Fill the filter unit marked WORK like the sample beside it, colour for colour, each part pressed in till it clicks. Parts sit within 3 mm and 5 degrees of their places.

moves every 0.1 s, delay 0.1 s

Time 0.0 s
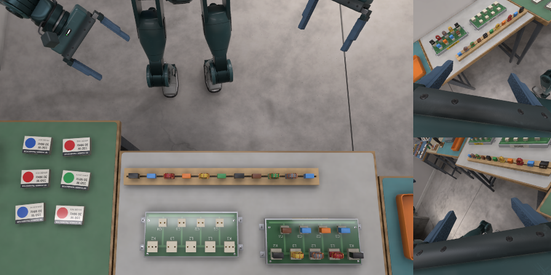C579 R444686335572561467436540434110e347682392 L568680344468567433434535567110e607702421

hold
B501501500
B502505501
B504510502
B506515503
B508519503
B510523504
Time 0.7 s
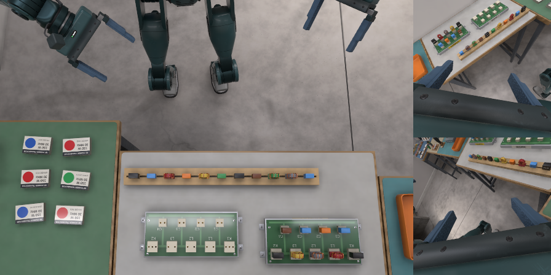C579 R447686334572561467436540434110e351682390 L571680343468567433434535566110e611702421

B511526505
B513530506
B514533506
B515535507
B515537507
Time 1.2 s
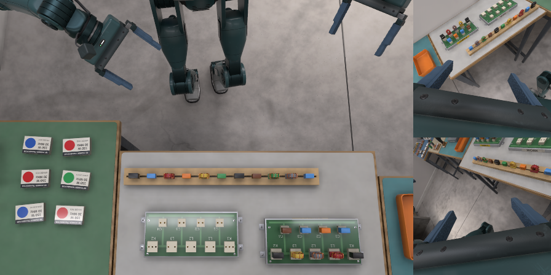C579 R465686328573561469438540433110e367682383 L589680340469567432433535565110e627702418

B516538507
B516538507
B516538507
B516537507
B515535507
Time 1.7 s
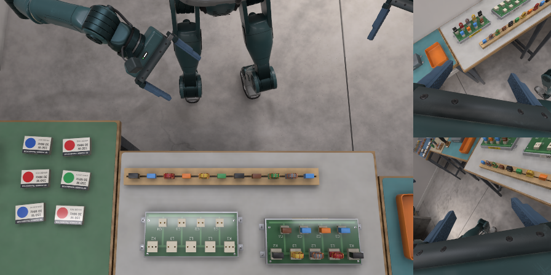C579 R489686321573561471439540431110e389682374 L612680336471567432431535563110e648702416

B514533506
B513531506
B512528505
B510524504
B508519504
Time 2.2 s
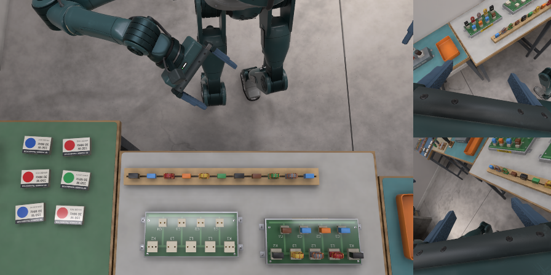C579 R509686316574561472441540430110e409682366 L633680334473567431429535562110e666702414

B507515503
B505510502
B502506501
hold
hold
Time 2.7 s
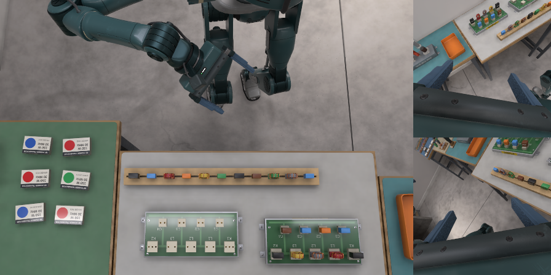C579 R518686313574561473442540429110e417682363 L641680333473567431429534561110e674702413

hold
hold
hold
hold
R501499500500500499500
R504497499499499497500
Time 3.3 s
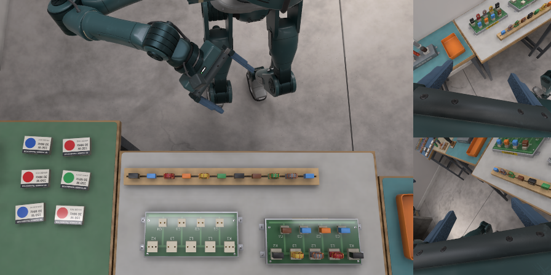C579 R518686314574561473442540429110e417682363 L641680333473567431429535561110e674702414

R509494499499497494500e503503496
R513490498498495491500e504506494
R517485497497494488500e505509492
R520481496496494485500e507511490
R522476494495494481500e507513490
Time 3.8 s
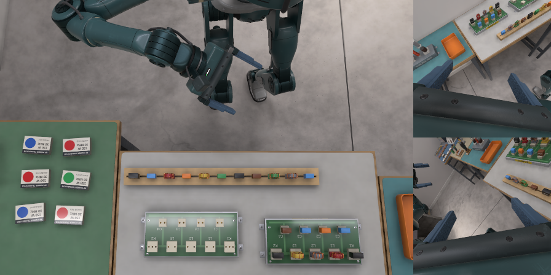C579 R524681313585548477454545423110e418685361 L641680333473567431429535561110e674702414

R522472491494495478500e509514489
R522468488493496476500e510516487
R520464484493498474500e512516485
R517462479493501473500e514517484
R514462474493504472500e516518483
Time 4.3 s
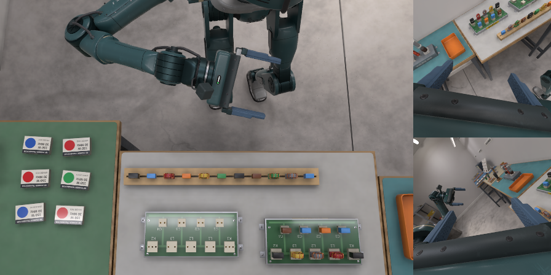C579 R536664306598505481481549415110e423693354 L641680333473567431429535561110e674702414

R511466469494508472500e519518482
R507471462496512474500e522518481
R505477457499516476500e524517480
R504486453501519479500e526516479
R505497450504522484500e528514479
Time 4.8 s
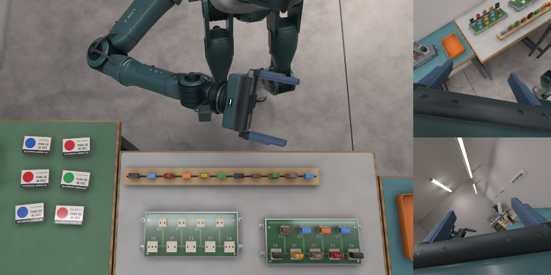C579 R540648287584459463487550414110e434702343 L641680333473567431429535561110e674702414

R506509448507524489500e530512479
R510522450510525494500e532511480
R514532455513524499500e533509481
R518539464517522503500e535508482
R523543476521517503500e537508484
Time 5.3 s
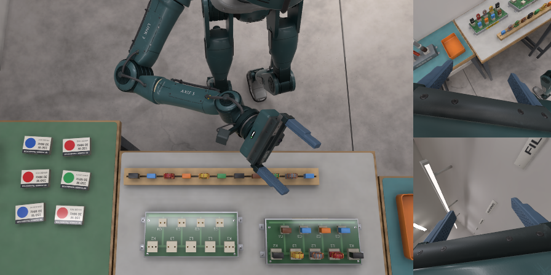C579 R544656263556457429463564432110e451709332 L641680333473567431429535561110e674702414

R529546488524513503500e539509486
R532549498525510506500e540508489
R531553505524508512500e538507492
R524557507520508520500e534506495
R515560507516509528500e530505496
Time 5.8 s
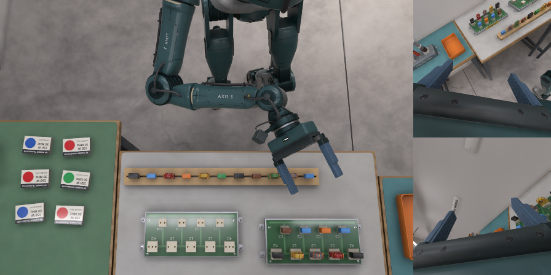C579 R560681257539497408443578474110e471713325 L641680333473567431429535561110e674702414

R508557509513508533500e527504498
R504552512512505533500e524503499
R501545514511503531500e521503500
R500538514510502528500e519503501
R499530514509501524500e517502501
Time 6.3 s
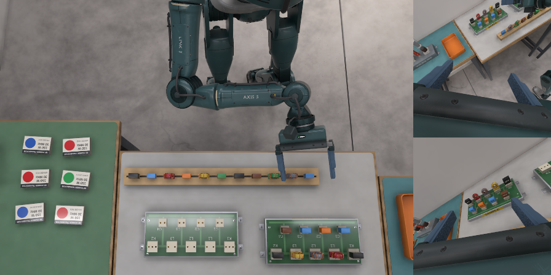C579 R565712263515540410406533499110e485716325 L641680333473567431429535561110e674702414

R499525514508500521500e514501501
R498519512506499517500e511501501
R499513510505499512500e508501501
R499509506504500507500
R499504503502500504500
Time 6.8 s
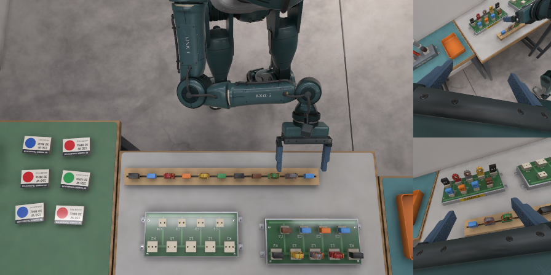C579 R564723269501553415400502501110e492716325 L641680333473567431429535561110e674702414

hold
hold
hold
R501504499500500499460
R500509498500500500460
R500516498500500500460
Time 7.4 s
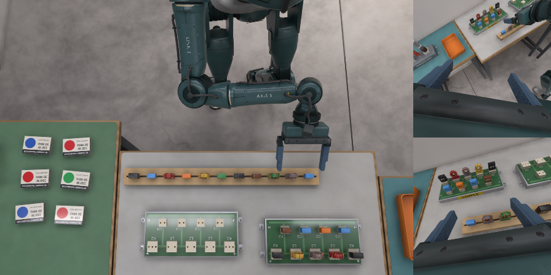C579 R564725270500554416400500501102e493716325 L641680333473567431429535561110e674702414

R500520497500500500460
R500522496500500499460
R500521497500501499464
R500517498
R500512499
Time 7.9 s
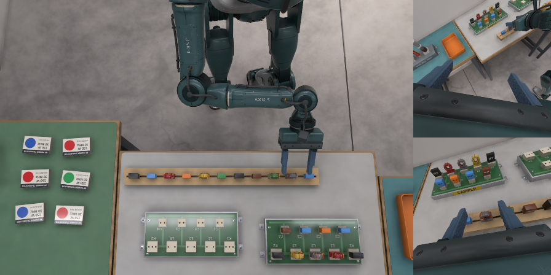C579 R564735268499554416400501502057e492720327 L641680333473567431429535561110e674702414

R500506499
hold
hold
hold
R500508496
R499516493499500500500
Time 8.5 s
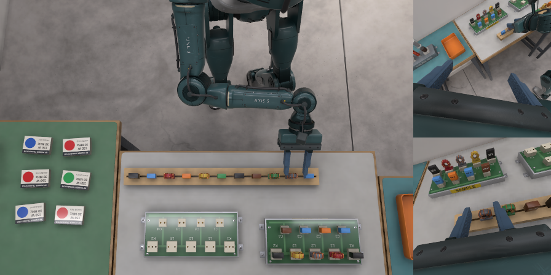C579 R564738268499554416400501502043e492721328 L641680333473567431429535561110e674702414

R499520492
R500518493
R500513496
R500507498500499500476
R500503499
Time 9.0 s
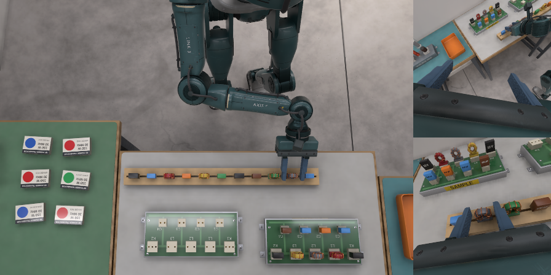C579 R564746264499553415400501502043e492722330 L641680333473567431429535561110e674702414

hold
hold
hold
hold
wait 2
R500490500
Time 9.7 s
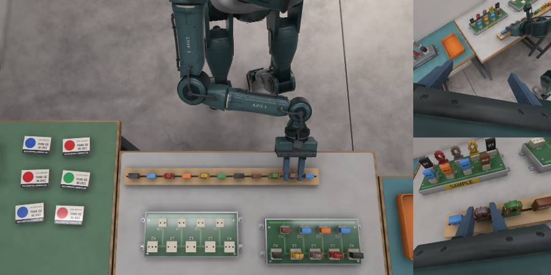C579 R564747264500553415400501501029e491722330 L641680333473567431429535561110e674702414

R498479499
R493467495
R485462490
R472470481
R460485473
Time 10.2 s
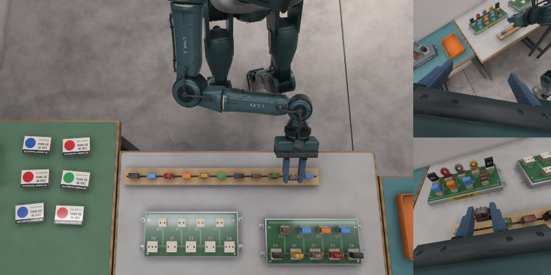C579 R561734262500553415400501501029e489718326 L641680333473567431429535561110e674702414

R455496469
R455501469
R454504470
R454505470
R454504469
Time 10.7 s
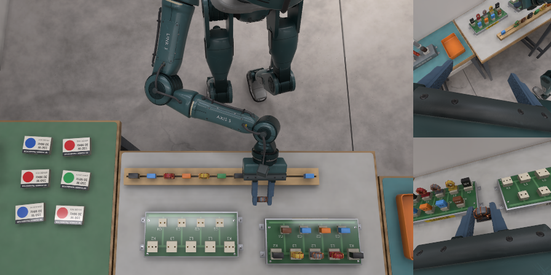C579 R535732245500553415400501501029e471714326 L641680333473567431429535561110e674702414

R455504469
R454504469500501501500
R454504470
R454504470500500500500
R454504470
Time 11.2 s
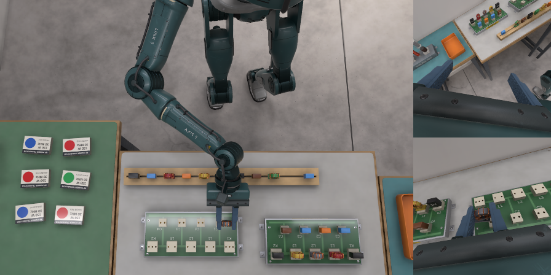C579 R513734230499553415400500502029e458709328 L641680333473567431429535561110e674702414

R455504470
R458505472
R467507479
R479508487
R490505493
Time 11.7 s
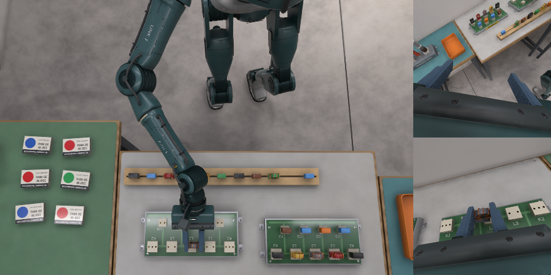C579 R489737215499553415400501501029e454704328 L641680333473567431429535561110e674702414

hold
hold
hold
hold
R500500499501500507500
R500499499501500514500
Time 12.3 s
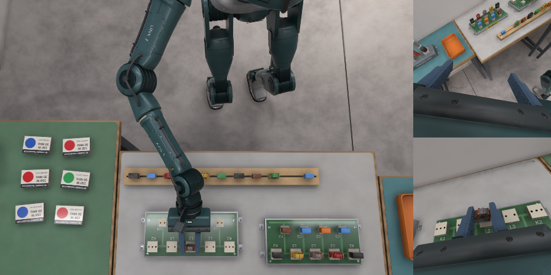C579 R488738214499553415400500501029e454704328 L641680333473567431429535561110e674702414

R501498498501500517500
R500499499500500516500
R500499499500500510500
hold
hold
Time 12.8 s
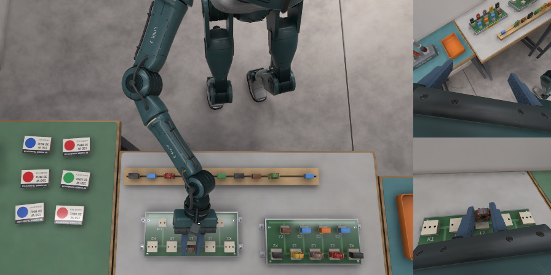C579 R488737213486553416403476501029e458702325 L641680333473567431429535561110e674702414

hold
R500504500
R500507501
R500509501
R500509500501500500500
R500511500
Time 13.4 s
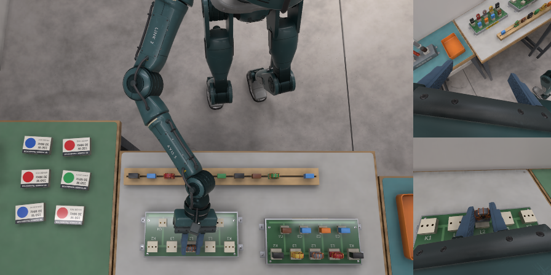C579 R488740213486553416403476501029e459703325 L641680333473567431429535561110e674702414

R499513501502500500500
R499513501502500500500
R499518501503500500500
R498523501504500500500
R498527501505500499500
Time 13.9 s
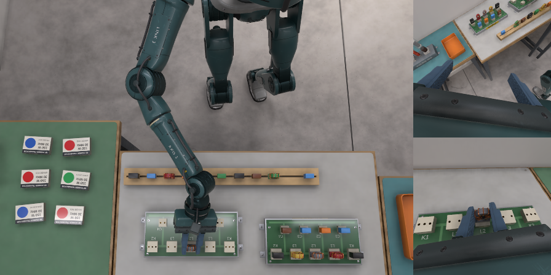C579 R488742213486552416403475501029e460704325 L641680334473567431429535561110e674702414

R498528501506501499500
hold
hold
R498520501504500499500
R499512501503500499500
R500506500502500499500
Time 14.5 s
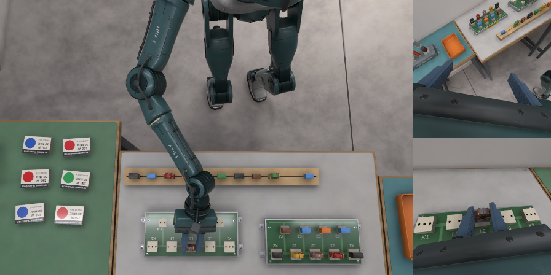C579 R488742213486552416403475501029e460704325 L641680334473567431429535561110e674702414

R500502500501500499514
R500501500
hold
hold
hold
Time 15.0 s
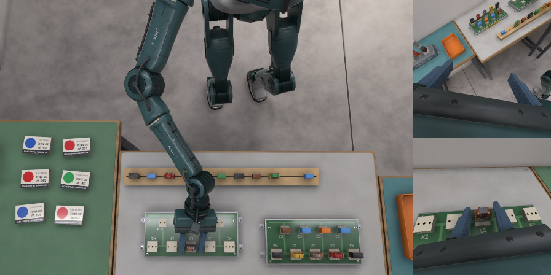C579 R488742213486553416403476501043e459704325 L641680333473567431429535561110e674702414

hold
R500494506
R500487513
R501482524500500498500
R503481534500500496500e473501517
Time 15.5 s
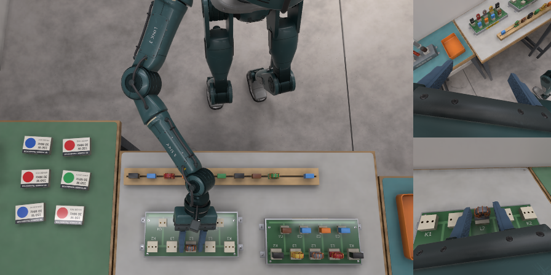C579 R488740215486553416403476501043e456704326 L641680333473567431429535561110e674702414

R506486542500500494500
R508491546499500493500
R509496548500500492500
R510500549500500491500
R511502549500500491500
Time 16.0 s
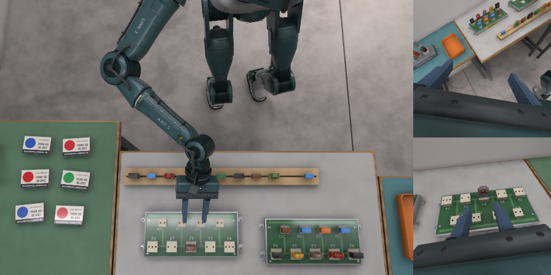C579 R491733238492553416401487501043e442704337 L641680333473567431429535561110e674702414

R511504549500500492500
R509506546500501494500
R508509542500501495500
R507510532500500497500
R505509521
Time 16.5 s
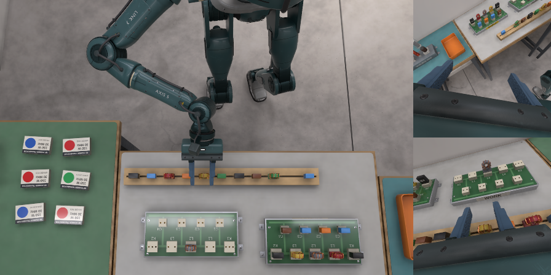C579 R496735263499553416400500502043e433705348 L641680333473567431429535561110e674702414

R502506510
R500503504
hold
hold
R500509496
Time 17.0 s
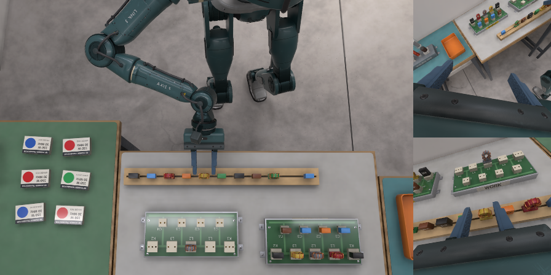C579 R498738268499553415400501501043e431706350 L641680333473567431429535561110e674702414

R500517492
R500520491
R500517492
R500512495
R500507498499500500476
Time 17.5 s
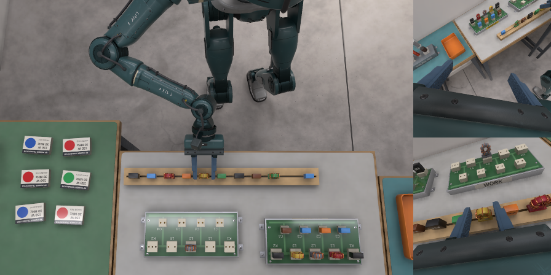C579 R498745265499553416400501501043e433709350 L641680333473567431429535561110e674702414

R500503499
R500502500500500500500
hold
hold
hold
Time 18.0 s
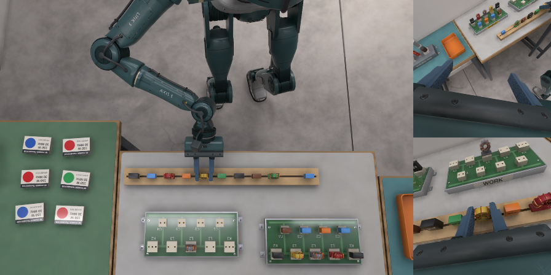C579 R497747264499553415400501501029e434710350 L641680333473567431429535561110e674702414

hold
R500491500
R499482498
R494476486
R487478474
R480485462
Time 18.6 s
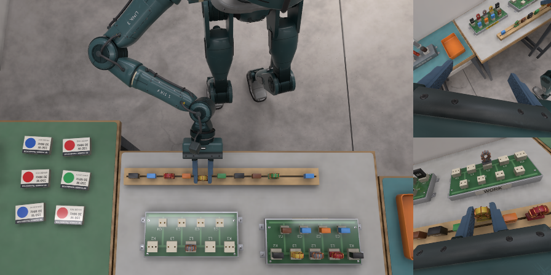C579 R496740261499553415400501501029e433707349 L641680333473567431429535561110e674702414

R477492456
R476497453
R476498453
R475499453
R477500454
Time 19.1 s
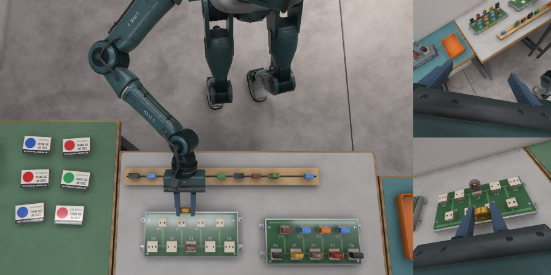C579 R483736237499553415400501501029e435703343 L641680333473567431429535561110e674702414

R479501454
R483502456
R489504465
R494504475
R498503487
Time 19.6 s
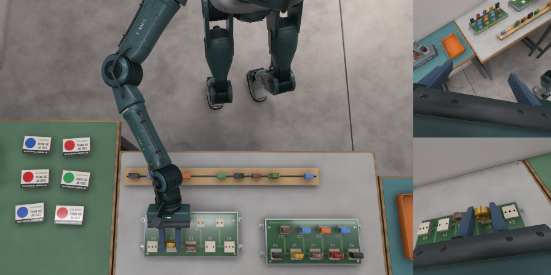C579 R474737215499553415400501501029e445701332 L641680333473567431429535561110e674702414

hold
hold
hold
R500504500
R500507501
R500509501
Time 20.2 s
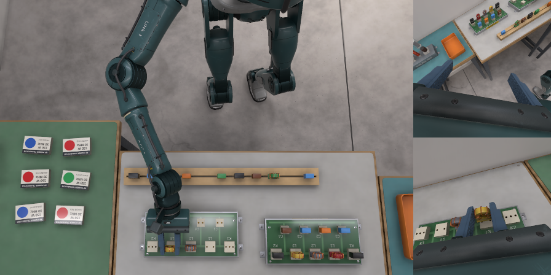C579 R474738213499553415400501501029e448701330 L641680333473567431429535561110e674702414

R500509500501500500500
R500511500
R500513501502500501500
R499513501502500501500
R499518502503500500500
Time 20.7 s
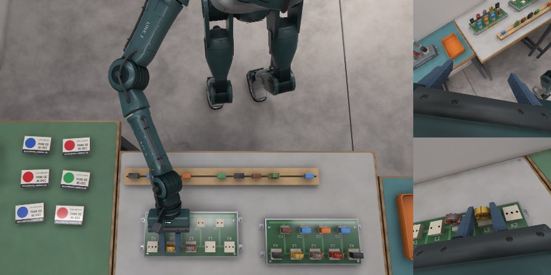C579 R474742213499554416400501501029e449703330 L641680333473567431429535561110e674702414

R498523502504501500500
R498528502505501501500
R498529502
R498528502506500501500
hold
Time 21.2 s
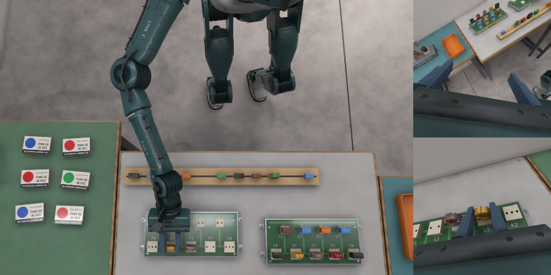C579 R474743213499553415400501501029e450703330 L641680334473567430429535561110e674702414

hold
R499519501504500501500
R499511501502500500500
R500505501501500500500
R500500500501500500514
R501499500
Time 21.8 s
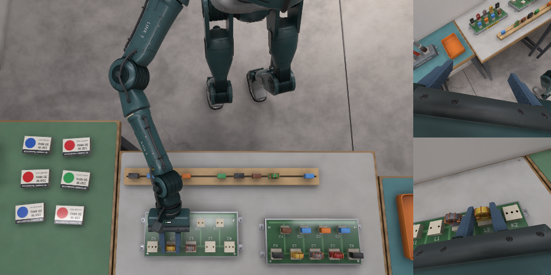C579 R474743213499553415400501502029e449703330 L641680333473567431429535561110e674702414

hold
hold
hold
R500500500499500500500
hold
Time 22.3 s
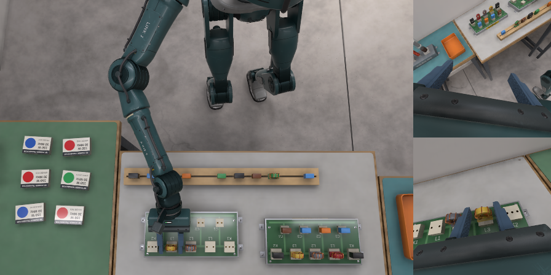C579 R474742213499554416400501501043e449703330 L641680333473567431429535561110e674702414

R499500500500500500500
R499500500
hold
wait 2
R500494505
R500485511
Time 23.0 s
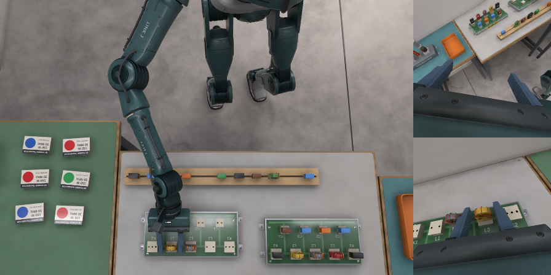C579 R474742213499553415400501501043e449703330 L641680333473567431429535561110e674702414

R497476520
R494472528500500500497
R488473535
R482478540
R477485542
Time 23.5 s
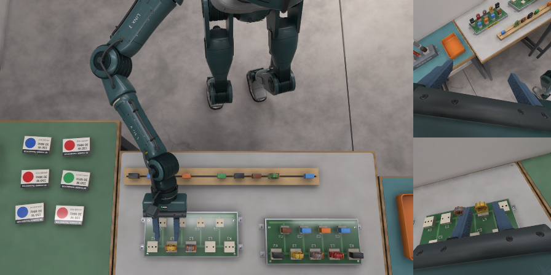C579 R471730225499553415400501502040e436698339 L641680333473567431429535561110e674702414

R474491543
R473496543
R472501542
R472507542
R473513540
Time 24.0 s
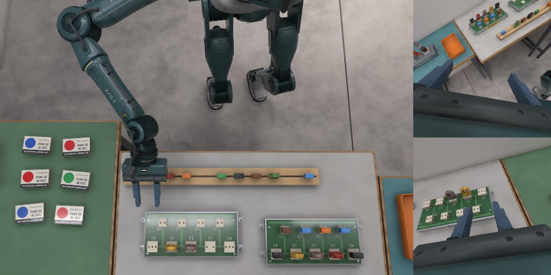C579 R458726248499553415400500502040e419686359 L641680333473567431429535561110e674702414

R476519537
R479522533
R484520525
R490516516
R495509507
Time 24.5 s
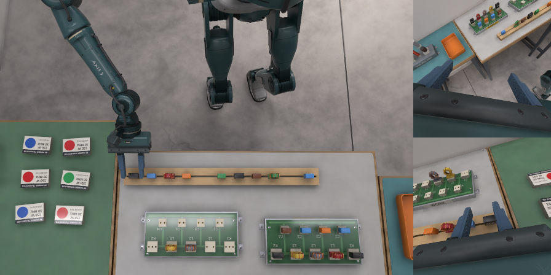C579 R446735267499553415400500501040e414672372 L641680333473567431429535561110e674702414

R498504502
hold
hold
R500509496
R500518493
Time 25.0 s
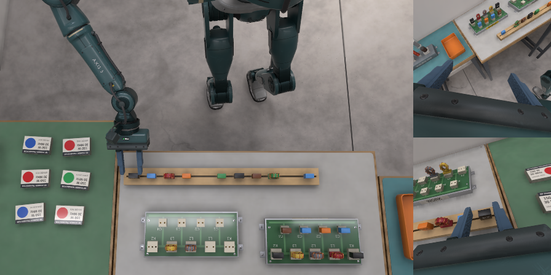C579 R445738269499553415400500501040e414672373 L641680333473567431429535561110e674702414

R500523492
R500520492
R500513494
R500507497500500500476
R500504499
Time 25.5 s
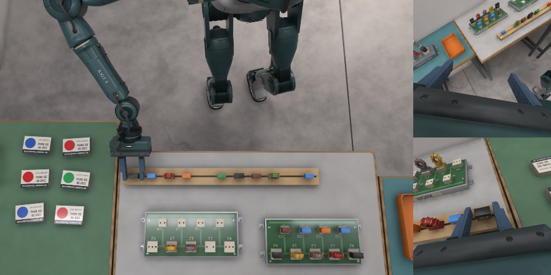C579 R445747265499553415400500501040e415679369 L641680333473567431429535561110e674702414

hold
hold
hold
R500492500
R500484498
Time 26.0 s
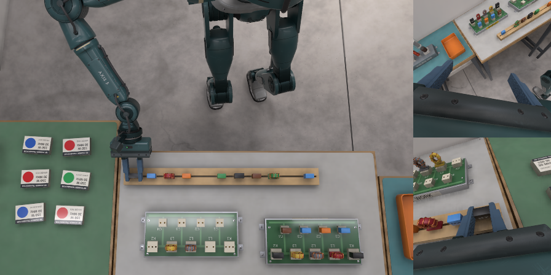C579 R445748264499553415400500501028e415680368 L641680333473567431429535561110e674702414

R504477487
R509477475
R513484463
R515491455
R517496453
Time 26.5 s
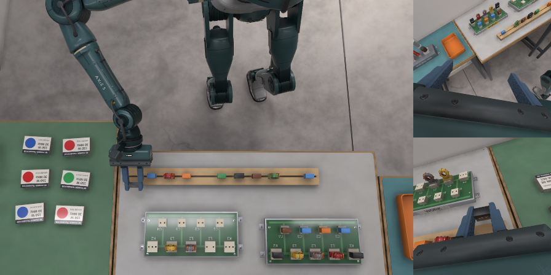C579 R448738255499553415400501501028e417682365 L641680333473567431429535561110e674702414

R517498452
R516499452
R516499452
R514500454
R511502457
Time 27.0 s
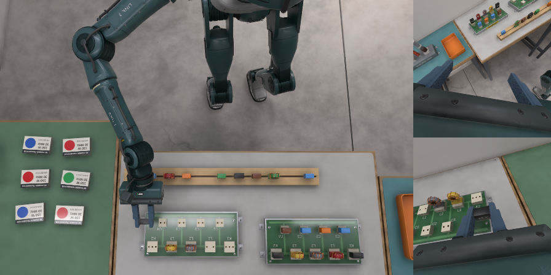C579 R456737229500553415400501501028e430695345 L641680333473567431429535561110e674702414

R507503466
R503504477
R500503488
hold
hold
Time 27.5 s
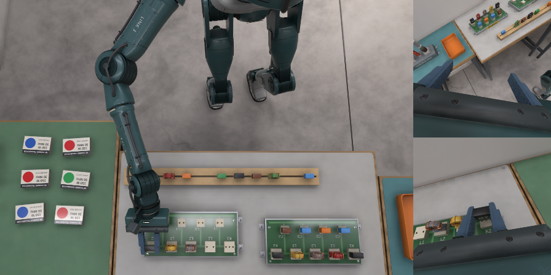C579 R460738213500553415400501501028e443697332 L641680333473567431429535561110e674702414

hold
hold
hold
R499501500
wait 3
R500504501
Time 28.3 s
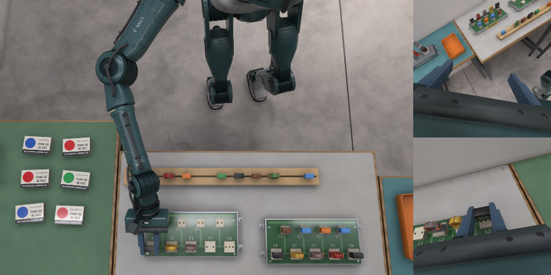C579 R460739213499553415400501501028e443697332 L641680333473567431429535561110e674702414

R500507501499500500500
R500509500
R500509500500500500500
R499510500501500501500
R499513502503500501500
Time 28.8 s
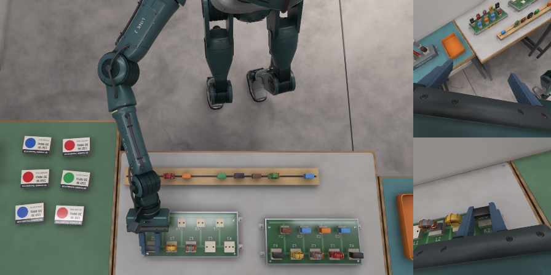C579 R460742213499552415400501501028e443699332 L641680333473567431429535561110e674702414

R498518502
R498522502504500501500
R498526502505501501500
R498530503
R497530503
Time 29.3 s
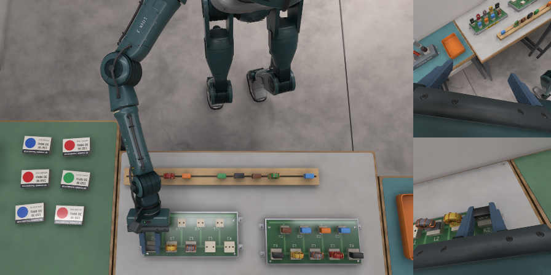C579 R460744213499553415400501502028e445699332 L641680334473567430429535561110e674702414

R497526503505500501500
hold
hold
R498518502504500501500
R499510502502500501500
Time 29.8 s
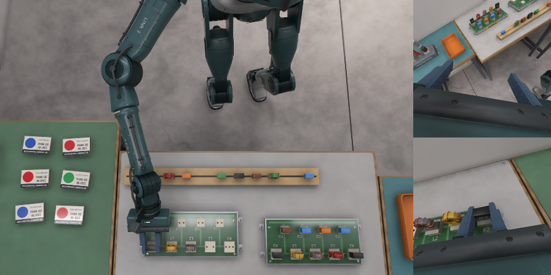C579 R460744213499553415400501501028e445700331 L641680334473567431429535561110e674702414

R499504502501500500500
R500499501500500500512
R500498501
hold
hold
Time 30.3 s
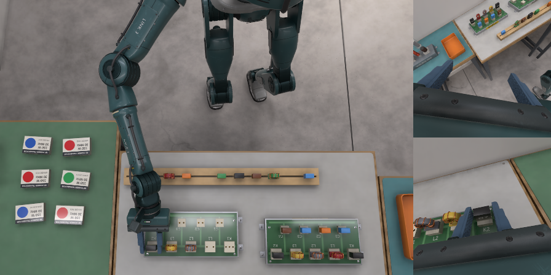C579 R460743214499552415400501501040e444700332 L641680333473567431429535561110e674702414

R500500500
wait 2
R500493508
R501485517
R502480531
R505481542500500500503
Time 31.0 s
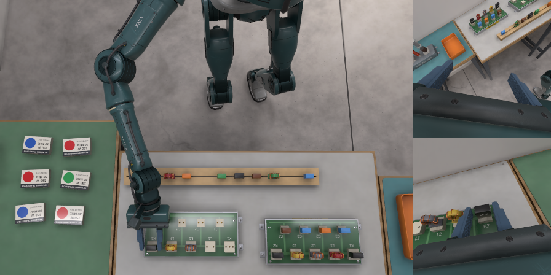C579 R460740217499553415400501501040e440698335 L641680333473567431429535561110e674702414

R508487551
R511493554
R513499555
R514502555
R514504554
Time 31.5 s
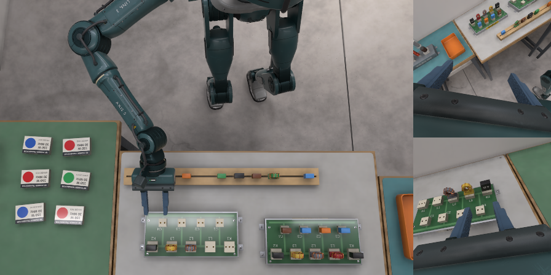C579 R465734243499552415400500501043e424693352 L641680333473567431429535561110e674702414

R513506551
R510507540
R507507527
R504505514
R501503505
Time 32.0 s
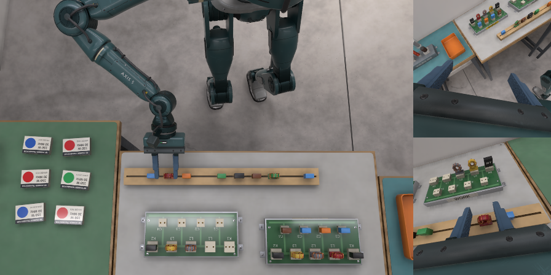C579 R471737266499552415400500501043e418687362 L641680333473567431429535561110e674702414

hold
hold
R500509497
R500517494
R500520493
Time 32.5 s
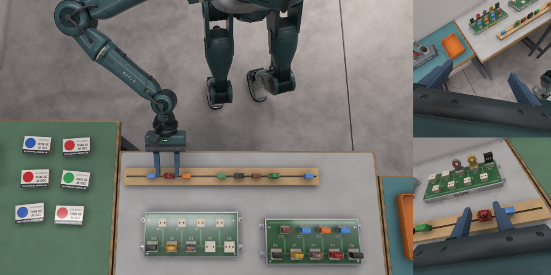C579 R471740267499553415400500501043e418688362 L641680333473567431429535561110e674702414

R500518494
R500513496
R500507498500500500476
R500503499
hold
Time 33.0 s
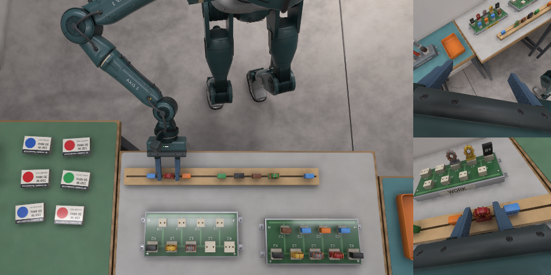C579 R471747264499553415400500501037e420693361 L641680333473567431429535561110e674702414

R500501500
hold
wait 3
R500491500
R502481498
R510475485
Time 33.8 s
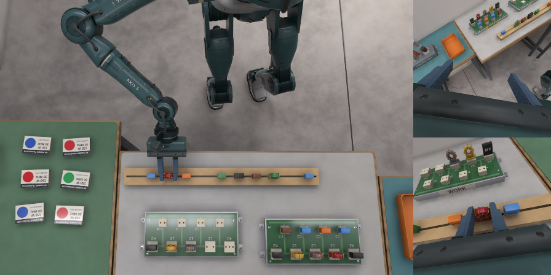C579 R471746265499553415400500501029e420692361 L641680333473567431429535561110e674702414

R518478472
R526486462
R530493457
R532496454
R532497454e537514462
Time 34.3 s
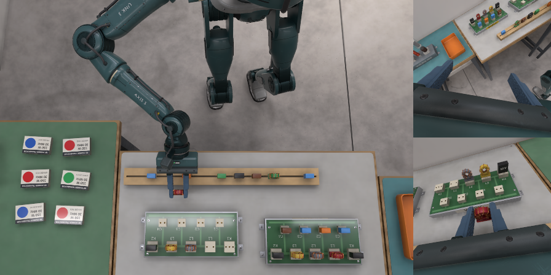C579 R481737249499553415400500501029e428699349 L641680333473567431429535561110e674702414

R531498454
R530499454
R528501454
R524502456499500500500
R516503464
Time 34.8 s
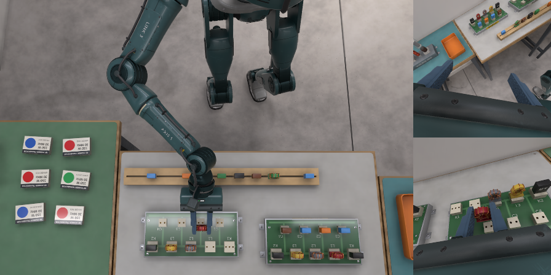C579 R497736225499553415400501501029e450704330 L641680333473567431429535561110e674702414

R508504474
R502503486
hold
hold
hold
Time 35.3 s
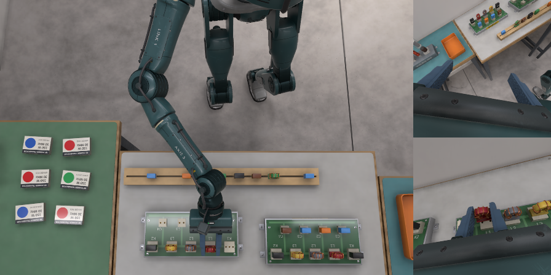C579 R502737213499553415400501501029e462703323 L641680333473567431429535561110e674702414

hold
R500505501
R500510501
R500511501501500499500
R499510501
R499511501501500500500
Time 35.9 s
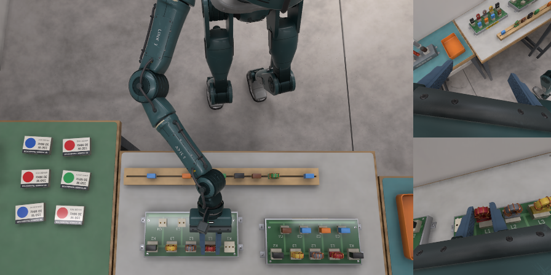C579 R502740213500553415400501501029e462704324 L641680333473567431429535561110e674702414

R499514501502500501500
R499513500503500501500
R498517501
R497523501503501500500
R497527501504501501500
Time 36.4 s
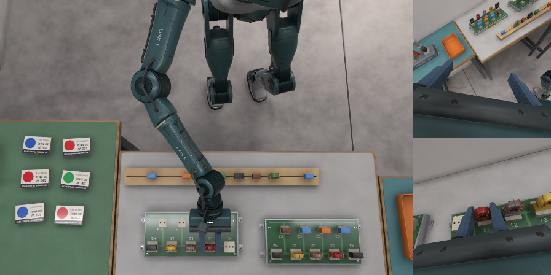C579 R502743213500553415400501501029e463705324 L641680334473567431429535561110e674702414

R497527501505501501500
hold
hold
hold
R497519501504500500500
R498511501502500500500
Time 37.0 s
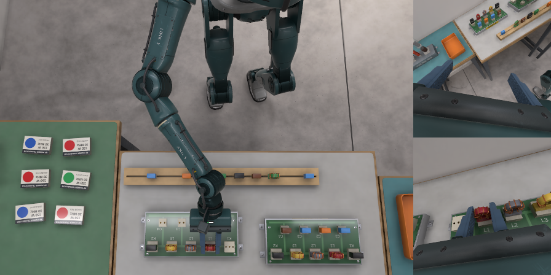C579 R502743213499553415400501501029e464705323 L641680334473567430429535561110e674702414

R499505501501500500500
R500500501500500499514
R500499501
hold
hold
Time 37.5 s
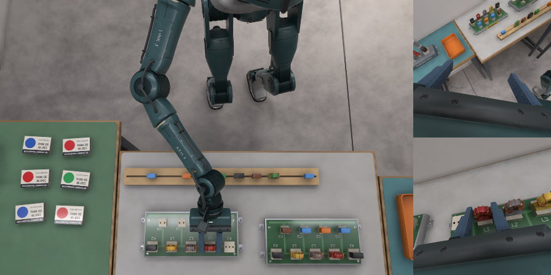C579 R502743213500553415400501501039e463706324 L641680333473567431429535561110e674702414

hold
hold
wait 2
R500500499
hold
hold
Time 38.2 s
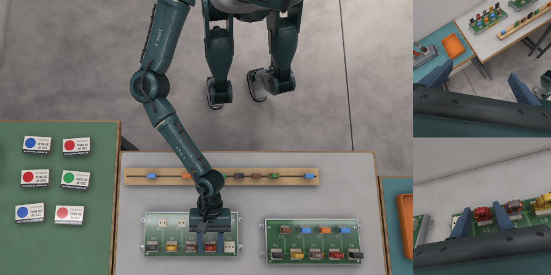C579 R502743213500553415400502501043e463705324 L641680333473567431429535561110e674702414

hold
R501493506
R501487514
R503482526
R507482535500500500497
R513486542
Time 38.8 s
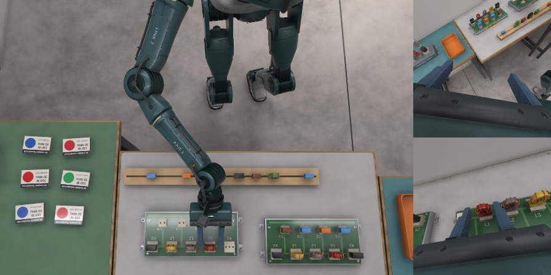C579 R502738219500553415400502501043e457705326 L641680333473567431429535561110e674702414

R517492545
R520498547
R522501547
R523504546
R523505546
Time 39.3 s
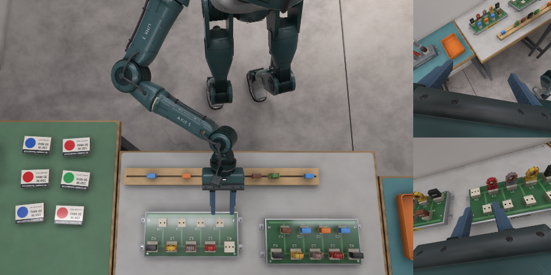C579 R510734240500553415400502501040e449707332 L641680333473567431429535561110e674702414

R523505544
R520505540
R516507532
R511507521
R506505511
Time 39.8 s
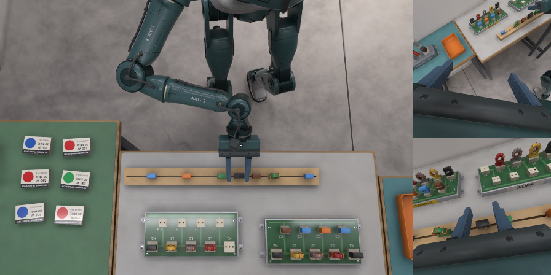C579 R523736264500553415400501501040e451713335 L641680333473567431429535561110e674702414

hold
hold
hold
R500510497
R500519494
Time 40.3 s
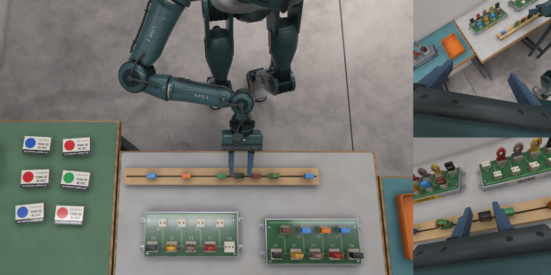C579 R524737267500553415400501501040e452714335 L641680333473567431429535561110e674702414

R500523493
R501520494500500501500
R501514496
R500508498500500500476
R499504499
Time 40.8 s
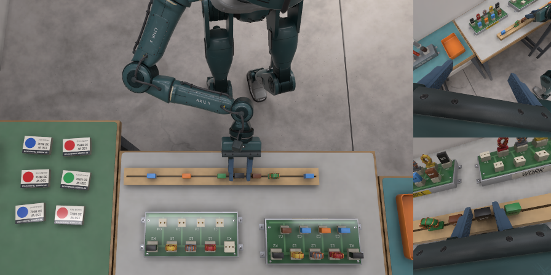C579 R524747264499553415400500501040e454717336 L641680333473567431429535561110e674702414

hold
R500501500
hold
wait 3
R500493500
R500484498
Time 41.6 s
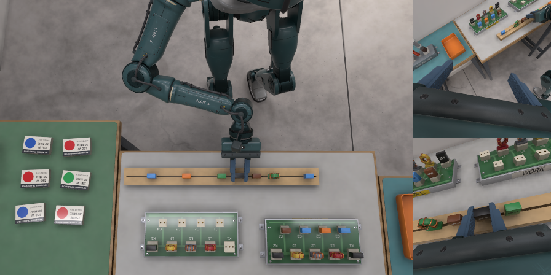C579 R524748264499553415400501501028e454717337 L641680333473567431429535561110e674702414

R498476488
R496477476
R493484463
R492492455
R492496451
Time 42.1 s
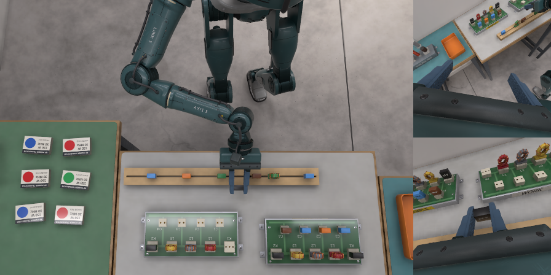C579 R522738252499553415400501501028e454712333 L641680333473567431429535561110e674702414

R492497451
R492498451
R492499451
R493501453
R494502457
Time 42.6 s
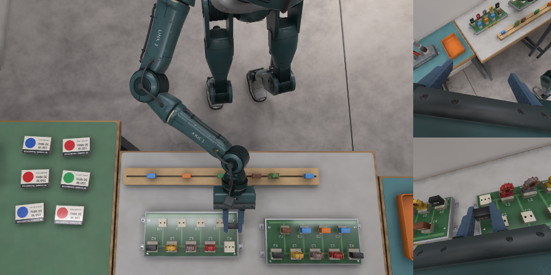C579 R517737226499553415400501501028e462707325 L641680333473567431429535561110e674702414

R497503466
R499504477
R500503489
R500501497
hold
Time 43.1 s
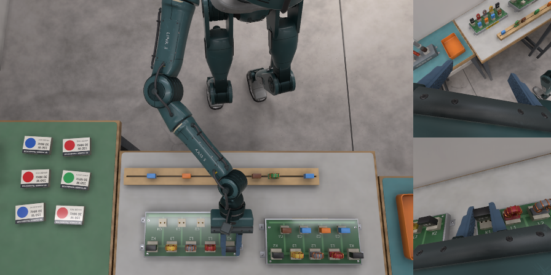C579 R516738213500553415400501501028e472704320 L641680333473567431429535561110e674702414

hold
R500504500
R500509500
R500511500
R500510501501500500500
R500510501
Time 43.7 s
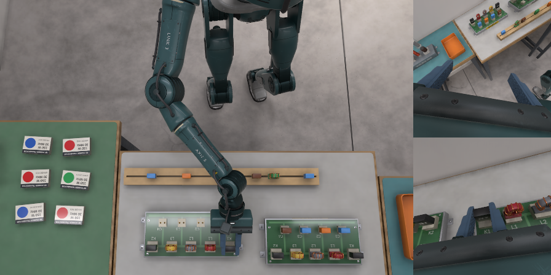C579 R516742213500553415400501501028e473705321 L641680333473567431429535561110e674702414

R499513500502500500500
R498517500503501500500
R498521500503501501500
R497526501504500501500
R497529501
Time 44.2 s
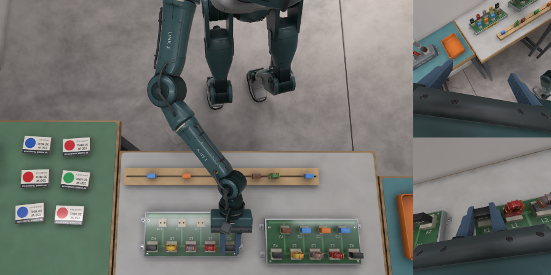C579 R516743213499553415400501501028e474706321 L641680334473567431429535561110e674702414

R497526501505501501500
R497526501505501501500
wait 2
R498518500504501501500
R499510500502500500500
R500504500501500500500
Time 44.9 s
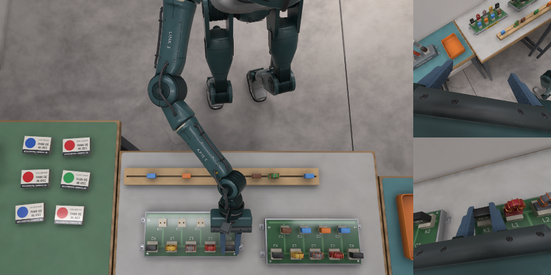C579 R516744213500553415400501501028e474706321 L641680334473567431429535561110e674702414

R500500500500500500512
R500499500
hold
hold
hold
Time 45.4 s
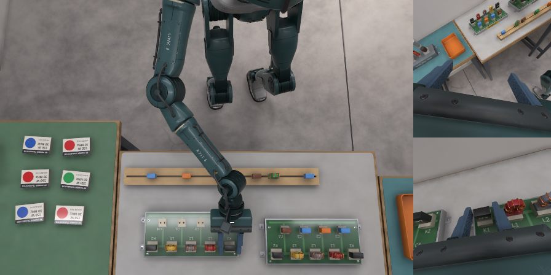C579 R516744213500553415400501501040e473706321 L641680333473567431429535561110e674702414

hold
R501490504
R502480510
R504468518
R509463526501500500500
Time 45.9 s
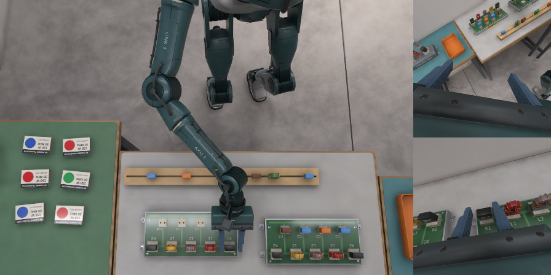C579 R516738216500553415400501501040e471705321 L641680333473567431429535561110e674702414

R520466532
R530476536
R538490536501500500500
R543501535
R546508534502500500500
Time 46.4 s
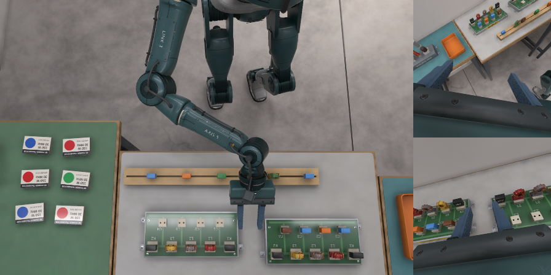C579 R531725233500554416400501501040e467704321 L641680333473567431429535561110e674702414

R546509533
R545508533
R545509533501500500500
R546509533
R546510533501500500500
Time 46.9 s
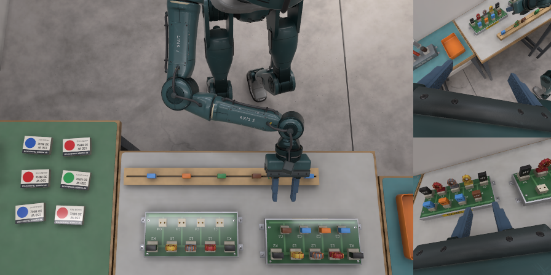C579 R555730251500556417400501501040e483709321 L641680333473567431429535561110e674702414

R544511532
R540513529501500500500
R531514523
R521512515
R510507507
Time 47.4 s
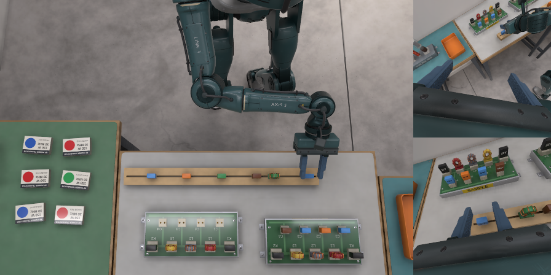C579 R576737266500557418400501501040e501713324 L641680333473567431429535561110e674702414

R503502502
hold
hold
R500510498
R500519495
R500523494
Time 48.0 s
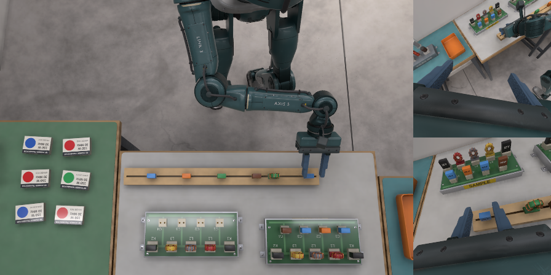C579 R577739266500557418400501501040e503714325 L641680333473567431429535561110e674702414

R500521494
R500514496
R500507498500500500473
R500503500
R500502500
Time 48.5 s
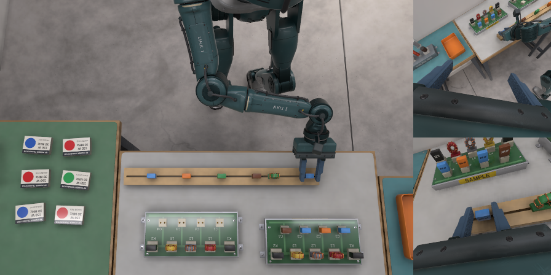C579 R577748264500557418400501501032e504716326 L641680333473567431429535561110e674702414

hold
R500501500
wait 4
R500492500
R498483499
R488477493
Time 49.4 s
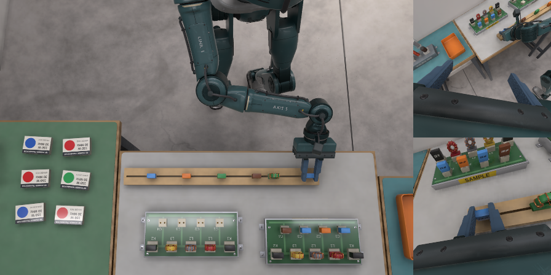C579 R577747264500557418400501501025e504716326 L641680333473567431429535561110e674702414

R476478487
R465485482
R458492478
R454497477
R454498477
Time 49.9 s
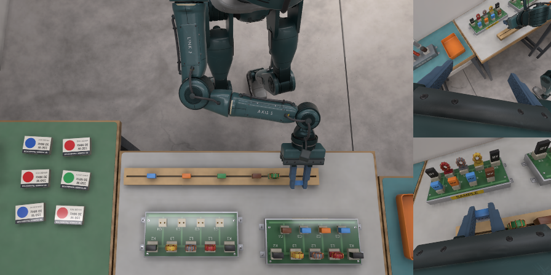C579 R563738257500557418400501501025e491713323 L641680333473567431429535561110e674702414

R454500477
R455499476
R455499477
R454499477
R454499477
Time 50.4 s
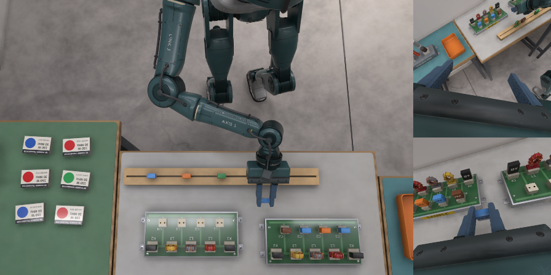C579 R539737244500557418400501501025e471710323 L641680333473567431429535561110e674702414

R454499477
R456500477
R460501479
R469503484
R479505490
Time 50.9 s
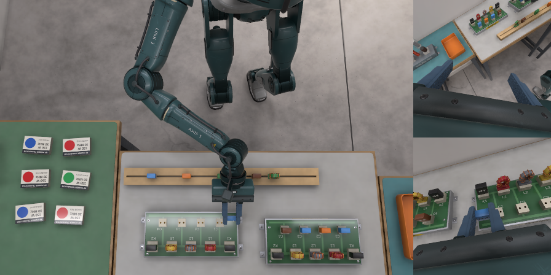C579 R517737234500557418400501501025e457705327 L641680333473567431429535561110e674702414

R490504495
hold
R500500500
hold
hold
R500504500
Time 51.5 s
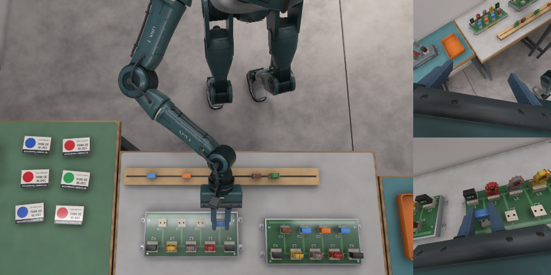C579 R509739230500557418400501501025e455705327 L641680333473567431429535561110e674702414

R500508500
R500510500501500500500
R500510500
R500511501501500500500
R499514501502500501500
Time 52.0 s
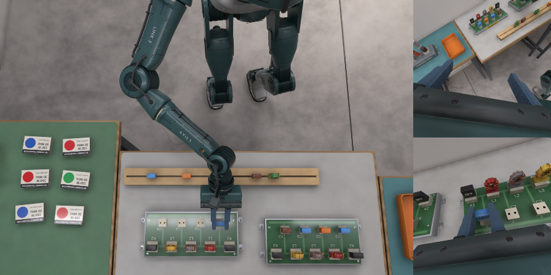C579 R509742230500557418400501501025e456706328 L641680333473567431429535561110e674702414

R499519501503500501500
R499521502504500501500
R498526502505500501500
R498530502
R498530503506501501500
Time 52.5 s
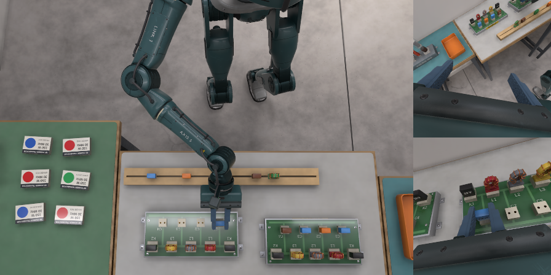C579 R509743230500557418400501501025e456706328 L641680334473567430429535561110e674702414

hold
hold
R499518502504500500500
R500510501502500500500
R500504501501500500500
R501500500500500500513
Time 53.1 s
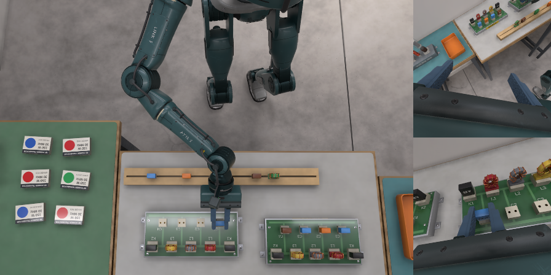C579 R509744230499557418400501501025e456707328 L641680333473567431429535561110e674702414

R501499500
hold
hold
hold
hold
R500494506
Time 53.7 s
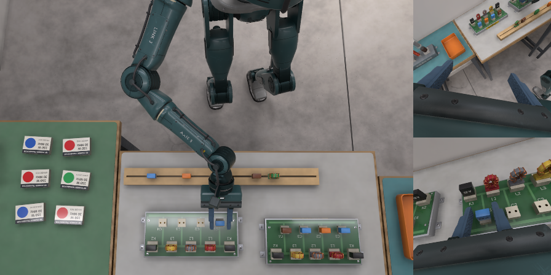C579 R509744230499557418400501501038e456707328 L641680333473567431429535561110e674702414

R501487514
R505481525
R512480534
R522485538
R529492539
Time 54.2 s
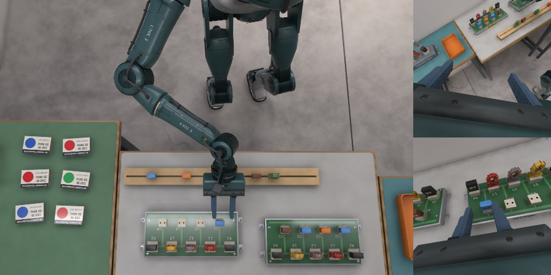C579 R512737240500557418400501501038e452706330 L641680333473567431429535561110e674702414

R535498539
R536502538
R535504536
R532505532
R526506525
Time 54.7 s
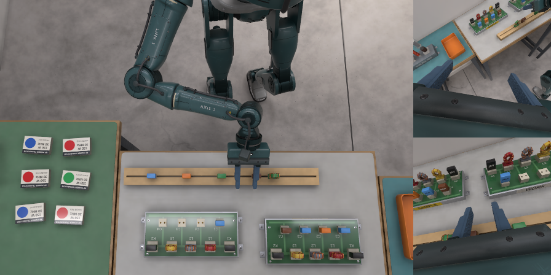C579 R529735260499557418400501501038e459711329 L641680333473567431429535561110e674702414

R518506517
R509504509
hold
hold
hold
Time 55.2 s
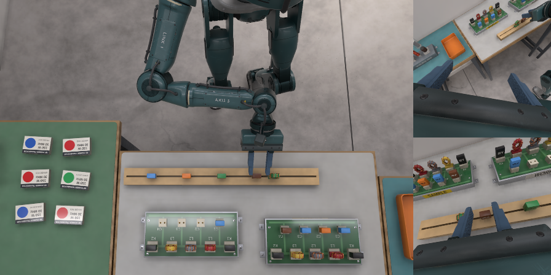C579 R538738268499557418400501501038e465714329 L641680333473567431429535561110e674702414

R500510496
R500519493
R500523492
R500521492
R500515495
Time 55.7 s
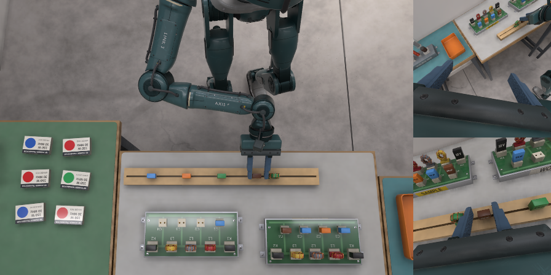C579 R538745265499557418400501501038e465716330 L641680333473567431429535561110e674702414

R500508497500500500475
R500503499
R500501500
hold
hold
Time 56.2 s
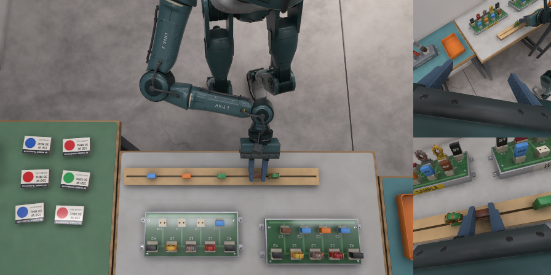C579 R538748264499557418400501502025e466717330 L641680333473567431429535561110e674702414

R500492500
R498482499
R487476493
R474478487
R463486482
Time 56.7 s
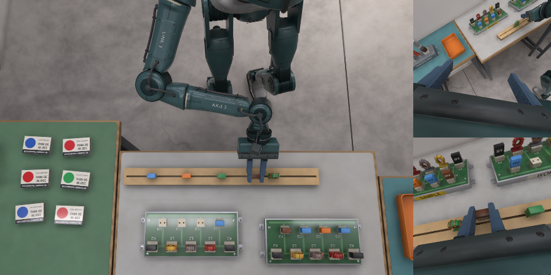C579 R534741262499557418400500501025e464715329 L641680333473567431429535561110e674702414

R456493479
R453497477
R453499477
R453499477
R453500477
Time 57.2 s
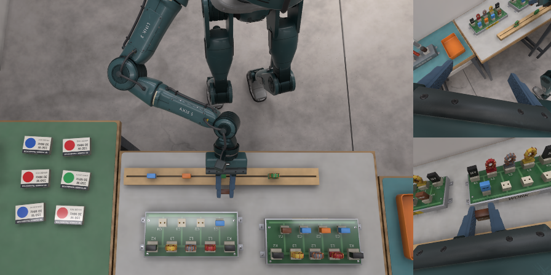C579 R510738251499557418400501501025e447707334 L641680333473567431429535561110e674702414

R453499477
R453499477
R453499477
R454500478
R455500479
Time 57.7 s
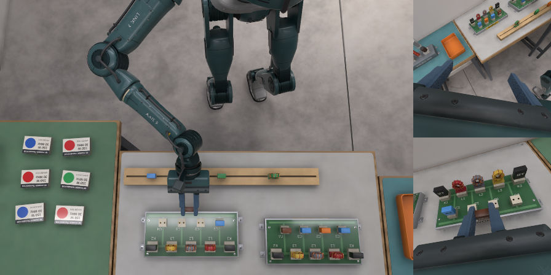C579 R485737238499557418400501501025e436699340 L641680333473567431429535561110e674702414

R458501480
R468503484
R478505489
R489504495
hold
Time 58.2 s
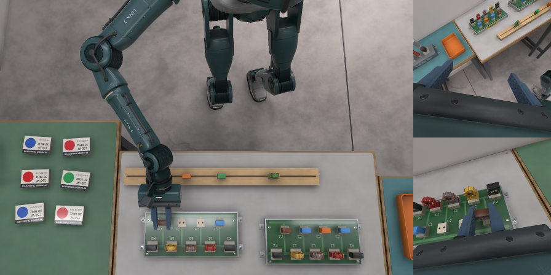C579 R467739230499557418400501501025e433696341 L641680333473567431429535561110e674702414

hold
hold
hold
R500505500
R500508500
R500510500
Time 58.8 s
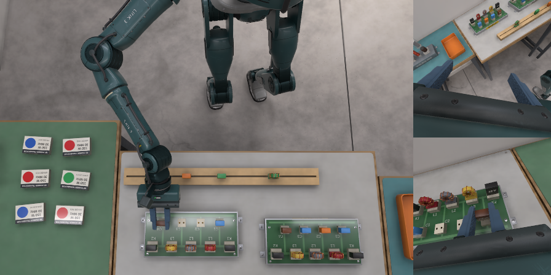C579 R467740230499557418400501501025e433696341 L641680333473567431429535561110e674702414

R500509500501500500500
R500510500
R500514501502500500500
R500519502503500500500
R500522502504500500500
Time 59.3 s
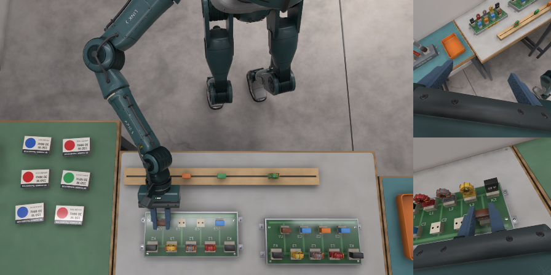C579 R467743230499557418400501501025e434698341 L641680333473567431429535561110e674702414

R499527503505500501500
R499530503506500501500
R499531503
hold
hold
R500518503504500500500
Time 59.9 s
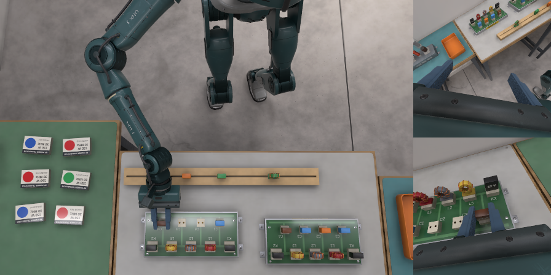C579 R467744230499557418400501501025e435698341 L641680334473567430429535561110e674702414

R500510502503500500500
R501505501501500500500
R501500501500500500513
R501499501
hold
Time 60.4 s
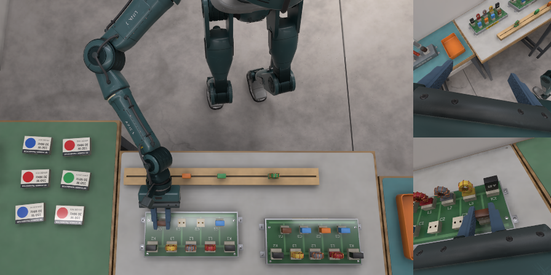C579 R467744230499557418400501501025e434698341 L641680333473567431429535561110e674702414

hold
hold
hold
R500493506
R499486515
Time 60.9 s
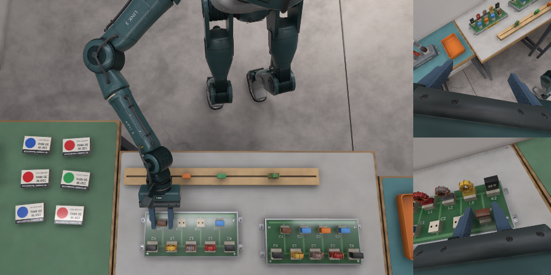C579 R467744230499557418400500501038e434698341 L641680333473567431429535561110e674702414

R497481528
R494481538
R490486546
R487493550
R485500550501500499500
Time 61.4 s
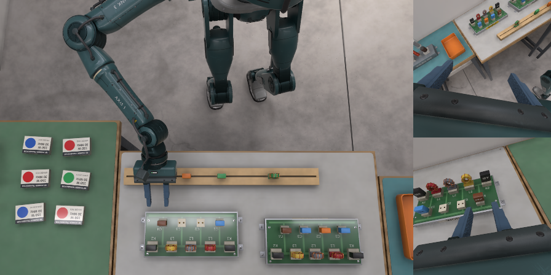C579 R464735249499557418400500501038e423690353 L641680333473567431429535561110e674702414

R485504546
R488507536
R492507525
R496505512
R499502504
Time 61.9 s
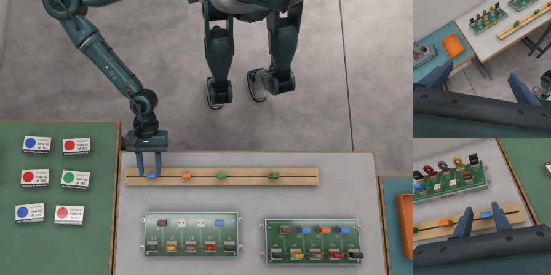C579 R458737268500557418400501501038e415678368 L641680333473567431429535561110e674702414

hold
R500501500
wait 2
R500509496
R499518492
R499523491
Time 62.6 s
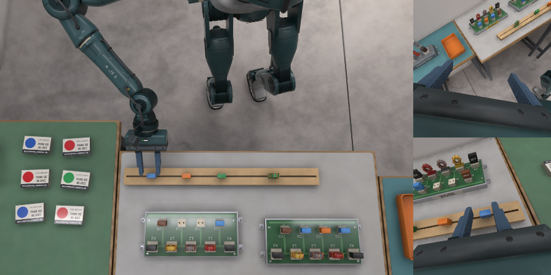C579 R458739268500557418400501501038e415679368 L641680333473567431429535561110e674702414

R499520492
R500514495
R500508497500500501475
hold
R500501500
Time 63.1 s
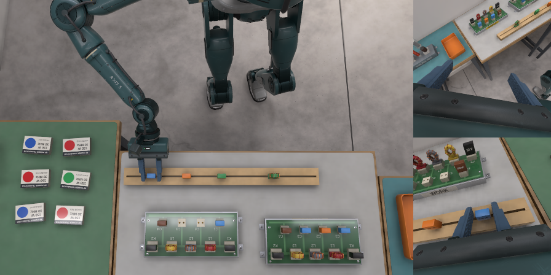C579 R458748264500557418400501501037e417685364 L641680333473567431429535561110e674702414

hold
hold
R500492500
R501483498
R507477489
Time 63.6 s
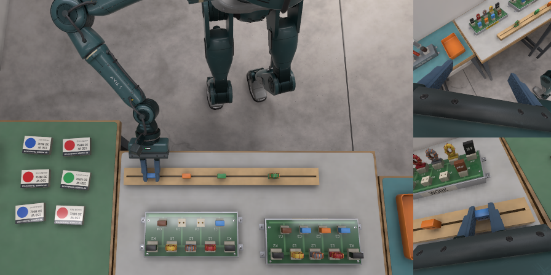C579 R458747264499557418400500501025e417684364 L641680333473567431429535561110e674702414

R514478479
R521485469
R526492462499500500500
R528496459
R528498458
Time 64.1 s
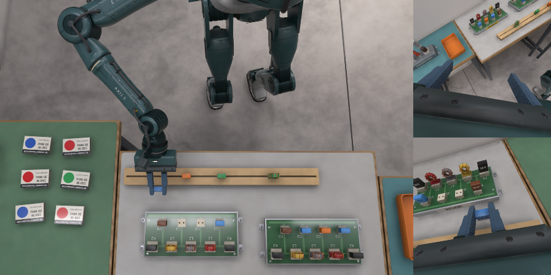C579 R466738252499557418400500501025e422690355 L641680333473567431429535561110e674702414

R527499460
R525501464
R519503472
R513505482
R506503491
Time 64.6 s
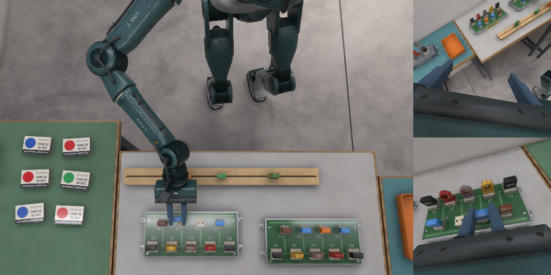C579 R479738232499557418400501501025e437699339 L641680333473567431429535561110e674702414

hold
hold
hold
hold
R500505501
R500509501
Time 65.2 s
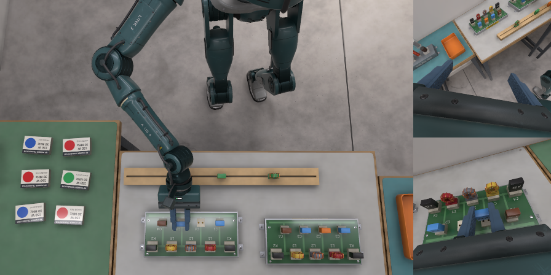C579 R481739230499557418400501501025e439700337 L641680333473567431429535561110e674702414

R500511501
R500509501501500500500
R500510501
R499514501502500500500
R499517502503500500500
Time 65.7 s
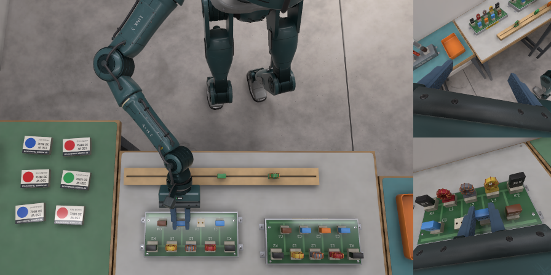C579 R481742230499557418400501501025e440701337 L641680333473567431429535561110e674702414

R499521502504501500500
R499526502505501501500
R499526503505500501500
R499527503
hold
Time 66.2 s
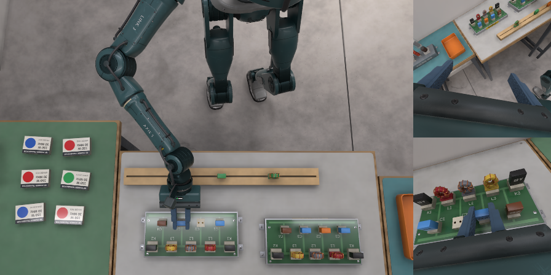C579 R481744230499557418400500502025e441702337 L641680334473567431429535561110e674702414

hold
R499519502504500500500
R500511501502500500500
R500505501501500500500
R500501500500500500513
R500500500
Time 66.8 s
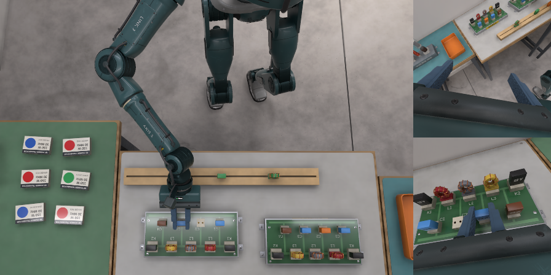C579 R481744230499557418400500501025e440702337 L641680333473567431429535561110e674702414

hold
hold
hold
hold
R500493507
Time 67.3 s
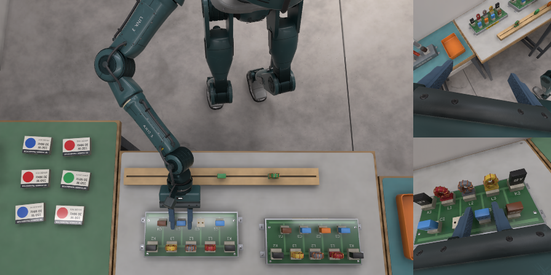C579 R481744230499557418400500501038e440702337 L641680333473567431429535561110e674702414

R501486515
R501481526
R501480536
R503485545
R504493549
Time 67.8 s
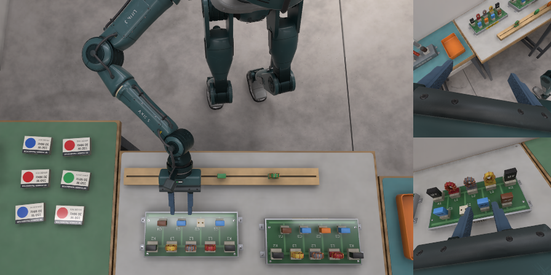C579 R481737240499557418400500501038e433698342 L641680333473567431429535561110e674702414

R505500549
R505504546500500499500
R504506537
R503507525
R502505512
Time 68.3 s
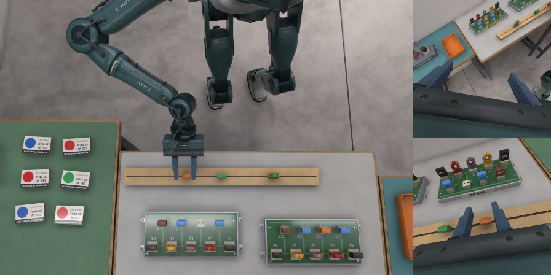C579 R484736266499557418400501501038e424694353 L641680333473567431429535561110e674702414

hold
hold
hold
R500510497
R500520494
R500523493
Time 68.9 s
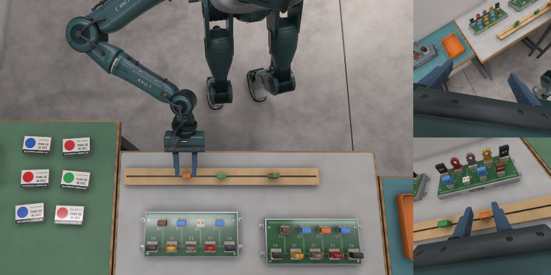C579 R484739267499557418400501501038e424694354 L641680333473567431429535561110e674702414

R501521494
R500514496
R500508498500500500475
hold
R500502500
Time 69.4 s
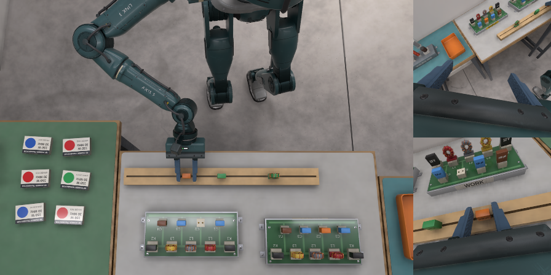C579 R484748264499557418400501501032e426699353 L641680333473567431429535561110e674702414

hold
hold
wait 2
R500491500
R501481497
R506475484
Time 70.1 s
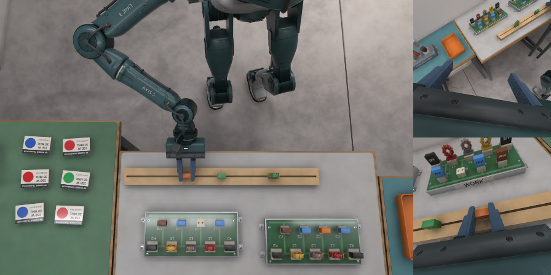C579 R484747264499557418400501501025e426699353 L641680333473567431429535561110e674702414

R512477470e513500479
R516485458e522505471
R518493451
R518499450
R515501452
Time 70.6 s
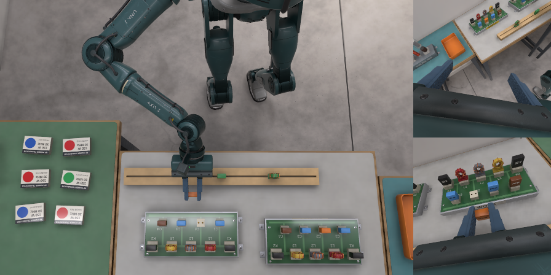C579 R490738247499558418400501502025e434700342 L641680333473567431429535561110e674702414

R510503461499500501500
R505504473
R502503487
R500501496
hold
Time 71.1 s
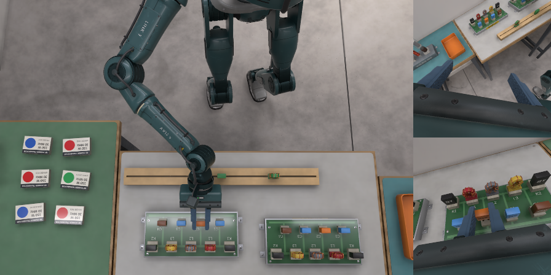C579 R495739230499557418400500502025e446702332 L641680333473567431429535561110e674702414

hold
hold
R500505501
R500509501
R500511501
R500509500501500500500
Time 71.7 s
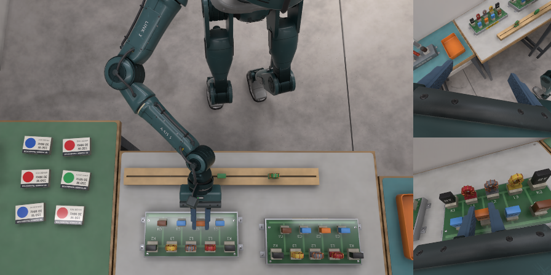C579 R495741230499557418400500502025e446703332 L641680333473567431429535561110e674702414

R500510501
R499514501502500500500
R499519501503500500500
R499522502504500500500
R498526502505500501500
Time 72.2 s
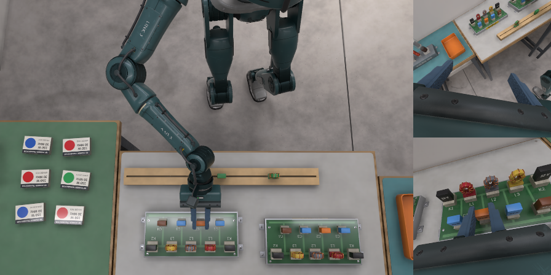C579 R495743230499557418400501501025e447704332 L641680333473567431429535561110e674702414

R498530502506500501500
R498527503
hold
hold
R499519502504500501500
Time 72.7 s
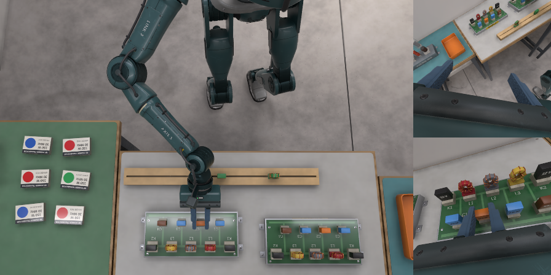C579 R495744230500557418400501501025e447704332 L641680334473567430429535561110e674702414

R499511501502500501500
R500505500501500500500
R500501500500500500513
R500500500
hold
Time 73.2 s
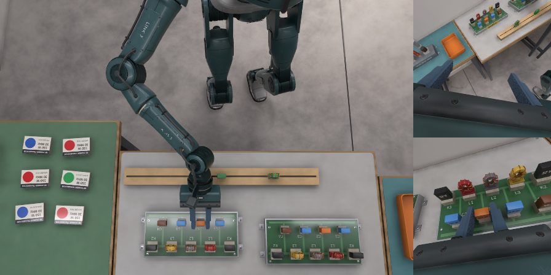C579 R495745230500557418400501501034e447704332 L641680333473567431429535561110e674702414

hold
hold
hold
R500493503
R500485506
R500475511
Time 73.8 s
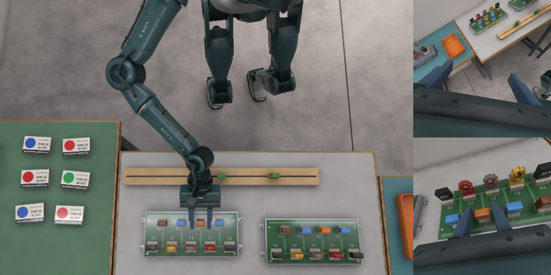C579 R495743230500557418400501501038e446704333 L641680333473567431429535561110e674702414

R500470516500500500540
R500466523500500500540
R500466528500500500540
R500470530500500500540
R500474528500500500540
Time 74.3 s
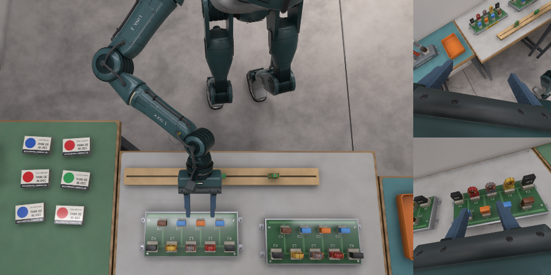C579 R495727241500557418400501501059e439698336 L641680333473567431429535561110e674702414

R501481522501500500540
R501487516500501500533
R500494508
R500498502500500500500
hold
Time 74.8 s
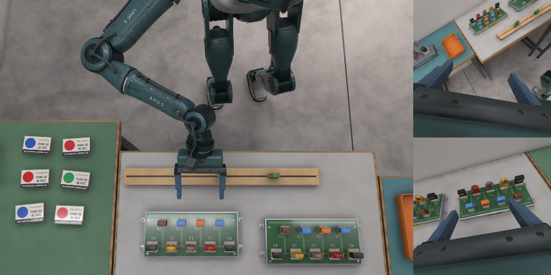C579 R495718251499557418400501502104e434694339 L641680333473567431429535561110e674702414

hold
hold
hold
hold
hold
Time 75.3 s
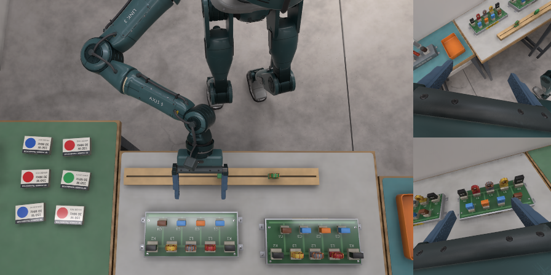C579 R495718251499557418400501501110e434694339 L641680333473567431429535561110e674702414

hold
hold
hold
hold
hold
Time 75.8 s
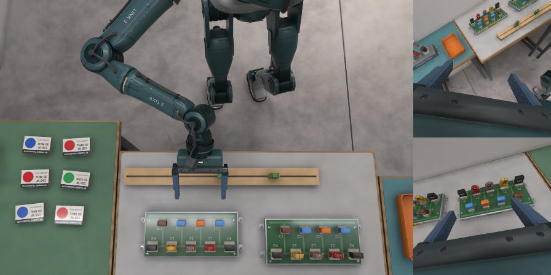C579 R495718251499557418400501501110e434694339 L641680333473567431429535561110e674702414

done
